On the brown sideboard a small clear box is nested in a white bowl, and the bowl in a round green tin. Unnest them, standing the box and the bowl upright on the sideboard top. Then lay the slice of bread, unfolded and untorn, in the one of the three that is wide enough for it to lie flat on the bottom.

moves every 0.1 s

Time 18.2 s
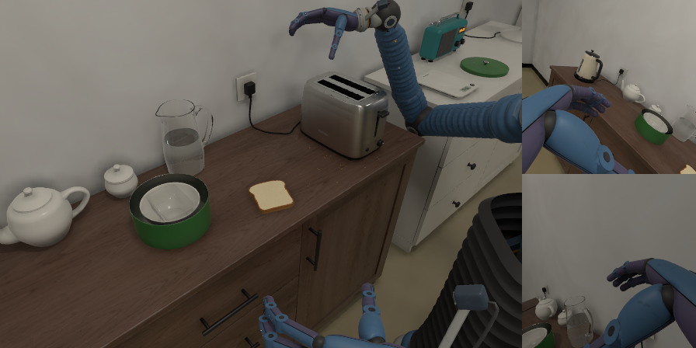C538 R534594517435545439424461552116t515473639i523611642m506611642r489611637e647684563 L520613325479540589598501522116t515527639i523389642m506389642r489389637e612695245

R501498499 L501499499
L498499504499499500500t500497501i500504500m500504500r500504500
L494500513497498500500t500494502i500507500m500507500r500507500
L489501524494496499500t500491502i500510500m500510500r500510500
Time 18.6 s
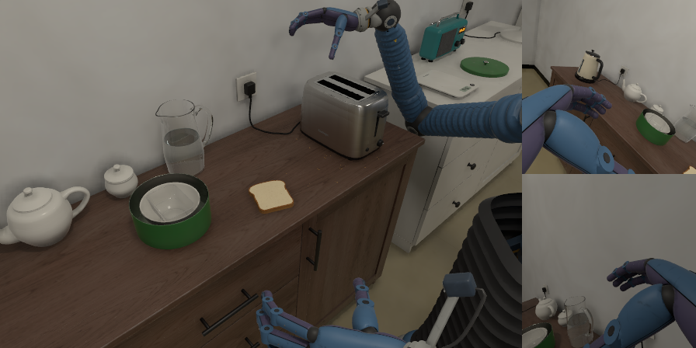C538 R535594517435545439424461552116t515473639i523611642m506611642r489611637e647684563 L517614329478543588597502524113t515522640i523395642m506395642r489394637e610694245

L483503534492494499500t500490501i500510500m500511500r500510500
L479504541490493499500t500491503i500511500m500511500r500511500
L478505545489493498500t500491501i500511500m500511500r500511500
L477504546489493498500t500489500i500511500m500510500r500511500e455484528
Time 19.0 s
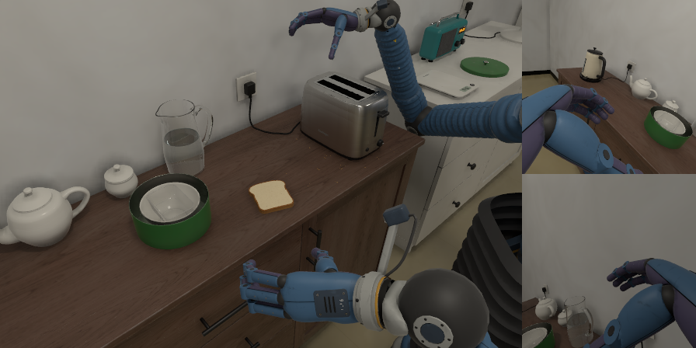C538 R534594517435545439424461552116t515473639i523611642m506611642r489611637e647684563 L508617346471556578594503533086t515510643i523409642m506409642r490408637e595686250

L477504546489492499500t500488500i500511500m500511500r500511500
L477505545489492499500t500496499i500510500m500511500r500510500
L477505545489492499500t500497500i500510500m500511500r500511500
L477505546490493499500t500496498i500511500m500511500r500511500
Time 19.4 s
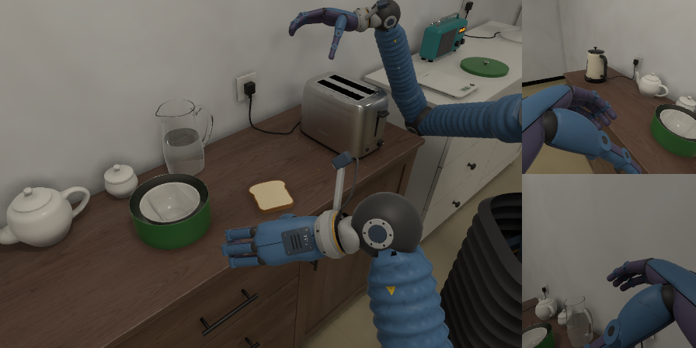C538 R534594517435545439424461552116t515473639i523611642m506611642r489611637e647684563 L497621366464568564590507542067t515504643i523422642m506423642r490422637e576679265

L476505545489493499500t500493499i500511500m500511500r500511500
L476505545489492498500t500494501i500511500m500511500r500511500
L477505545489492498500t500492501i500511500m500510500r500510500e467479544
L477505546489493499500t500490501i500505500m500505500r500505500e470478544
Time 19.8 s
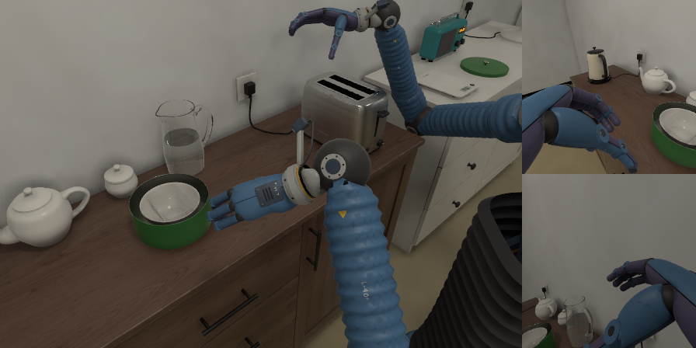C538 R534594517435545439424461552116t515473639i523611642m506611642r489611637e647684563 L485624385461578548586512550043t515495644i523436642m506436642r490436637e561671283

L476505545489493499500t500489501i500504500m500504500r500504500e473479546
L476505545490492499500t500489501i500502500e475479549
L476505546490492499500t500489500e478478550
L476506546489493499500t500496500i500503499m500502499e480477551
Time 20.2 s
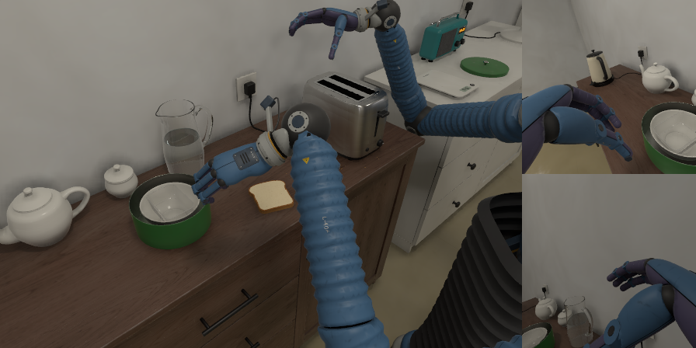C538 R534594517435545439424461552116t515473639i523611642m506611642r489611637e647684563 L474628404458586530580519557027t515481644i523439642m506439642r490438637e550661304

L476506546489493499500t500486501i499509497m500505498e483476553
L476507545489493499500t500499500i500499500m501500500e486476555
L476507545489493499500t500494500i500501500m500500501e489476556
L477510544490493499500t500504499i501495502m500497501e492478557
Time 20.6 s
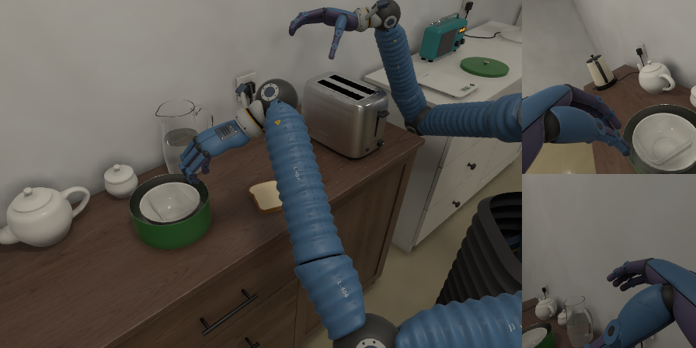C538 R534594517435545439424461552116t515473639i523611642m506611642r489611637e647684563 L463632423458590511574527561019t515475645i523442641m506440642r490438637e543650326

L478513542490493499500i500498501e495480556
L481513535491494499500e499483550
L486511525494495500500e501489539
L492505514497497500500
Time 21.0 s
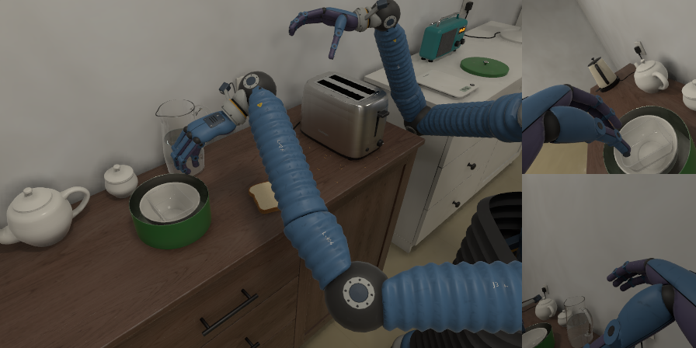C538 R534594518435545439424461552116t515473639i523611642m506611642r489611637e647684563 L456637436460591497569533564023t515477644i523440642m506439642r490438637e542642346

hold
hold
hold
L501499499
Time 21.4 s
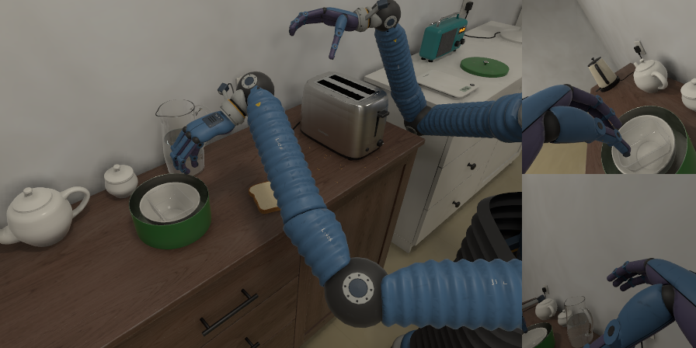C538 R535594517435545439424461552116t515473639i523611642m506611642r489611637e647684563 L455638436460591496569533564023t515477644i523439642m506439642r490438637e542642348

hold
hold
L502497498
hold
hold
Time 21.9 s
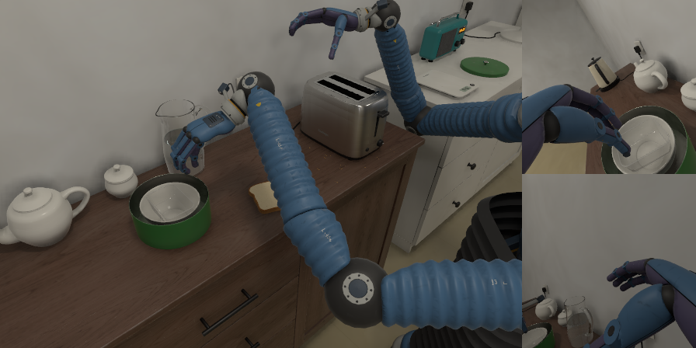C538 R534594517435545439424461552116t515473639i523611642m506611642r489611637e647684563 L456638436460591496569533564023t515477644i523439642m506439642r490438637e542642348

hold
L497508499
L493519499
L489529499
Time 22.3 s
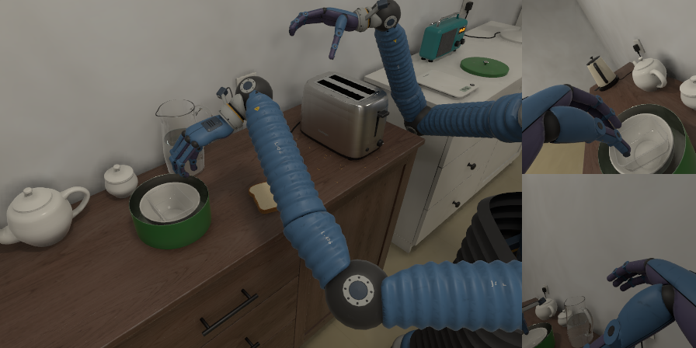C538 R535594517435545439424461552116t515473639i523611642m506611642r489611637e647684563 L454642436460591496569533564023t515477644i523439642m506439642r490438637e543644348

L488532499
L490530499e504513503
L494526498e503511501
L497520498
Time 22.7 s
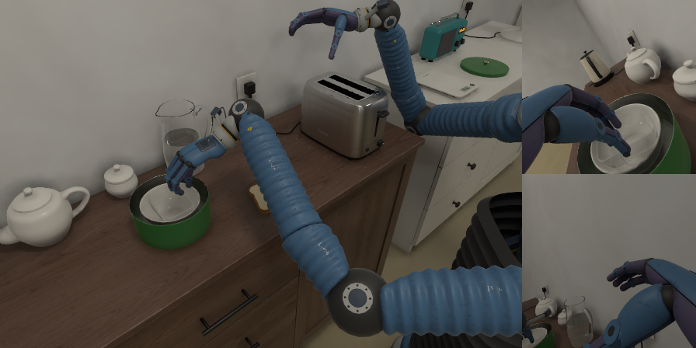C538 R534594517435545439424461552116t515473639i523611642m506611642r489611637e647684563 L449655436460591496569533564023t515477644i523439642m506439642r490438637e544650348

L498518498t500498500i500502500m500501500r500502500
L499515499t500499500i500501500m500500501r500504500
L500514499t500495500i500503499m500501500
L501508499t500499500i500502500m500501500r500501500
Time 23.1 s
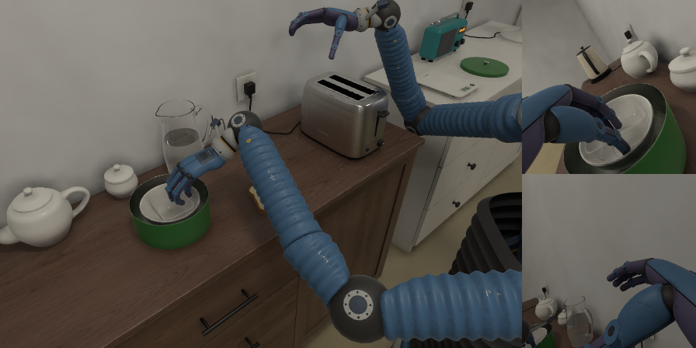C538 R534594517435545439424461552116t515473639i523611642m506611642r489611637e647684564 L448663436460591496569533564020t515476644i523441642m506439642r490442637e545654347

Li500501500r500501500
Lt500495500i500503499m500503499
Lt500499500i500501500m500501500
Lt500496499i500504500m500504500r500504500
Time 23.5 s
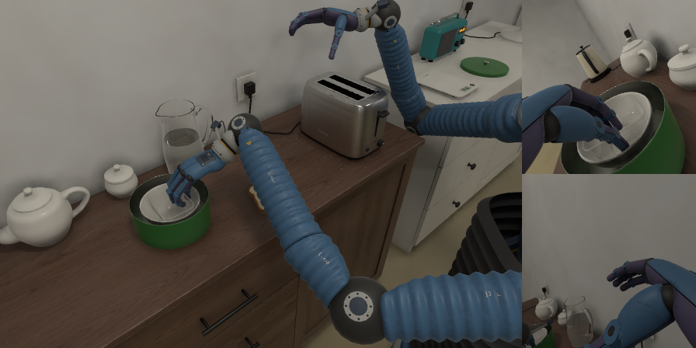C538 R535594517435545439424461552116t515473639i523611642m506611642r489611637e647684563 L449664436460591496569533564014t515472644i523444641m506442642r490442637e545654347

Lt500496500m500504501r500505500
Li500504500m500505500r500505500
Lt499500500i500504500m500505500r500505500
Li500504501m500506500r500505500
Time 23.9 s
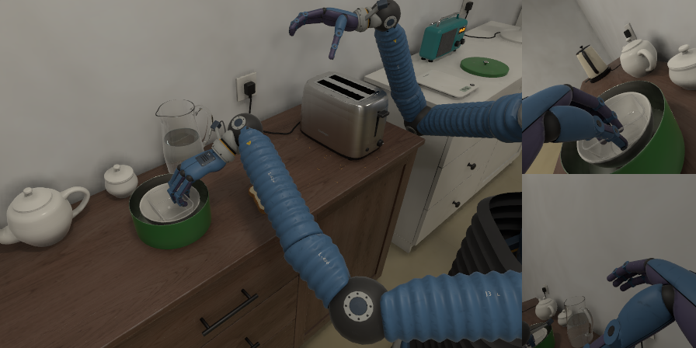C538 R534594517435545439424461552116t515473639i523611642m506611642r489611637e647684563 L449664436460591496569533564006t515469644i523448642m506447642r490448638e545654347

Li500505500m500505500r500505500
Li500505500m500505500r500504500
Lt500497500i500501499m500500499r500504500
Lt501491500i499502498m500501499r500502499
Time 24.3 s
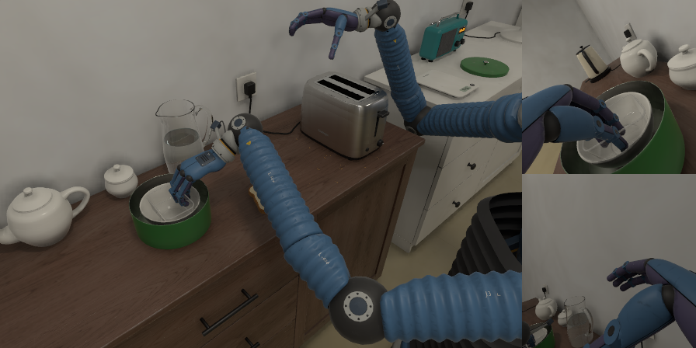C538 R534594517435545439424461552116t515473639i523611642m506611642r489611637e647684563 L449664436460591496569533564003t515471644i523453642m506452642r490453638e545654347

Lt501485499i499504497m500501498r500503499
Li499506497m500502499r500504498
L501496498m500503499
L501487498i498507497m500504499
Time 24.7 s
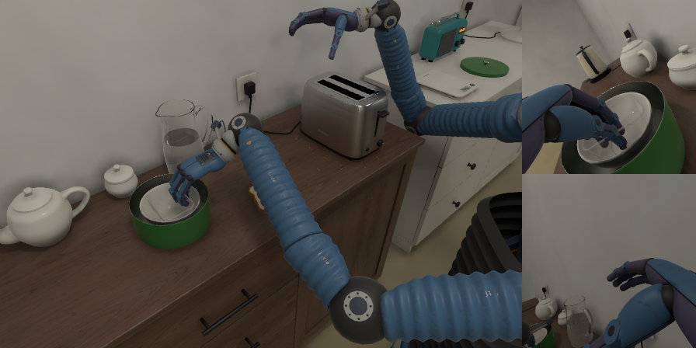C538 R534594517435545439424461552116t515473639i523611642m506611642r489611637e647684563 L449664436460591496569533564000t515467644i523452641m506452641r489453638e545654347

L501476498500500500500
L501465499e496480506
L501459499t501488499m499502499e495476507
L501464499e497481507
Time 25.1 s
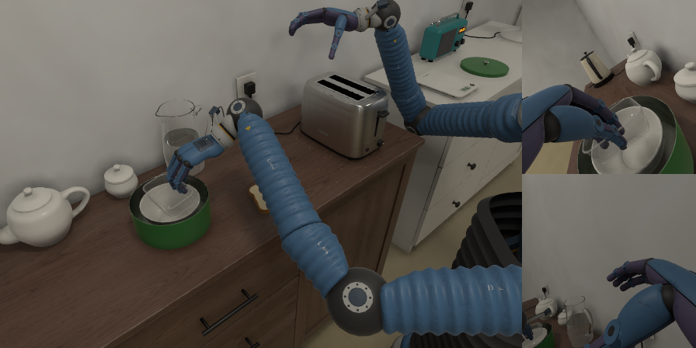C538 R535594517435545439424461552116t515473639i523611642m506611642r489611637e647684563 L448651436460591496569533564000t515467644i523452642m506453641r489455637e543647348

L501474499e498487507
L501485499
L501493499
hold
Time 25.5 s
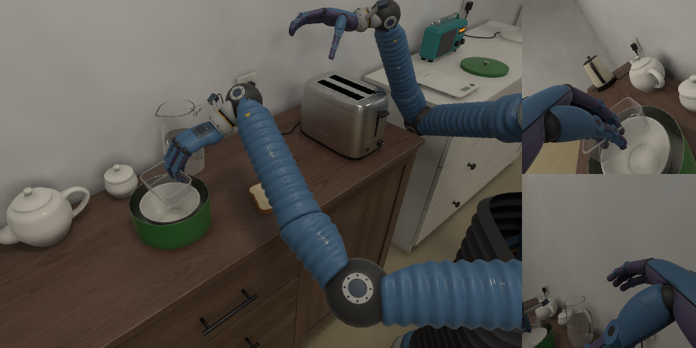C538 R534594517435545439424461552116t515473639i523611642m506611642r489611637e647684563 L449644436460591496569533564000t515467644i522452642m505453641r489455637e543643349

hold
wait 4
L497497490t500488499r500502500
L491497480500501501500
L484498468
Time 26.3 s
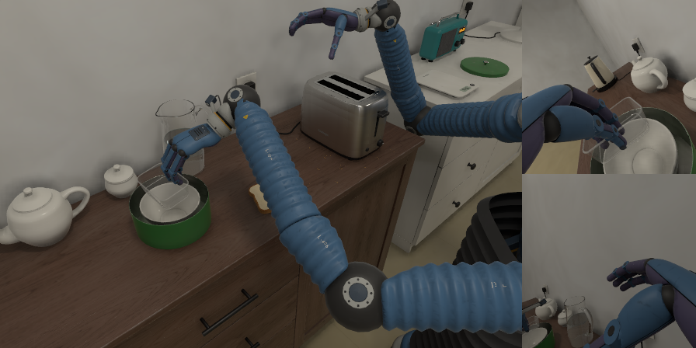C538 R534594517435545439424461552116t515473639i523611642m506611642r489611637e647684563 L447644432459591496570534563000t514467644i522452642m505453641r489455638e542644346

L480499460499502501500e498501474
L477498455499502501500t500488499r501503499e498499470
L477497454500502502500e499500471
L477498454500502502500e500501472
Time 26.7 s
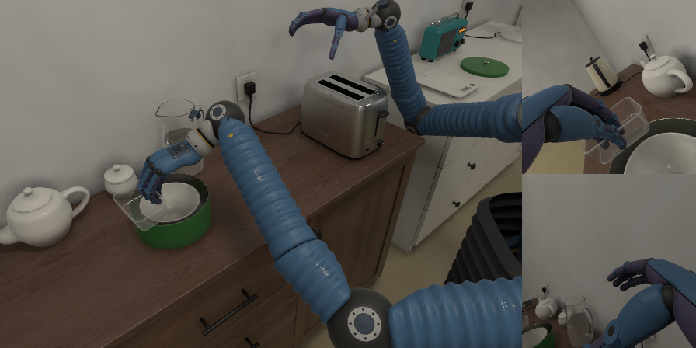C538 R534594517435545439424461552116t515473639i523611642m506611642r489611637e647684563 L437644415458591496571535561000t514467644i522452642m505453641r490455638e542644332

L476497454e501500474
L476498454499501501500e501500475
L476498454499502502500e501500476
R501498499 L476498453499502502500e502500476
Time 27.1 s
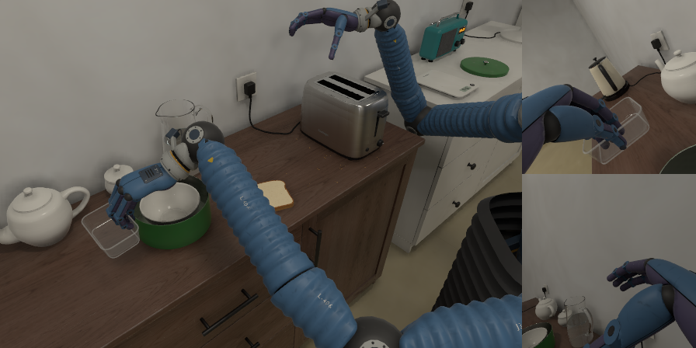C538 R534594517435545439424461552116t515473639i523611642m506611642r489611637e647684563 L426644395456590496572537559000t514467644i522452642m505453641r490455638e542644319

L476497453e503499478
L477499454500502501500e502499480
L477499454499502502500e503499481
L477501454499502502500e503499482
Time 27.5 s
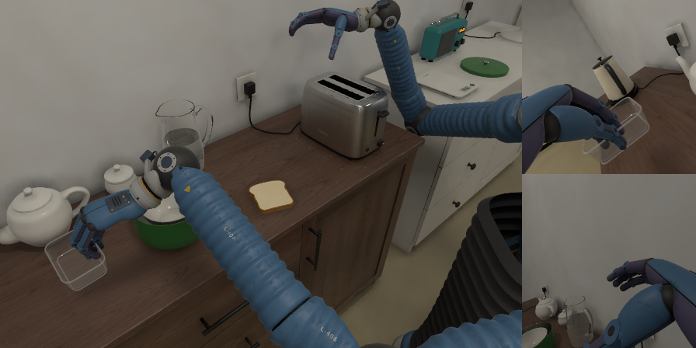C538 R534594517435545439424461552116t515473639i523611642m506611642r489611637e647684563 L415644376455589496572539557000t514467644i522452642m505453641r490455638e544643309

L478506457499502502500e503501484
L483522466499502502500e505510487
L489535477500502502500e506518491
L495541488500502502500e506522495
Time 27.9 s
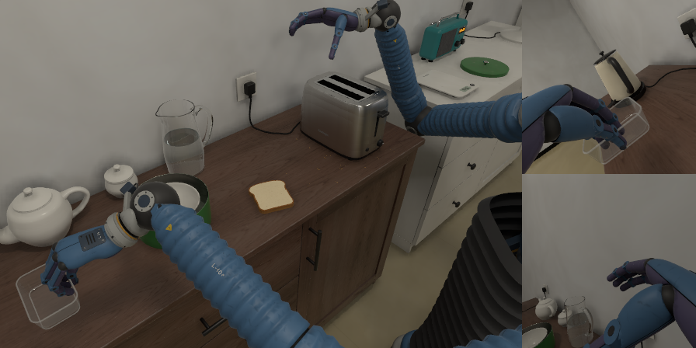C538 R535594517435545439424461552116t515473639i523611642m506611642r489611637e647684563 L408653361453588496573541554000t514467644i522452642m505453641r490455638e546646301

L499540496e506522499
L501531499499501501500
L502520499
L502515499
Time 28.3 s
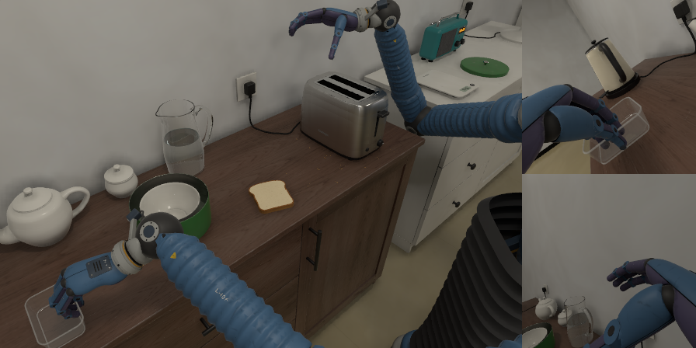C538 R534594517435545439424461552116t515473639i523611642m506611642r489611637e647684563 L407667360452587496574543552000t514467644i522452642m505453641r490455638e548653300

L501513499t500491499i499505498r500502499
L501507499t500497500i500502500m500501500r500501500
Lt500501500i500499500m500499500r500499500
hold
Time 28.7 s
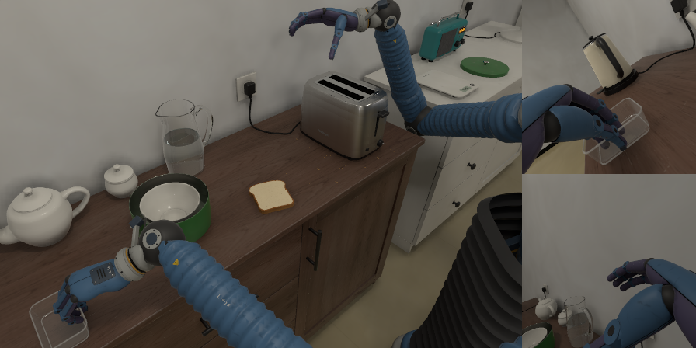C538 R534594517435545439424461552116t515473639i523611642m506611642r489611637e647684563 L407671360452587496574543552001t515468644i523451642m505453642r490455639e549656300

Li500499499m500499500r500499500
Lt500501500i500499500m500498500r500498500
Lt500503501i500497500m500497500r500497500
Lt500508501i500492500m500491500r500492499
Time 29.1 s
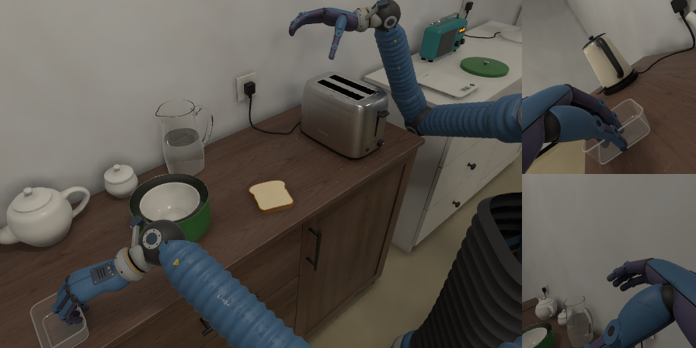C538 R534594517435545439424461552116t515473639i523611642m506611642r489611637e647684563 L407671360452587496574543552004t514470644i523449642m505451642r490453638e549656300

Lt500510500i500490500m500488500r500491498
Li500492500r500491499
Lt500503499r500491500
hold
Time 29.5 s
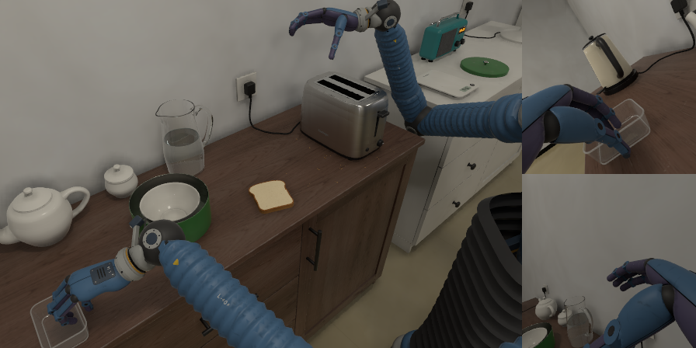C538 R535594517435545439424461552116t515473639i523611642m506611642r489611637e647684563 L407671360452587496574543552024t514478644i523439642m505439642r490441637e549656300

hold
Lt500501500m501500500
hold
hold
L501487499
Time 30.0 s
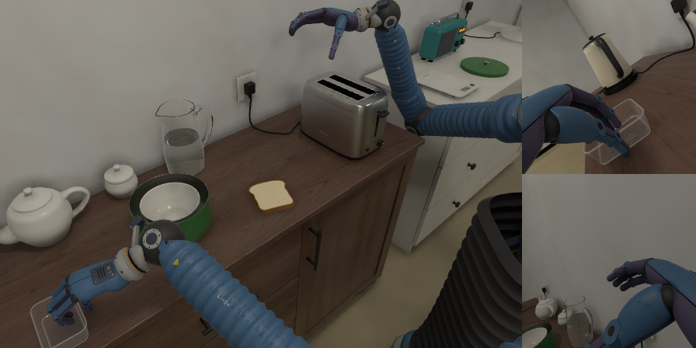C538 R534594517435545439424461552116t515473639i523611642m506611642r489611637e647684563 L407671360452587496574543552024t515478644i523439642m506439642r490438637e549656300

L501474500
L505462504499505500500e496483498
L510456510498509500500t500501500i500499500m500499500e497481493
L516455515497513499500e498482491
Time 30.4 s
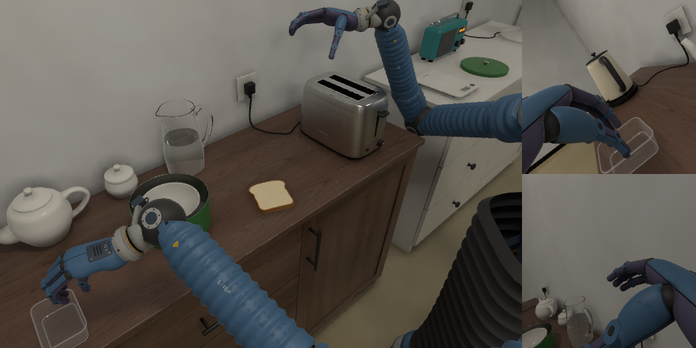C538 R535594517435545439424461552116t515473639i523611642m506611642r489611637e647684563 L410655364451587499578544545025t514478644i523439642m506438642r490438637e548649298

L520460522496515498500e498486494
L524471528496516499500e500492494
L529483534497516499500e501498495
L532491537497516498500
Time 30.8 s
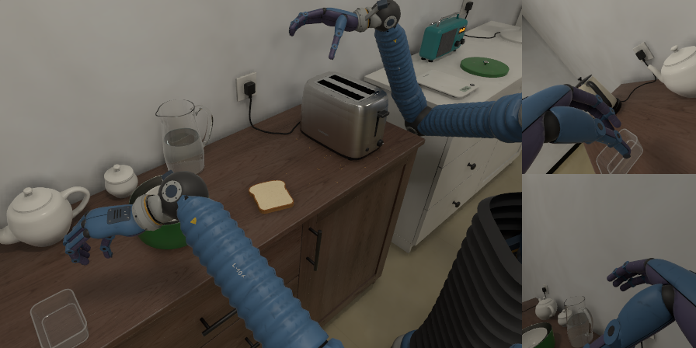C538 R534594517435545439424461552116t515473639i523611642m506611642r489611637e647684563 L421645377453588504587545523026t514479644i523438642m506438642r490438637e548645294

L533495538496515498500
L532497538496515499500
L532498538497515499500e499501503
L532498538497515498500e499500504
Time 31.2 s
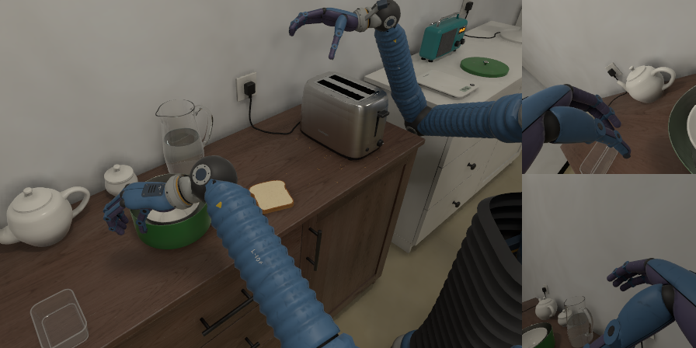C538 R534594517435545439424461552116t515473639i523611642m506611642r489611637e647684563 L434645394456590509590544500026t514479644i523438642m506438642r490438637e548646293

L532497538497515498500e498499507
L533497539497515499500e497500509
L533498538497515499500e497500510
L531500537497514498500e497501512
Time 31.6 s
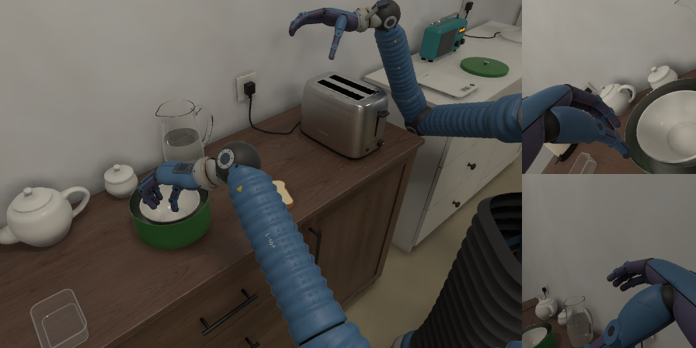C538 R534594517435545439424461552116t515473639i523611642m506611642r489611637e647684563 L448645412460591513588542478026t514479644i523438642m506438642r490438637e548646296

L528500534497513498500e497500512
L524503527498511499500e497501510
L517503519498508499500
L509500510
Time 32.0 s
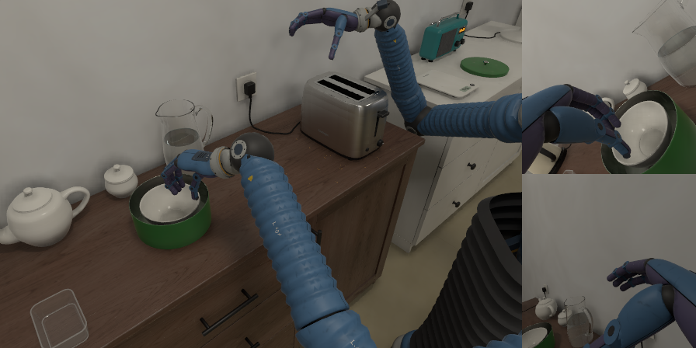C538 R534594517435545439424461552116t515473639i523611642m506611642r489611637e647684563 L457647423464592515585539465026t514479644i523438642m506438642r490438637e547645299

L504498503500502500500
hold
hold
L501507499
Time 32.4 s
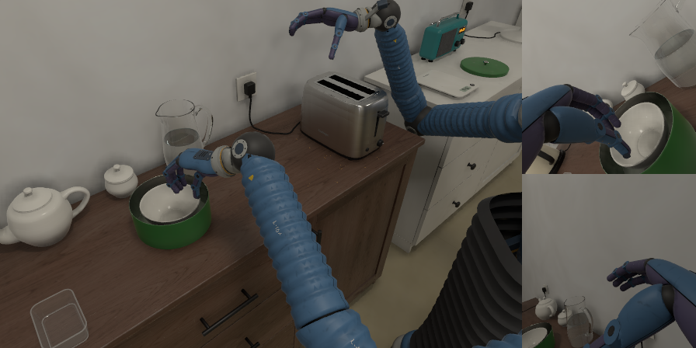C538 R535594517435545439424461552116t515473639i523611642m506611642r489611637e647684563 L457647423464592515585539464026t514479644i523438642m506438642r490438637e546645299

L500517499
L500524499
L500523499
L501522499501500500500
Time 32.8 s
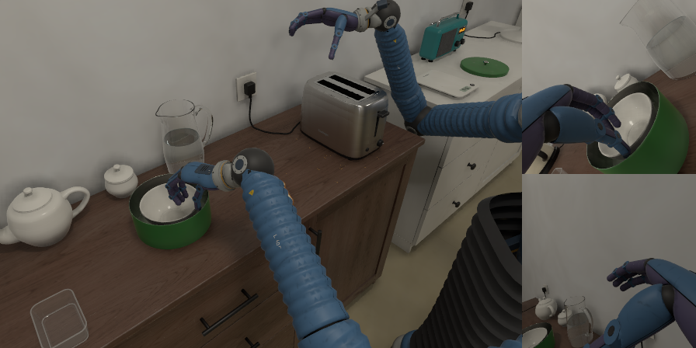C538 R534594517435545439424461552116t515473639i523611642m506611642r489611637e647684563 L457657423464592515585539464026t514479644i523438642m506438642r490438637e548651299

L501519499t500498500i500501500m500501500r500501500e503510501
L500516499t500497500m499500500r500502500
L500513500t501487500i499506498m500503499
L501508500t501500500i500502500m500502500
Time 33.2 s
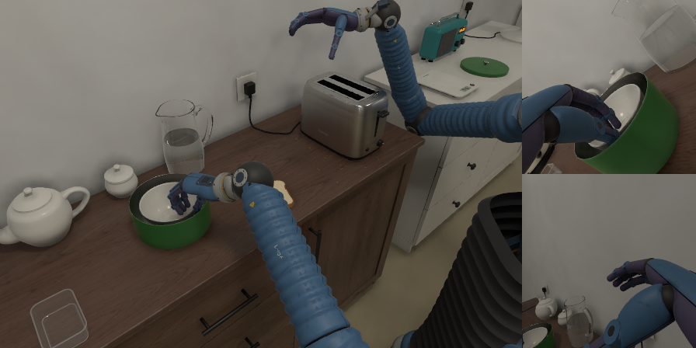C538 R535594517435545439424461552116t515473639i523611642m506611642r489611637e647684563 L456665423464592516585539464017t515472645i522442641m506440641r490440637e549655298

Lt501494500i500502500m500501500r500503500
Lt500505500i501498502m500500501r500500501
Lt499501500i501501501m500502501r500503500
Li500504501m500504501r500503500
Li500501500m500500499
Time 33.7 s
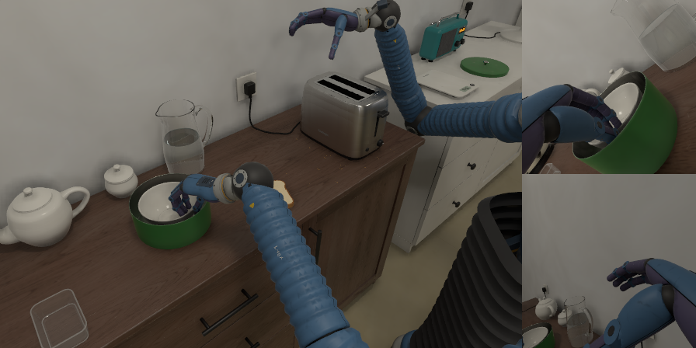C538 R534594517435545439424461552116t515473639i523611642m506611642r489611637e647684563 L456665423464592516585539464015t515474645i523443643m506443643r490443638e549655298

Lt500491500i499505498m500502499
Lt501480499i499509496m500504498
Lt502471496i498513494m500507497r500504500
Lt502477497i499509496m500505498r500505498
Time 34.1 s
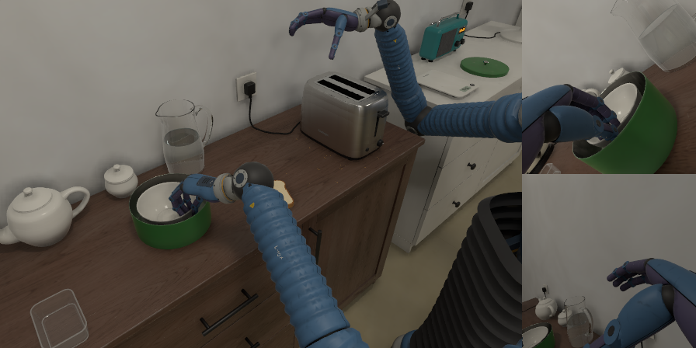C538 R535594517435545439424461552116t515473639i523611642m506611642r489611637e647684563 L457665423464592516585539464002t514464644i523447641m506446640r490442639e550655298

Lt502485498i499508497m500504499r500505498
L501499499501499503500t502477496i498515494m499507498r500509496
L502499498504499508500t503470494i497518492m499509497
L502499498504500508500t503467493i496520491m499510496
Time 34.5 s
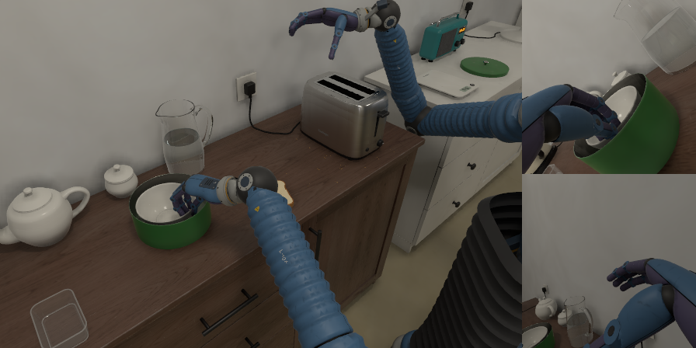C538 R534594517435545439424461552116t515473639i523611642m506611642r489611637e647684563 L457665423458589518582546466000t515463644i523448641m505448641r489444638e551657297

L501499498502500505500t503467493i496520491
L501499499i496521491
Lm500509496
hold
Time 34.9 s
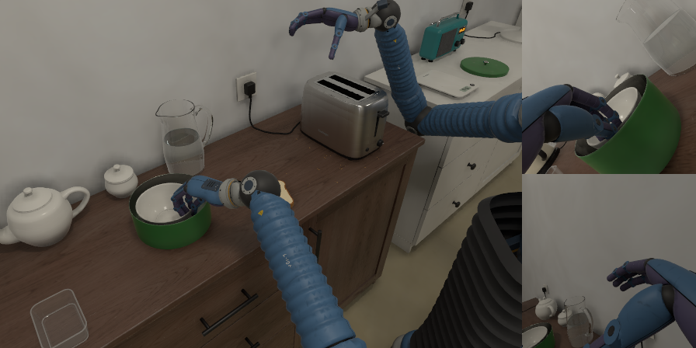C538 R534594517435545439424461552116t515473639i523611642m506611642r489611637e647684563 L456665423455588519581548466000t515463644i525449642m505449641r489445638e551659296

hold
L501489499
L501477499
L501462499e492480503
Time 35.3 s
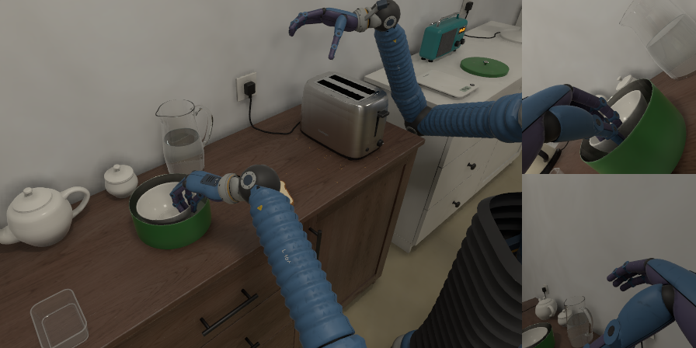C538 R534594517435545439424461552116t515473639i523611642m506611642r489611637e647684563 L456660423456588519581548466000t515464644i526450642m505449641r489445638e551658297

L501452498e491474503
L501448498i493519489e492474503
L501451499e492476506
L501460499e494481506
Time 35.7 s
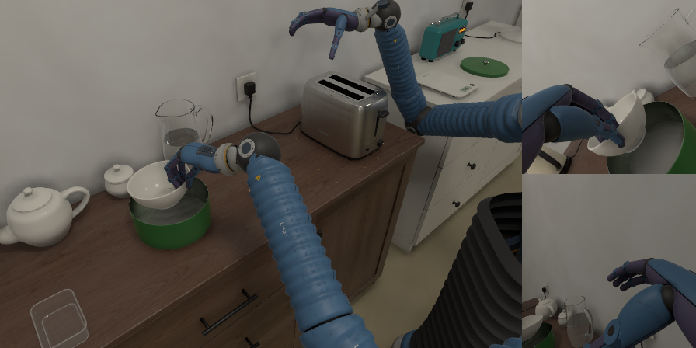C538 R535594517435545439424461552116t515473639i523611642m506611642r489611637e647684563 L456640423456588519581548466000t514463644i519449642m505449641r489447637e547646298

L501471499
L502483499
hold
Li500521488r500503499
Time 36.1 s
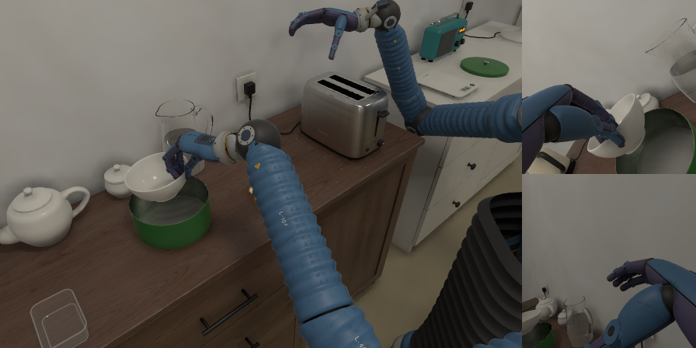C538 R534594517435545439424461552116t515473639i523611642m506611642r489611637e647684563 L456635423456588519581548466000t513463644i518449642m505449641r489448637e546643298

hold
L500496497501501502500
L498497487
L495497474501500502500
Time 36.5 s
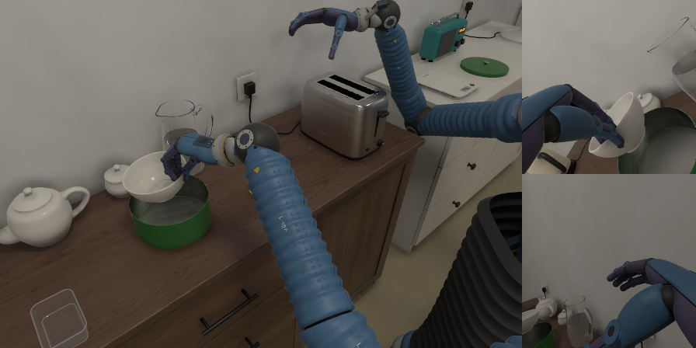C538 R534594517435545439424461552116t515473639i523611642m506611642r489611637e647684563 L456635420455587520580549466000t512463644i515449642m505449641r489448637e547643297

L491497460e509502473
L487498450501500502500e511501468
L486498446501500503500e514502464
L487499446501500503500e515503465
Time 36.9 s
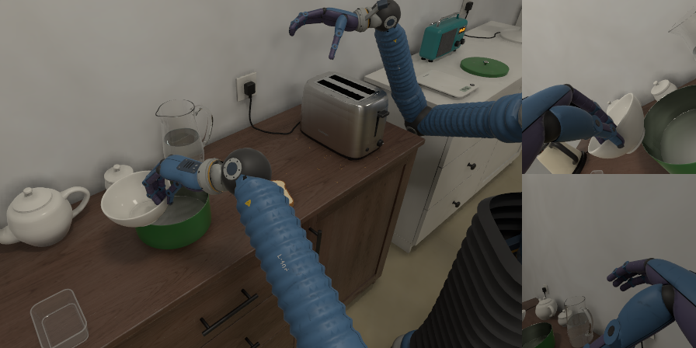C538 R535594517435545439424461552116t515473639i523611642m506611642r489611637e647684563 L450635399453586520579551466000t512463644i515449642m505449641r489448637e552643282

L487501446501500503500i503522488r500502500e516504467
L487506448501500503500e518507468
L490521458501500503500e517514475
L493538471501500503500t502466492i497519489r501505498e516523482
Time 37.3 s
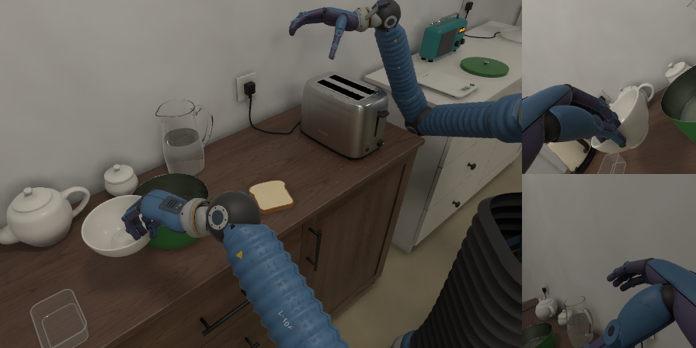C538 R535594517435545439424461552116t515473639i523611642m506611642r489611637e647684563 L445642380450584521577554467000t515464644i524451642m505450641r489446639e560646268

L497547485502500503500e514529491
L500545495i495517490r500506497
L501534499501500502500
L501525500500500502500
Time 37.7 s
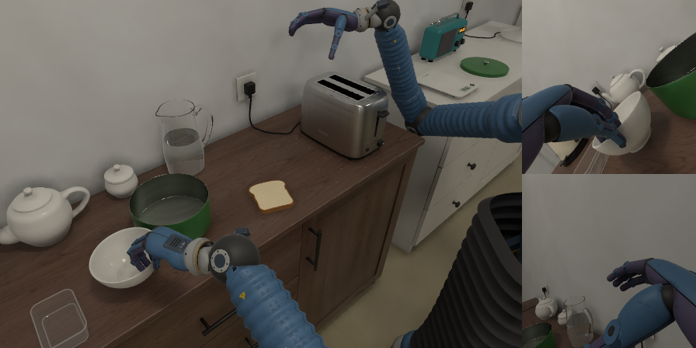C538 R534594517435545439424461552116t515473639i523611642m506611642r489611637e647684563 L444660378449583522576556468000t515464643i524450641m505450641r489446638e565657265

L501517499
L501514499t501474496i497514493m500505497r500504498
L501508499t500491499i499505498m500502499r500501499
L501502499501500500500t500501500i500499500m500499500r500499500
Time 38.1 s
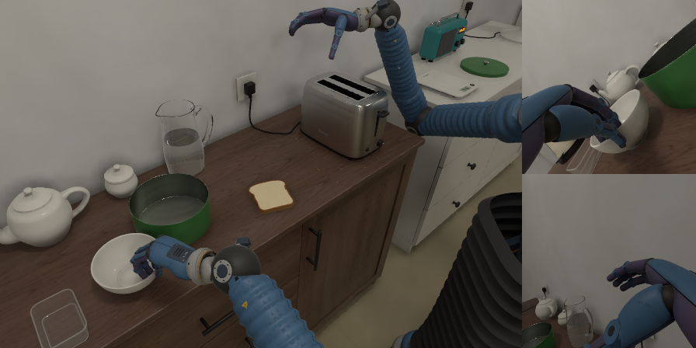C538 R535594517435545439424461552116t515473639i523611642m506611642r489611637e647684563 L444665378448583522576556467000t515465643i524450642m506449641r489445638e566661266

hold
Lt500501500i500499499m500499500r500499500
Lt500501500m500499500
Lt500503501i500497500m500497500r500497500
Lt500510501i500493500m500493500r500494499
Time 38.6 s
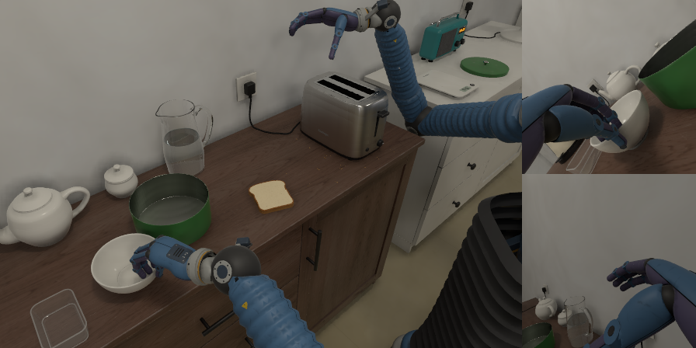C538 R535594517435545439424461552116t515473639i523611642m506611642r489611637e647684563 L444665378448582522576557468005t515466644i524447642m505446641r489442638e566661266

Lt500515501i499489501m500490501r500491499
Lt499517500i499493501r500495499
Lm500497501r500499500
Lt500501500r500502500
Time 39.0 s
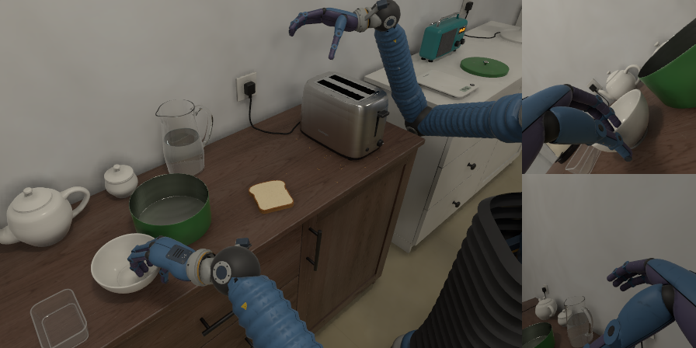C538 R534594517435545439424461552116t515473639i523611642m506611642r489611637e647684563 L444665378448583522576556468030t515483644i523438643m506438642r489436637e566661266

Lt500496500
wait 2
L501498499
hold
Lr500501500
hold
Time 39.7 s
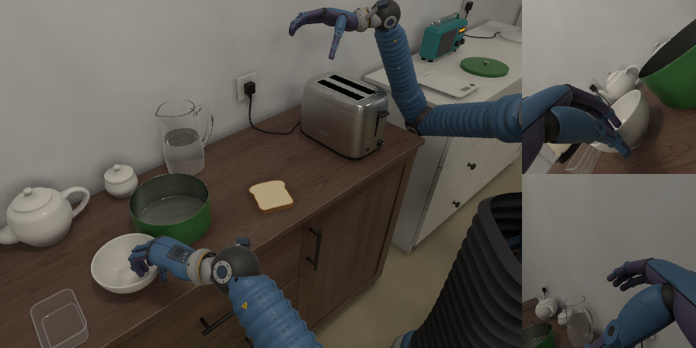C538 R534594517435545439424461552116t515473639i523611642m506611642r489611637e647684563 L444665378448583522576556468026t515479645i523438643m506438642r489438637e566661266

L501496499
L501486499
L502474500499502500500e493484500
L506463505495509500500e490467497
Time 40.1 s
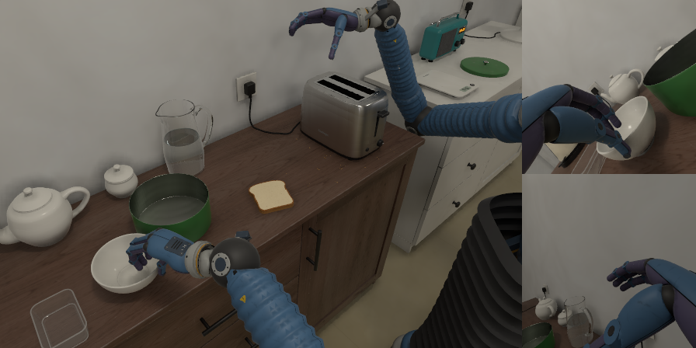C538 R534594517435545439424461552116t515473639i523611642m506611642r489611637e647684563 L444659379449583522575556465026t515479645i523438643m506438642r489438637e565658265

L510459511490517500500e488454496
L516461519487523499500
L521471525486526499500t500502500i500498500m500498500r500498500
L526480531486527499500t500505500i500495500m500495500r500494500
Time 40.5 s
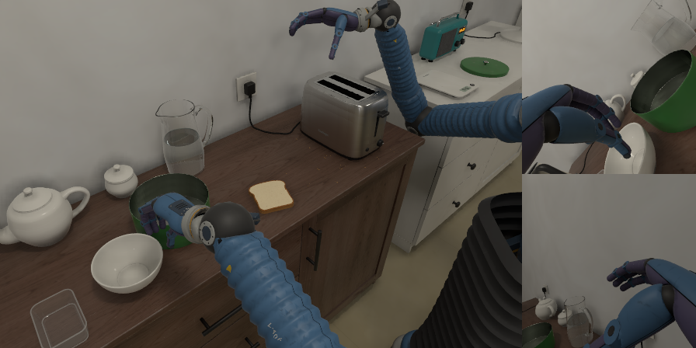C538 R535594517435545439424461552116t515473639i523611642m506611642r489611637e648684563 L451645388457587522558545432027t515480645i523437643m506437642r489437637e561638264

L529487535486527498500t500509500i500492500m500492500r500491500
L531490537485528498500t500511500i500490500m500490500r500490500
L531490537485528499500t500511499i500489500m500489500r500489500
L531491538486527499500t500511499i500489500m500489500r500489500
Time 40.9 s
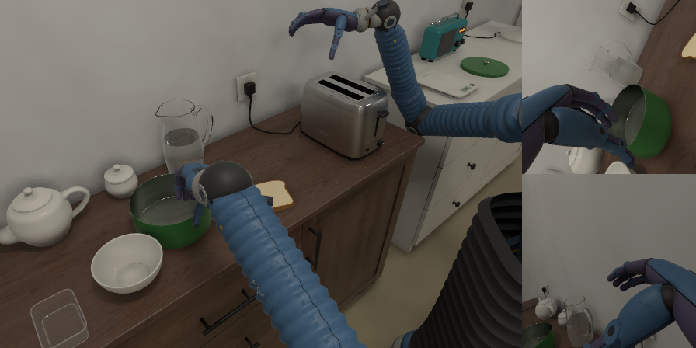C538 R534594517435545439424461552116t515473639i523611642m506611642r489611637e647684563 L464642403466592517526526407053t515492644i523425643m506424642r489424637e554628272

L531492538486527498500t500511498i500489500m500489500r500489500
L531493536487528500500t500511498i500489500m500489500r500489500
L530494535489528501500t500511498i500489500m500489500r500489500e485493537
L529495532491528502500t500510501i500489500m500490500r500489500e486495537
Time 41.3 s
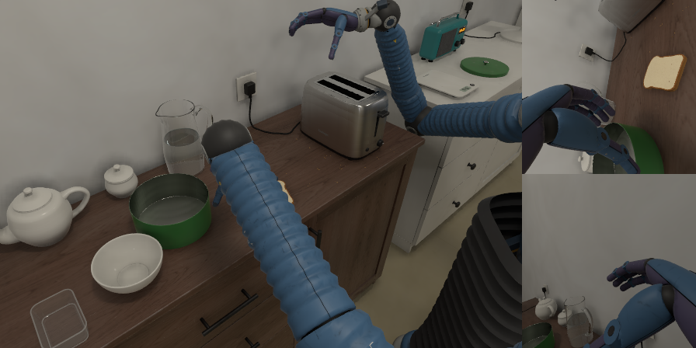C538 R534594517435545439424461552116t515473639i523611642m506611642r489611637e647684563 L477640419471595513486509401081t515506642i523410643m506410643r489409637e548624287

L528496532493529503500t500511499i500490499m500490499r500490500e488498537
L528497531493530503500t501507500i500490499m500489499r500490500e489499539
L528498531493530503500t500512498i500489500m500489500r500489500e490498540
L527500531493529503500t500509498
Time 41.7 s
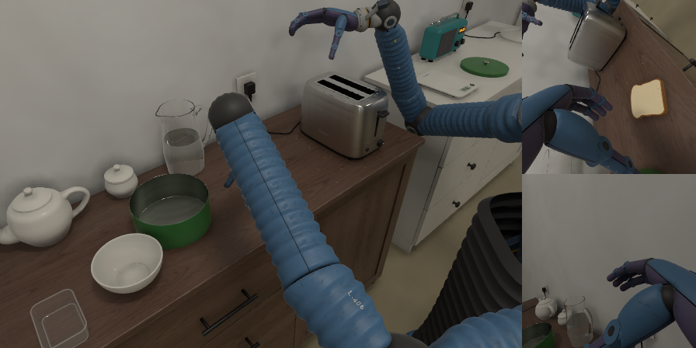C538 R535594517435545439424461552116t515473639i523611642m506611642r489611637e647684563 L489640433472595515444497417106t515518642i523396642m506396642r489396638e543622302

L527502530493529503500
L526506529492528502500
L524511529490526500500e494494550
L523517529485523496500m500499500
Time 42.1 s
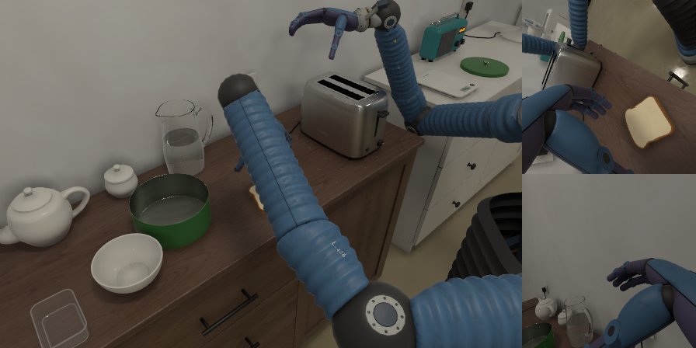C538 R534594517435545439424461552116t515473639i523611642m506611642r489611637e647684563 L499644446477596513416487447113t515522640i523394642m506395642r489394638e540620320

L521522528482519493500
L516522522484513493500
L511517514488509495500
L506508505494505498500
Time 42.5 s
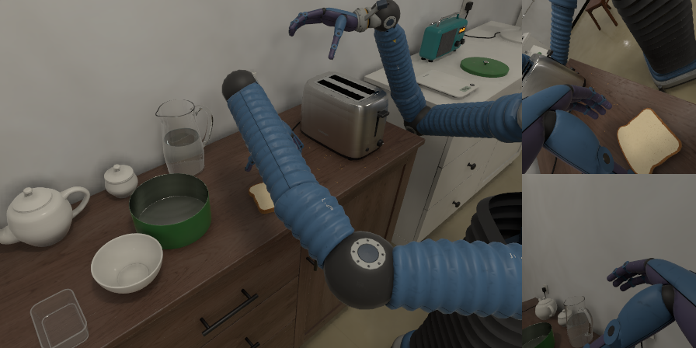C538 R534594518435545439424461552116t515473639i523611642m506611642r489611637e647684564 L506653454487599496407486467113t515523640i523394642m506394642r489393638e539619341

hold
hold
hold
hold
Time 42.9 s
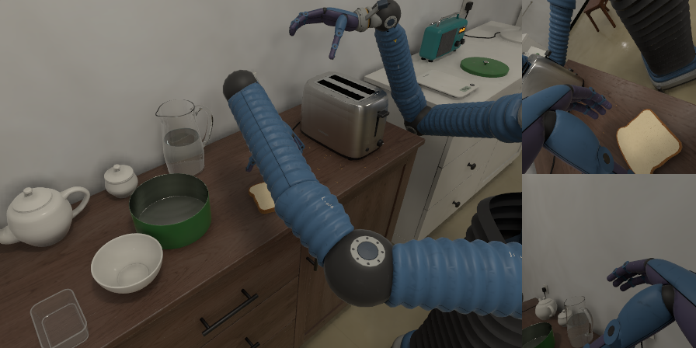C538 R535594517435545439424461552116t515473639i523611642m506611642r489611637e647684564 L506653454487599496407486467113t515523640i523394642m506394642r489393638e539619343

L501498500
L501498500
L501498500
hold
hold
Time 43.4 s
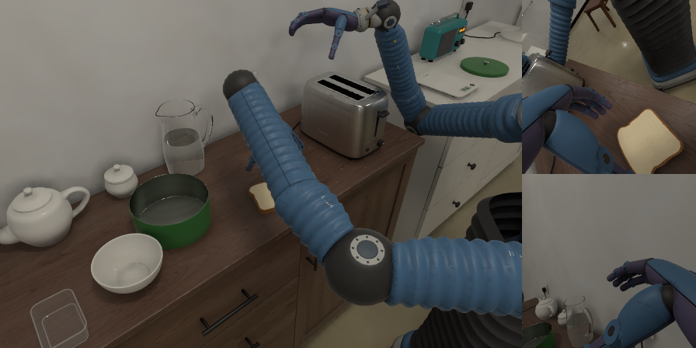C538 R534594517435545439424461552116t515473639i523611642m506611642r489611637e647684564 L506653454487599496407486467113t515523640i523394642m506394642r489393638e540619343

L500508498499500497500
L499518497498500493500e502512512
L497527497498500490500e503518514
L497529496498500489500e503521517
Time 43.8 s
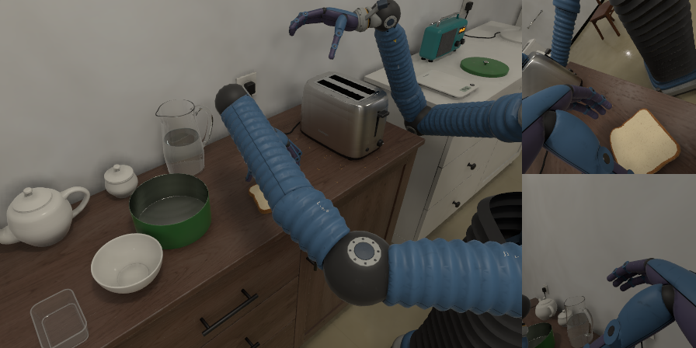C538 R534594517435545439424461552116t515473639i523611642m506611642r489611637e647684563 L505662453498600493406496467113t515523640i523394642m506394642r489393638e540623346

L498527496498500491500e503520515
L499520498499500495500e503514511
L501516499
L501516499
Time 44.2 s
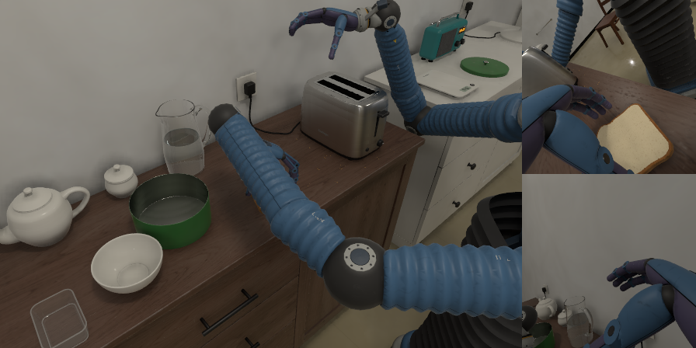C538 R535594517435545439424461552116t515473639i523611642m506611642r489611637e647684563 L505672453505600492405502467113t515523640i523394642m506394642r489393638e541630348

L501515498
L501513498
L501507499
L501502499
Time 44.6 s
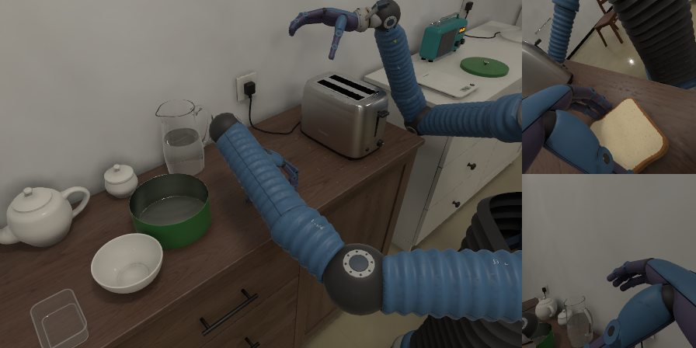C538 R534594517435545439424461552116t515473639i523611642m506611642r489611637e647684563 L505677453505600492405502467113t515523640i523394642m506394642r489393638e541633348

hold
Lt500495501i500501500m500501500r500502500
Lt500492501i500504500m500505500r500505500
Li500508500m500508500r500508500
Lt500495500i500510500m500510500r500505500
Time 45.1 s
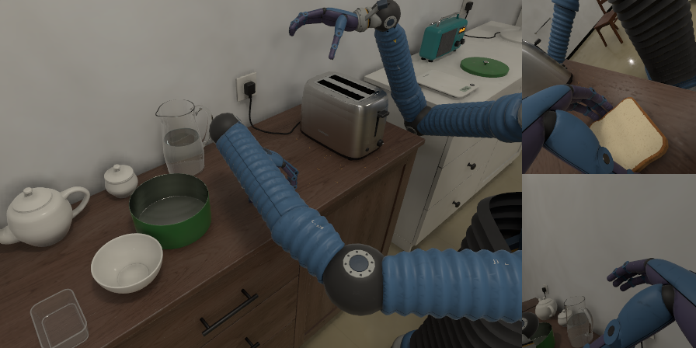C538 R534594517435545439424461552116t515473639i523611642m506611642r489611637e647684563 L505677452505600492405502467099t515515641i523400642m506400642r489400637e541633348

Lt500497502i500504500m500505500r500505500
Li500499500m501500500r500505500
Lt500497500i501500500m500499500r500507500
L502498498500502500500t500496499i500502500m500501500r500506500
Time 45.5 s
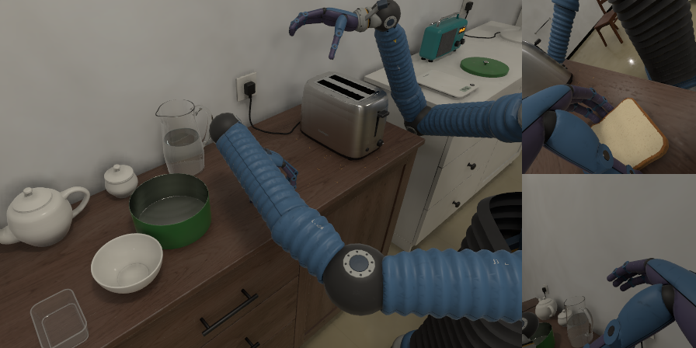C538 R534594517435545439424461552116t515473639i523611642m506611642r489611637e647684563 L505677452505600492405502468094t515512642i523403642m506403642r489406637e541633348

L504498496500505500500e501498506
L505498495500508500500e500491505
L506498493500510500500e499486504
L507498492500512500500e499488506
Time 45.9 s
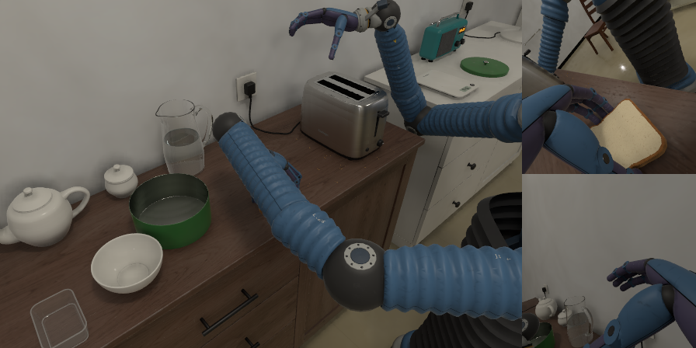C538 R534594517435545439424461552116t515473639i523611642m506611642r489611637e647684563 L507677450504600491402502480091t515511641i523404642m506404642r489408637e541630348

L507497491500514500500t500499501e500488505
L508498490500514500500e499484506
L509498490500514500500e499481505
L509497490500515499500t500499501e500480506
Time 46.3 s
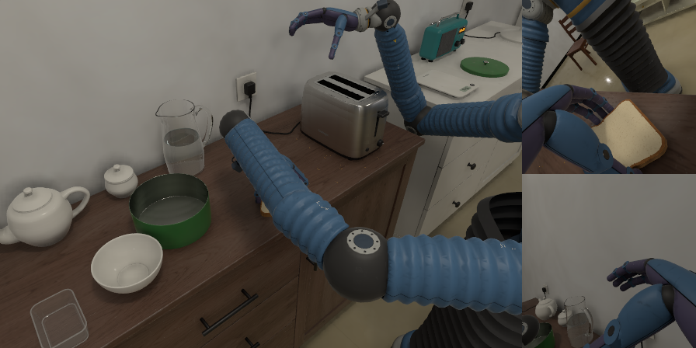C538 R535594517435545439424461552116t515473639i523611642m506611642r489611637e647684563 L510677447502600491400502501091t515511642i523404642m506404642r489408637e540622347

L508499490500515499500e501480505
L508498490500515500500e501481504
L508498490500515500500e501486504
L509498490500514500500e501486504
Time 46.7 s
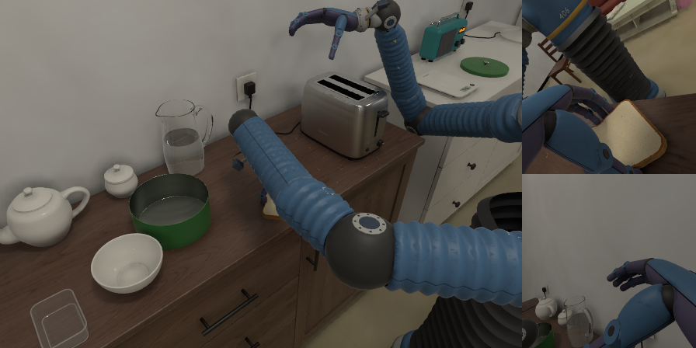C538 R535594517435545439424461552116t515473639i523611642m506611642r489611637e647684563 L513677443500600491403502524092t515512643i523404642m506404642r489408637e540613346

L508498490500514500500e501484505
L508498490500515500500e501486506
L508498490500515500500e502485504
L509497490499515500500e503482504
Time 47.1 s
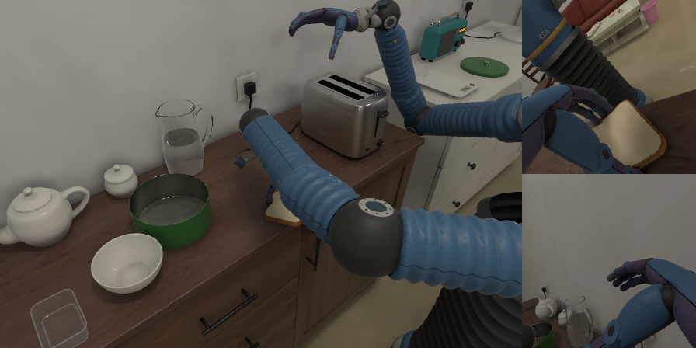C538 R534594517435545439424461552116t515473639i523611642m506611642r489611637e647684563 L516677440498600491409502542091t515511643i523404642m506404642r489408637e540606346

L509498490499515500500e502487505
L508499490500514499500e501494502
L507498490500513499500
L507498492500511500500
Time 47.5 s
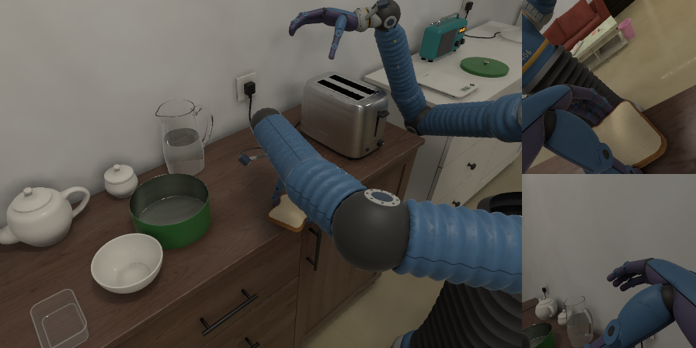C538 R534594517435545439424461552116t515473639i523611642m506611642r489611637e647684563 L519677435496600492421502562091t515511643i523404642m506404642r489408637e541600344

L506499494500509500500
L505498495500507500500e501495504
L503498496500505500500e502491506
Lt500501500i500499500m500499500r500498500
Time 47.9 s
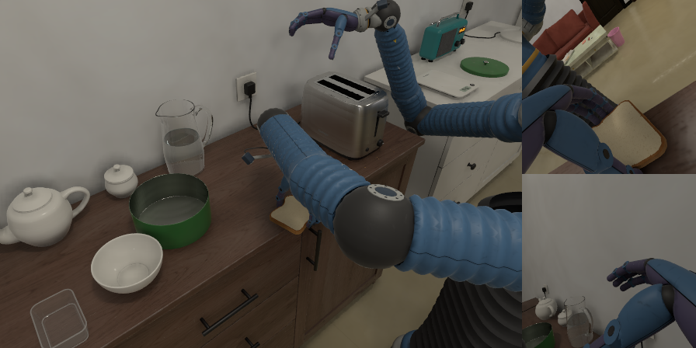C538 R534594517435545439424461552116t515473639i523611642m506611642r489611637e647684563 L520676434496600492428502569091t515511643i523404642m506404642r489408637e541597343

L501498499500501500500t500505499i500496500m500496500r500493500
Lt500507499i500495500m500494500r500490500
Lt500506499i500496500
L501498499
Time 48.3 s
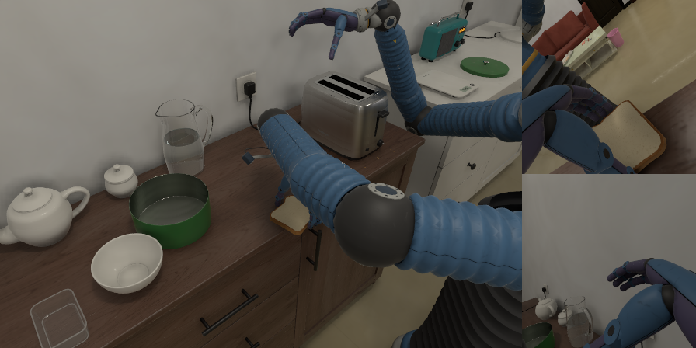C538 R534594517435545439424461552116t515473639i523611642m506611642r489611637e647684563 L520677434496600492428502569104t515518642i523399643m506399642r489399637e541597344

hold
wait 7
L501498498
hold
hold
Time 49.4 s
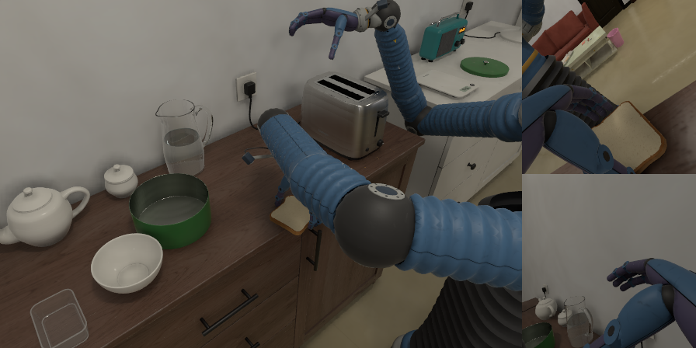C538 R534594517435545439424461552116t515473639i523611642m506611642r489611637e647684563 L520677433496600492428502569104t515518642i523399643m506399642r489398637e541597343

hold
L503499497506500505500
L504499495512500510500t500499500i500501500m500501500r500502500
L505499493514500512500t500497500i500499500m501500500r500503500
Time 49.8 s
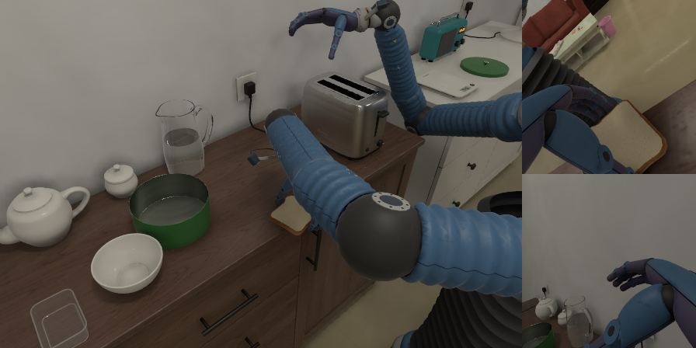C538 R534594518435545439424461552116t515473639i523611642m506611642r489611637e647684563 L521677433488599500428491569104t515518642i523399642m506399642r489399637e541596337

L506500493514500511500t500498501i500501500m500501500r500505500e500497470
L507501493514501510500t500500499m500501500r500501500e501497469
L507501492513501510500t500498500i500504500m500505500r500503500
L506500493512501509500t500496502i500507500m500508500r500505500
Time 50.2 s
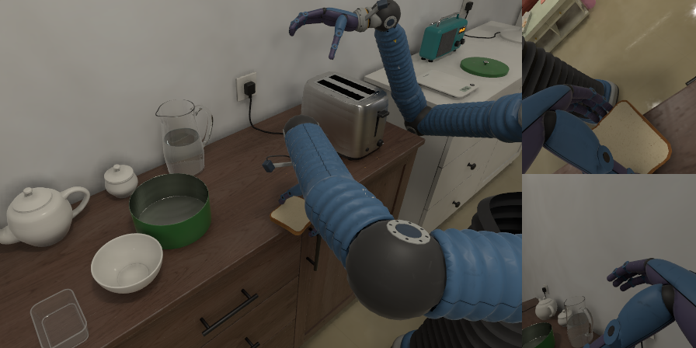C538 R534594517435545439424461552116t515473639i523611642m506611642r489611637e647684563 L522678431471593522433464565098t515515642i523402642m506402642r489403637e542594323

L506501494512501508500t500493501i500510500m500510500r500507500
L504500495511501508500t500491500i500511500m500510500
L502498497510501507500t500495498i500504500m500505500r500506500
L500497500508501506500t500496499i500504500m500505500r500505500
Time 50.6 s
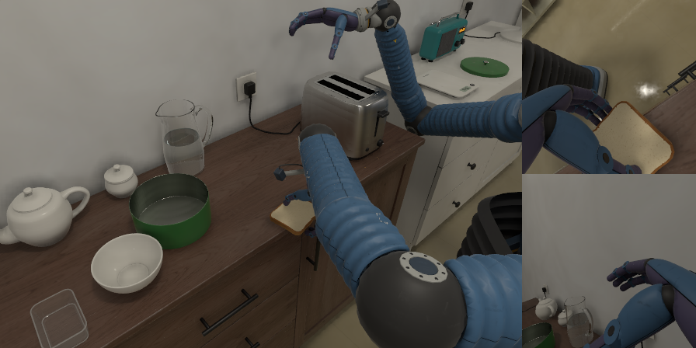C538 R535594517435545439424461552116t515473639i523611642m506611642r489611637e647684563 L523678431461585536439447559080t515507642i523412642m506412642r489411637e543595311

L499499501506500505500t500495500i500505500m500505500r500506500
L498499502t500492499i500505500m500505500r500505500
L497499501t500491500i500505500m500506500r500506500
L498498501t500493501i500505500m500505500r500505500e499500506
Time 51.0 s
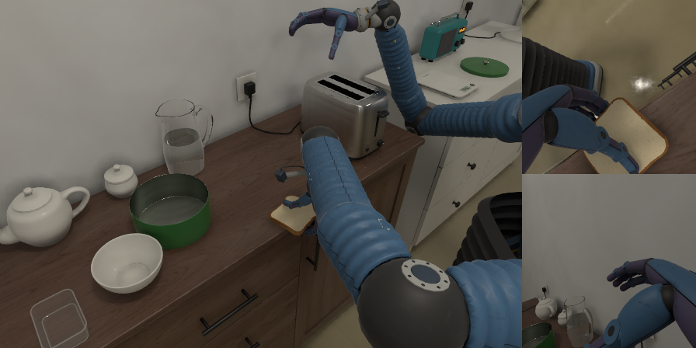C538 R534594517435545439424461552116t515473639i523611642m506611642r489611637e647684563 L521678432458582539440443557066t515500643i523418643m506419642r489418637e543596310

L500497500t500492501i500506500m500506500r500506500e500497503
L502494498t500490501i500508500m500505500r500505500e500498502
L503492497t500489501m500506500r500506500
L503495497t500490501i500506500m500505500r500505500
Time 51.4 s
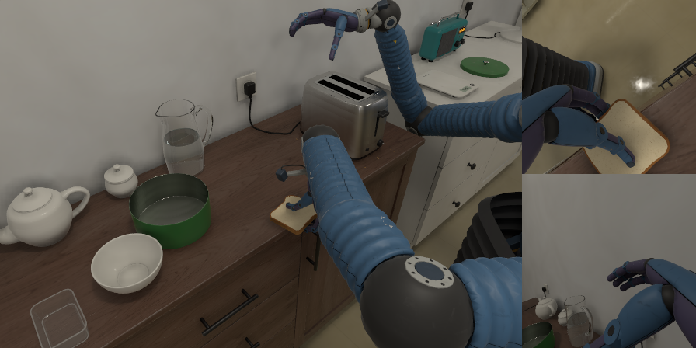C538 R535594517435545439424461552116t515473639i523611642m506611642r489612637e647684563 L522677432458582539440443557047t515488644i523427643m506426642r489425638e543595309

L501491498t500496500i500506500m500506500r500506500
L502494498t500496500i500506500m500505500r500508500
L503496497t500495500i500506500m500506500
Li500506500m500505500r500505500
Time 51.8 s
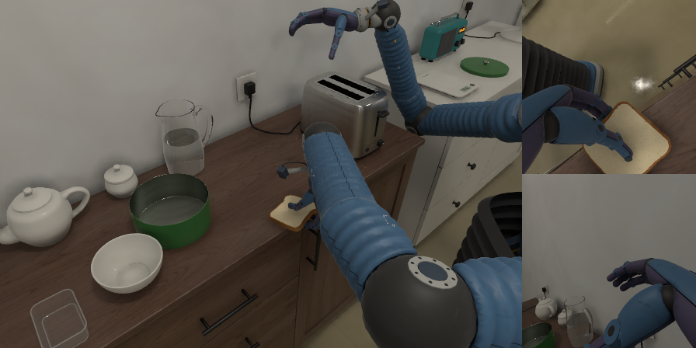C538 R535594517435545439424461552116t515473639i523611642m506611642r489612637e647684563 L523675431458582539441443557033t515482645i523434643m506433642r489433638e544593309

L502497498t500496500i500506500m500505500r500505500
Lt500495500i500507500m500506500r500507500
Lt500492500i500508500m500508500r500509500
Lt500490499m500510499r500506500
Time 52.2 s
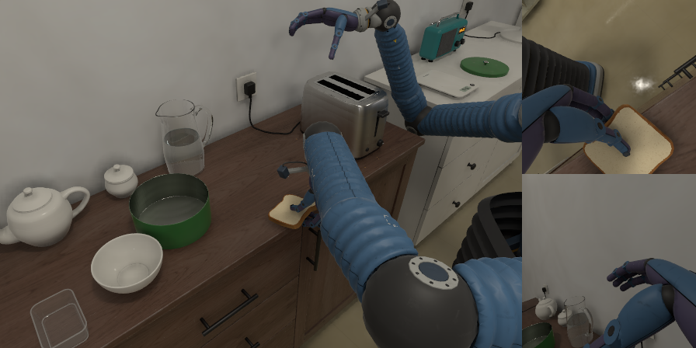C538 R534594517435545439424461552116t515473639i523611642m506611642r489612637e647684563 L523674431458582539440443557018t515475645i523443643m506442642r489442638e544593308

Lt500496500i500506500m500506500r500506500
Lt500496500m500505500r500505500
Lt500497500i500503499m500501500r500506500
L501497499r500506500
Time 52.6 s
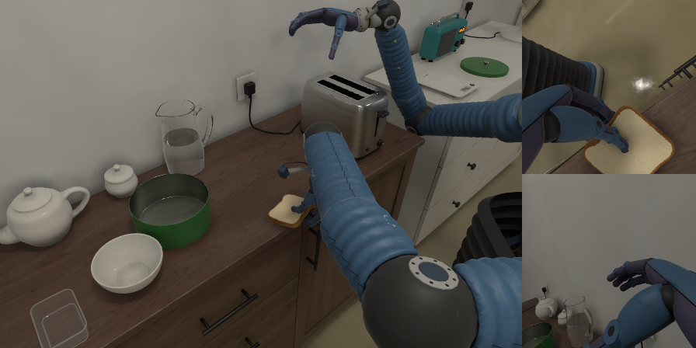C538 R534594517435545439424461552116t515473639i523611642m506611642r489612637e647684563 L523674431458582539440443557009t515471644i523447643m506447642r489448638e544593308

L499488500t500496500i500502499
L498478502
L496471504e503489506
L495468506e502485507
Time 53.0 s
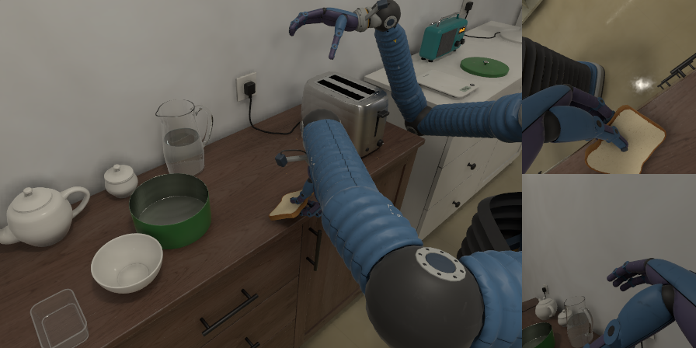C538 R535594517435545439424461552116t515473639i523611642m506611642r489612637e647684563 L521665433458582539440443557008t515470644i523447642m506446642r489451638e544590309

L492466507e502485509
L490465509e501487514
L487465512e500490516
L487466514e500490518
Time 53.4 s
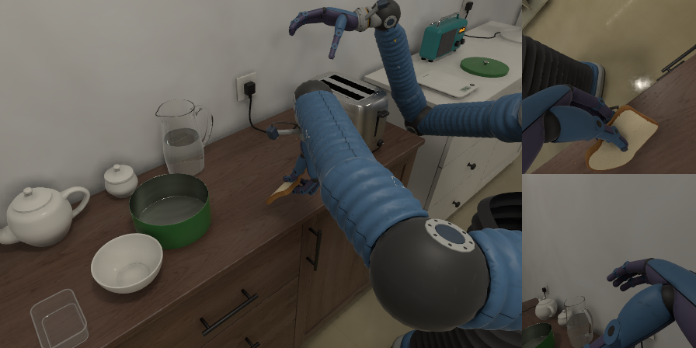C538 R535594517435545439424461552116t515473639i523611642m506611642r489612637e647684563 L516651437459582539440443557008t515470644i523447642m506446642r489451638e545583313

L489473511e500492517
L492479508e500495513
L495487504e500497509
hold
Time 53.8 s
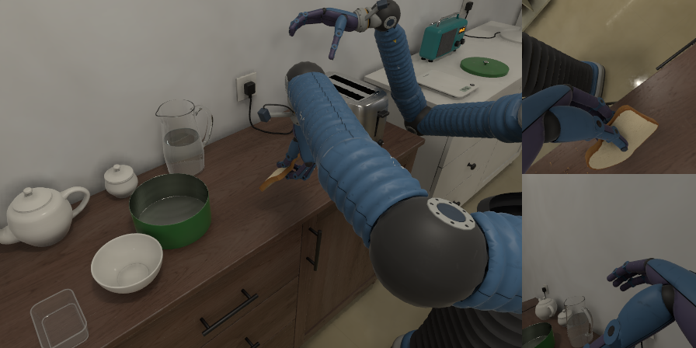C538 R534594517435545439424461552116t515473639i523611642m506611642r489612637e647684564 L513644441459582539440443557008t515470644i523447642m506446642r489451638e546580317

hold
hold
hold
hold
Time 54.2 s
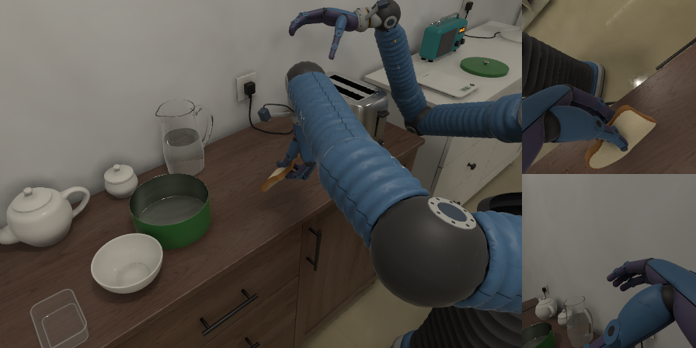C538 R535594517435545439424461552116t515473639i523611642m506611642r489612637e647684564 L513644441458582539440443557008t515469644i523447642m506446642r489451638e546580317

hold
L496492498500495500500
L490486497501488500500
L483482496501482500500
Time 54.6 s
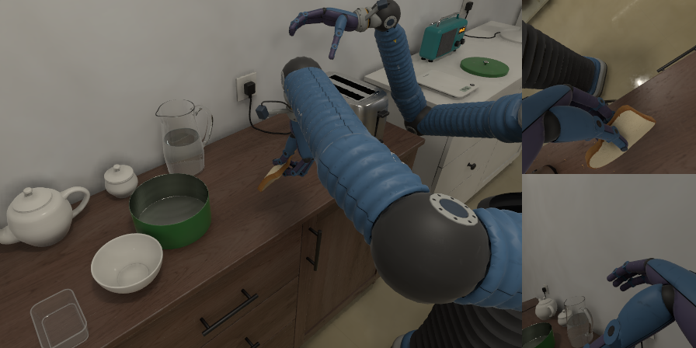C538 R535594517435545439424461552116t515473639i523611642m506611642r489612637e647684564 L509641440454582534434443549007t515469644i523447642m506446642r489451638e546579318

L477482496500478501500e501493512
L472486495500476501500e501492515
L469492494500475500500e500496516
L466497493501475500500e498502516
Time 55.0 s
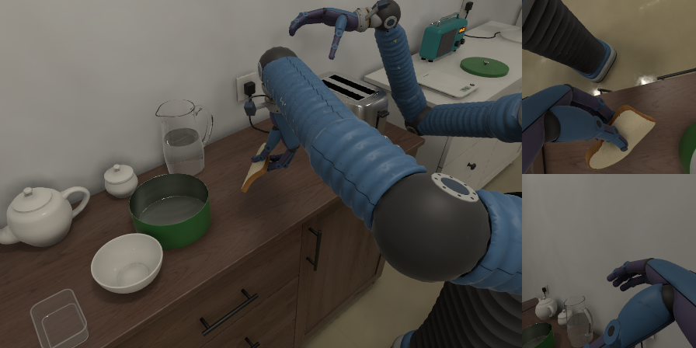C538 R535594517435545439424461552116t515473639i523611642m506611642r489612637e647684563 L496637437445582516421443523007t515469644i523447642m506446642r489451638e547575322

L465498493501475501500e497505517
L465498493500475501500e497505521
L465498494500475500500e498505522
L465497494501475501500e498505522
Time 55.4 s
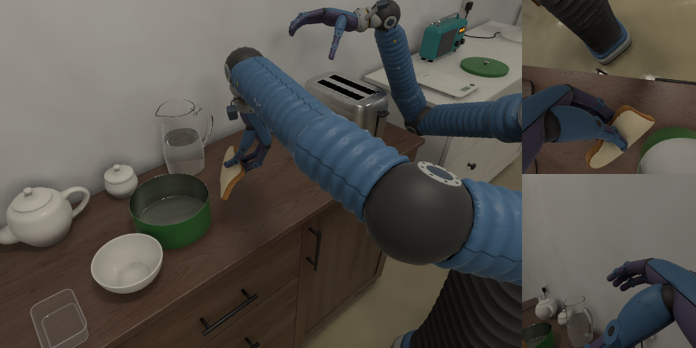C538 R534594517435545439424461552116t515473639i523611642m506611642r489612637e647684564 L480637433443582495418443492007t515469644i523447642m506446642r489451638e546576328

L465497493501475501500e498506523
L464499493501476502500
L464498493502476503500
L464498493502475503500m500501500
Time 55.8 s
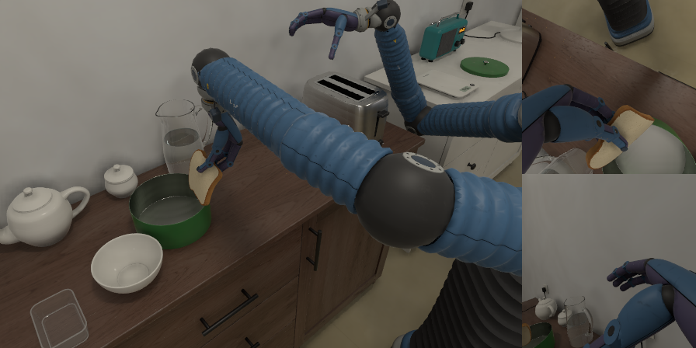C538 R534594517435545439424461552116t515473639i523611642m506611642r489612637e647684563 L465637430447581476428442462007t515469644i523447642m506446642r489451638e545579336

L464498492503475503500e498510529
L464498493503476503500e500509532
L464497492502476503500i499502499r500501499
L465497493502477503500
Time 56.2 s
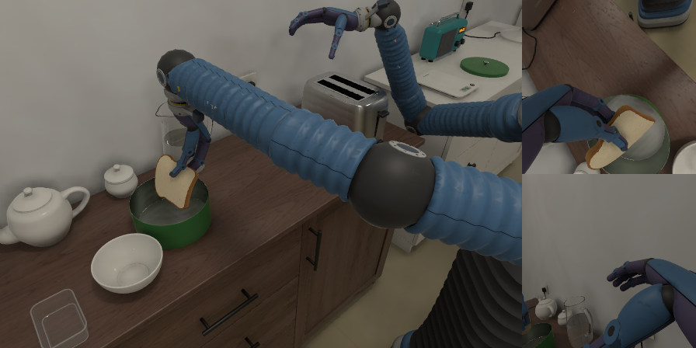C538 R535594517435545439424461552116t515473639i523611642m506611642r489612637e647683564 L449637426457581461448442437007t515469644i523448642m506447642r489452638e545582348

L467499493502479503500
L474498495502483503500e502524539
L484497496501488503500e503522532
L493498496500494502500
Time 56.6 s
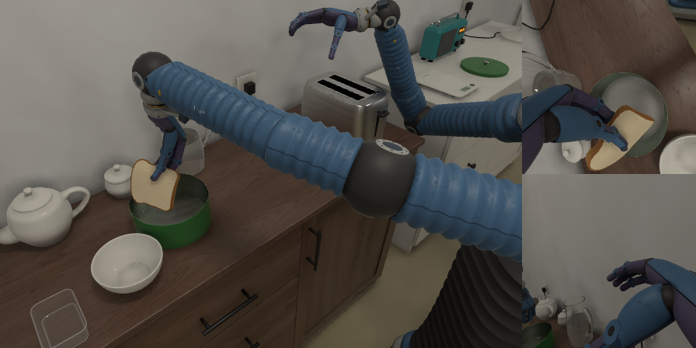C538 R534594517435545439424461552116t515473639i523611642m506611642r489612637e647684563 L439637424465581454465443426007t515469644i523448642m506447642r489452637e545590360

hold
hold
L502498498
hold
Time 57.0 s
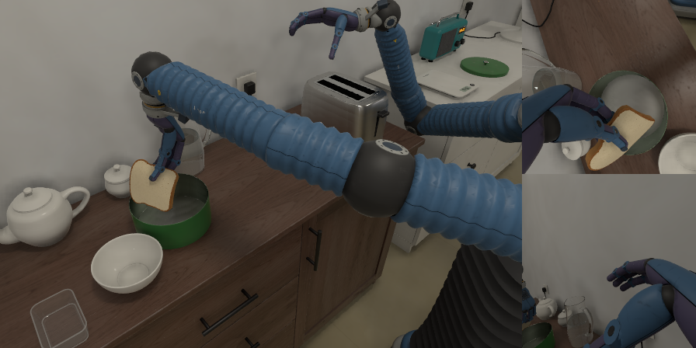C538 R535594517435545439424461552116t515473639i523611642m506611642r489612637e647684564 L439637424464581453466442426007t515469644i523448642m506447642r489452637e545590361

hold
hold
L502509498
L501521498501500500500e497524502
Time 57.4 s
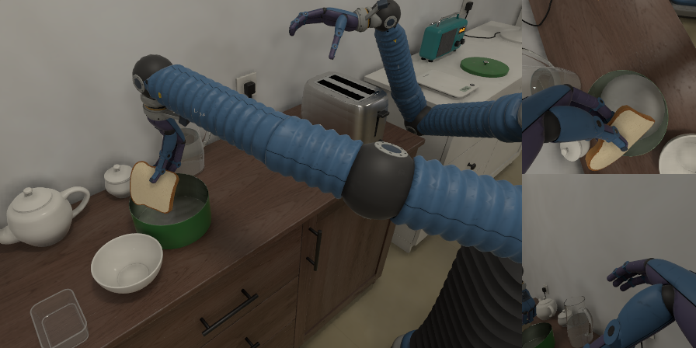C538 R535594517435545439424461552116t515473639i523611642m506611642r489612637e647684564 L439640424464581453466442426007t515469644i523448642m506447642r489452637e545591361

L501532497502500499500e494529501
L501536497e496527501
L502536498501501500500e496524501
L502534499503501499500e498524501
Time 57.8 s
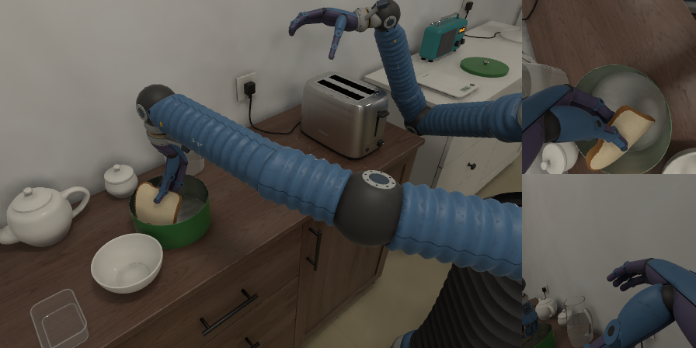C538 R534594517435545439424461552116t515473639i523611642m506611642r489612637e647684563 L439656424465582455465444425007t515469644i523448642m506447642r489452637e542601356

L503529501507501497500e497521503
L504521502511501494500
L505517504513501493500
L505516505514502492500i500501500
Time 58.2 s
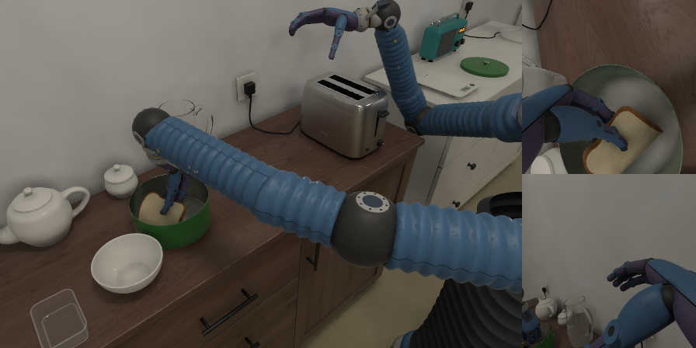C538 R535594517435545439424461552116t515473639i523611642m506611642r489612637e647684563 L440666426472591469460460418006t515469644i523448642m506447642r489452637e541608353

L506515506514502492500
L506512506513502493500
L505509505511501494500
L504506503508501496500
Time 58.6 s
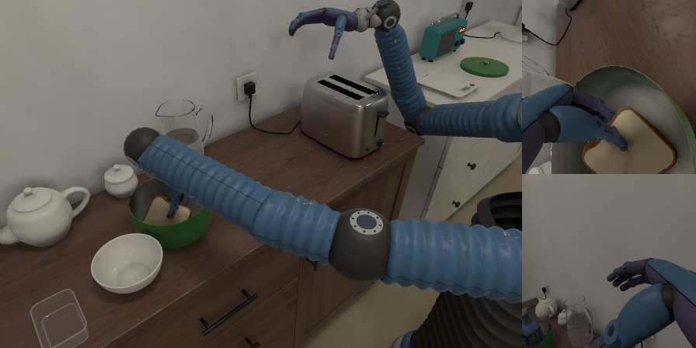C538 R534594517435545439424461552116t515473639i523611642m506611642r489612637e647684563 L442672430481597486455479413006t515469644i523448642m506447642r489452637e541616351

L503503501505500498500t500501500i500498500m500498500r500496501
L503499499502500499500t500507500i500493500m500493500r500489501
Lt500511500i500490500m500490500r501490499
L502498499t500511500i500491500r500490499
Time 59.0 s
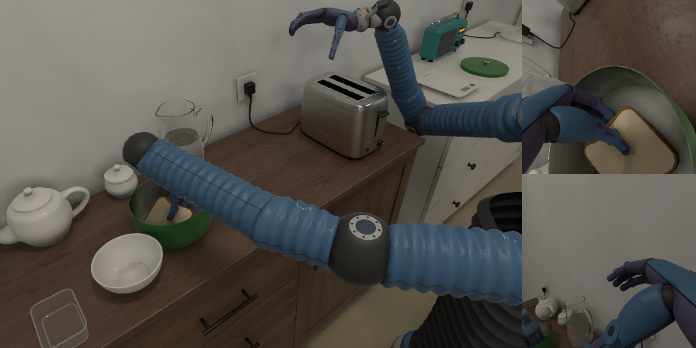C538 R535594517435545439424461552116t515473639i523611642m506611642r489612637e647684563 L443672430482598489454482413023t515477644i523440642m506439642r490442637e540617351

Lt500506500r500493500
hold
hold
hold
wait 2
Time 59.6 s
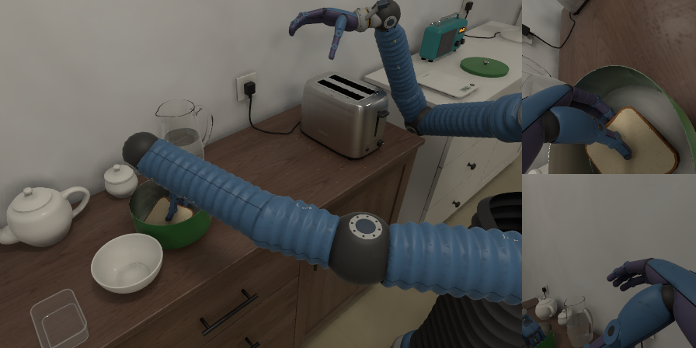C538 R534594517435545439424461552116t515473639i523611642m506611642r489612637e647684563 L442673431482598489454482413029t515481644i523436642m506437642r489436638e540617351

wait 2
L503498499
hold
L502498498
hold
Lt500502500i500498500m500498500r500498500
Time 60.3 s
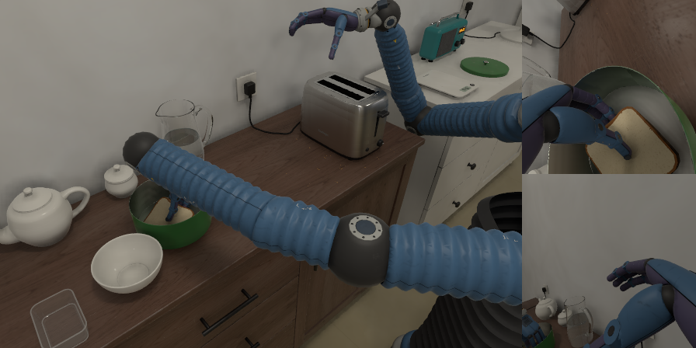C538 R534594517435545439424461552116t515473639i523611642m506611642r489612637e647684563 L443673431482598489454482413029t515481644i523436642m506437642r489436638e540617351

L502498499503500498500t500505500i500495500m500494500r500495500
L502499499507500496500t500508500i500493500m500492500r500492500
L502499499508501496500
L502498499508501496500
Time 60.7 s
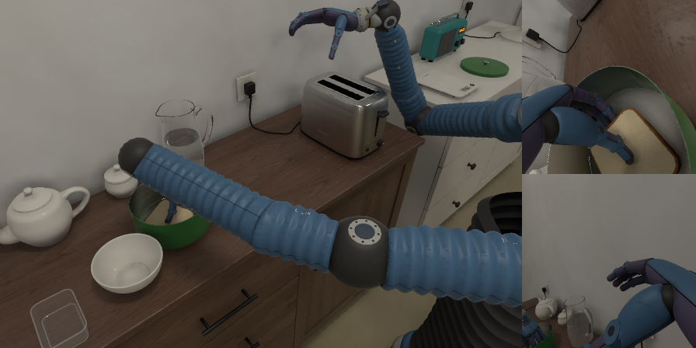C538 R535594517435545439424461552116t515473639i523611642m506611642r489612637e647684563 L443673431486599495453489412041t515487644i523430642m506430642r489429638e540620351

L503496500507501496500
L503495500506501496500
L503487500504500498500
L503479500
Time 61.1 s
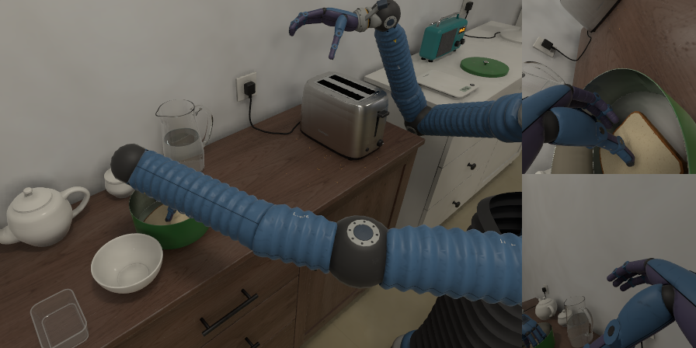C538 R534594517435545439424461552116t515473639i523611642m506611642r489612637e647684563 L443671432491599505452500412045t515489644i523429642m506428642r489427638e541620352

L503472499
L504468499
L504459498e502478513
L505454497500500501500e501475508
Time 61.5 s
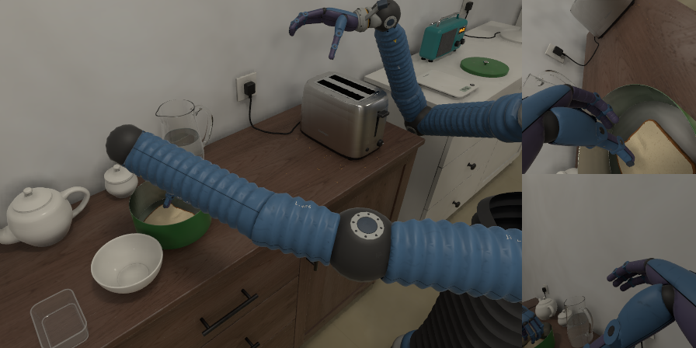C538 R534594517435545439424461552116t515473639i523611642m506611642r489612637e647684563 L444658432491599506452501412045t515489644i523429642m506428642r489427638e541614351

L509455494501500504500e499481481
L513462491503500507500e497489459
L515465488505500510500t500502500i500497500m500498500r500498500e496492451
L519462487505500512500t500506499i500494500m500494500r500494500e500492447
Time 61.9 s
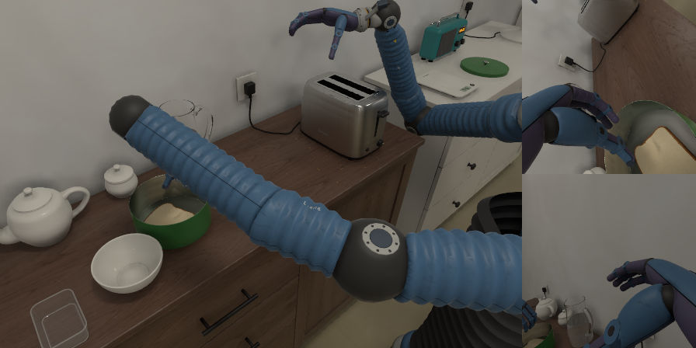C538 R535594517435545439424461552116t515473639i523611642m506611642r489612637e647684563 L448641430481598509452499412046t515489644i523428642m506428642r489427638e540606334

L522461486505500513500t500509499i500491500m500491500r500491500e503491447
L519467488505500511500t500511498i500489500m500489500r500490500e504493459
L514477492504500507500t500511498i500489500m500489500r500489500
L507488496502500503500t500511498i500489500m500489500r500489500
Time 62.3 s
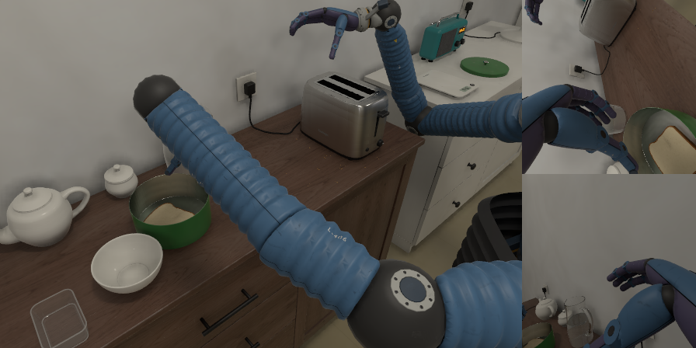C538 R535594517435545439424461552116t515473639i523611642m506611642r489612637e647684563 L454628426466593514453496412070t515501643i523416642m506416642r489415638e541602314

Lt500510501i500489500m500489500r500489500
R501498499 Lt501507501i500489500m500489500r500489500
Lt501507500
Lt500507498
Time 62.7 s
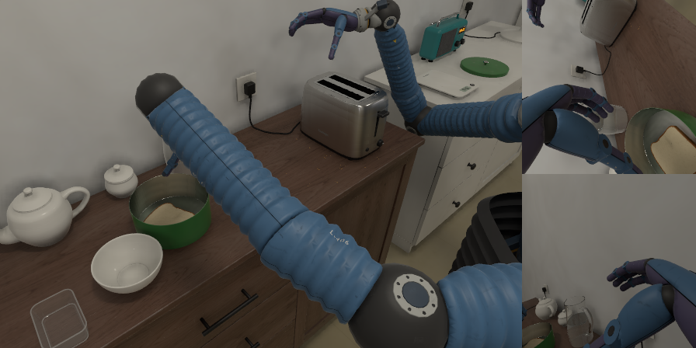C538 R534594517435545439424461552116t515473639i523611642m506611642r489612637e647684563 L454627426466593514453496412094t515512643i523402642m506402643r489401638e541602313

hold
R501498499 L501498499
L501498499
Lt500501499
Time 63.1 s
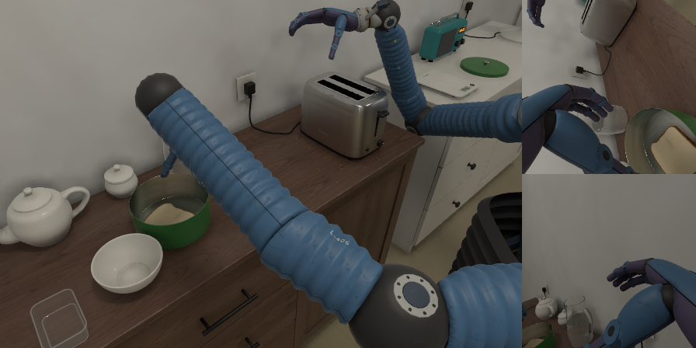C538 R534594517435545439424461552116t515473639i523611642m506611642r489612637e647684563 L454627425466593515453496412100t515516642i523401642m506401642r489400638e541602313

hold
hold
hold
hold
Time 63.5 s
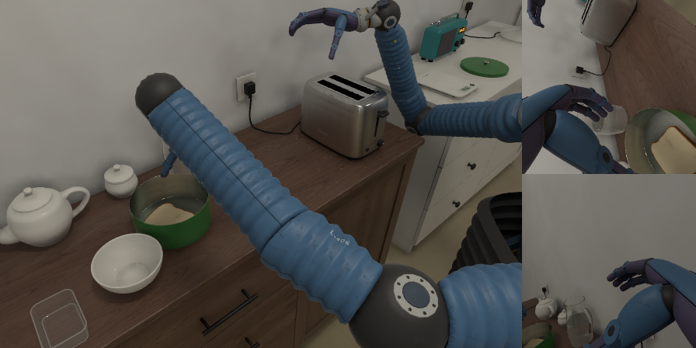C538 R534594517435545439424461552116t515473639i523611642m506611642r489612637e647684563 L454627425466593515453496412100t515516642i523401642m506401642r489400638e541602313

hold
hold
hold
hold
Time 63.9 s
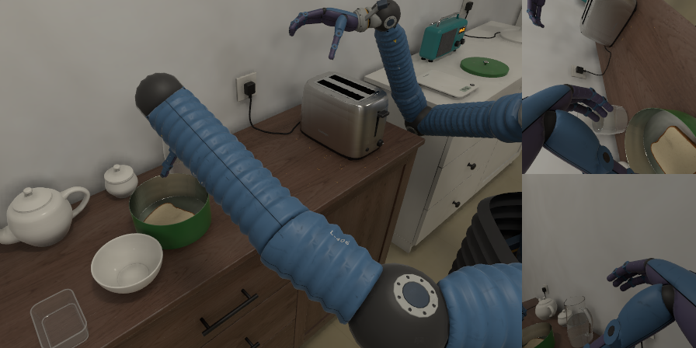C538 R534594517435545439424461552116t515473639i523611642m506611642r489612637e647684563 L454627425466593515453496412100t515516642i523401642m506401642r489400638e541602313

done
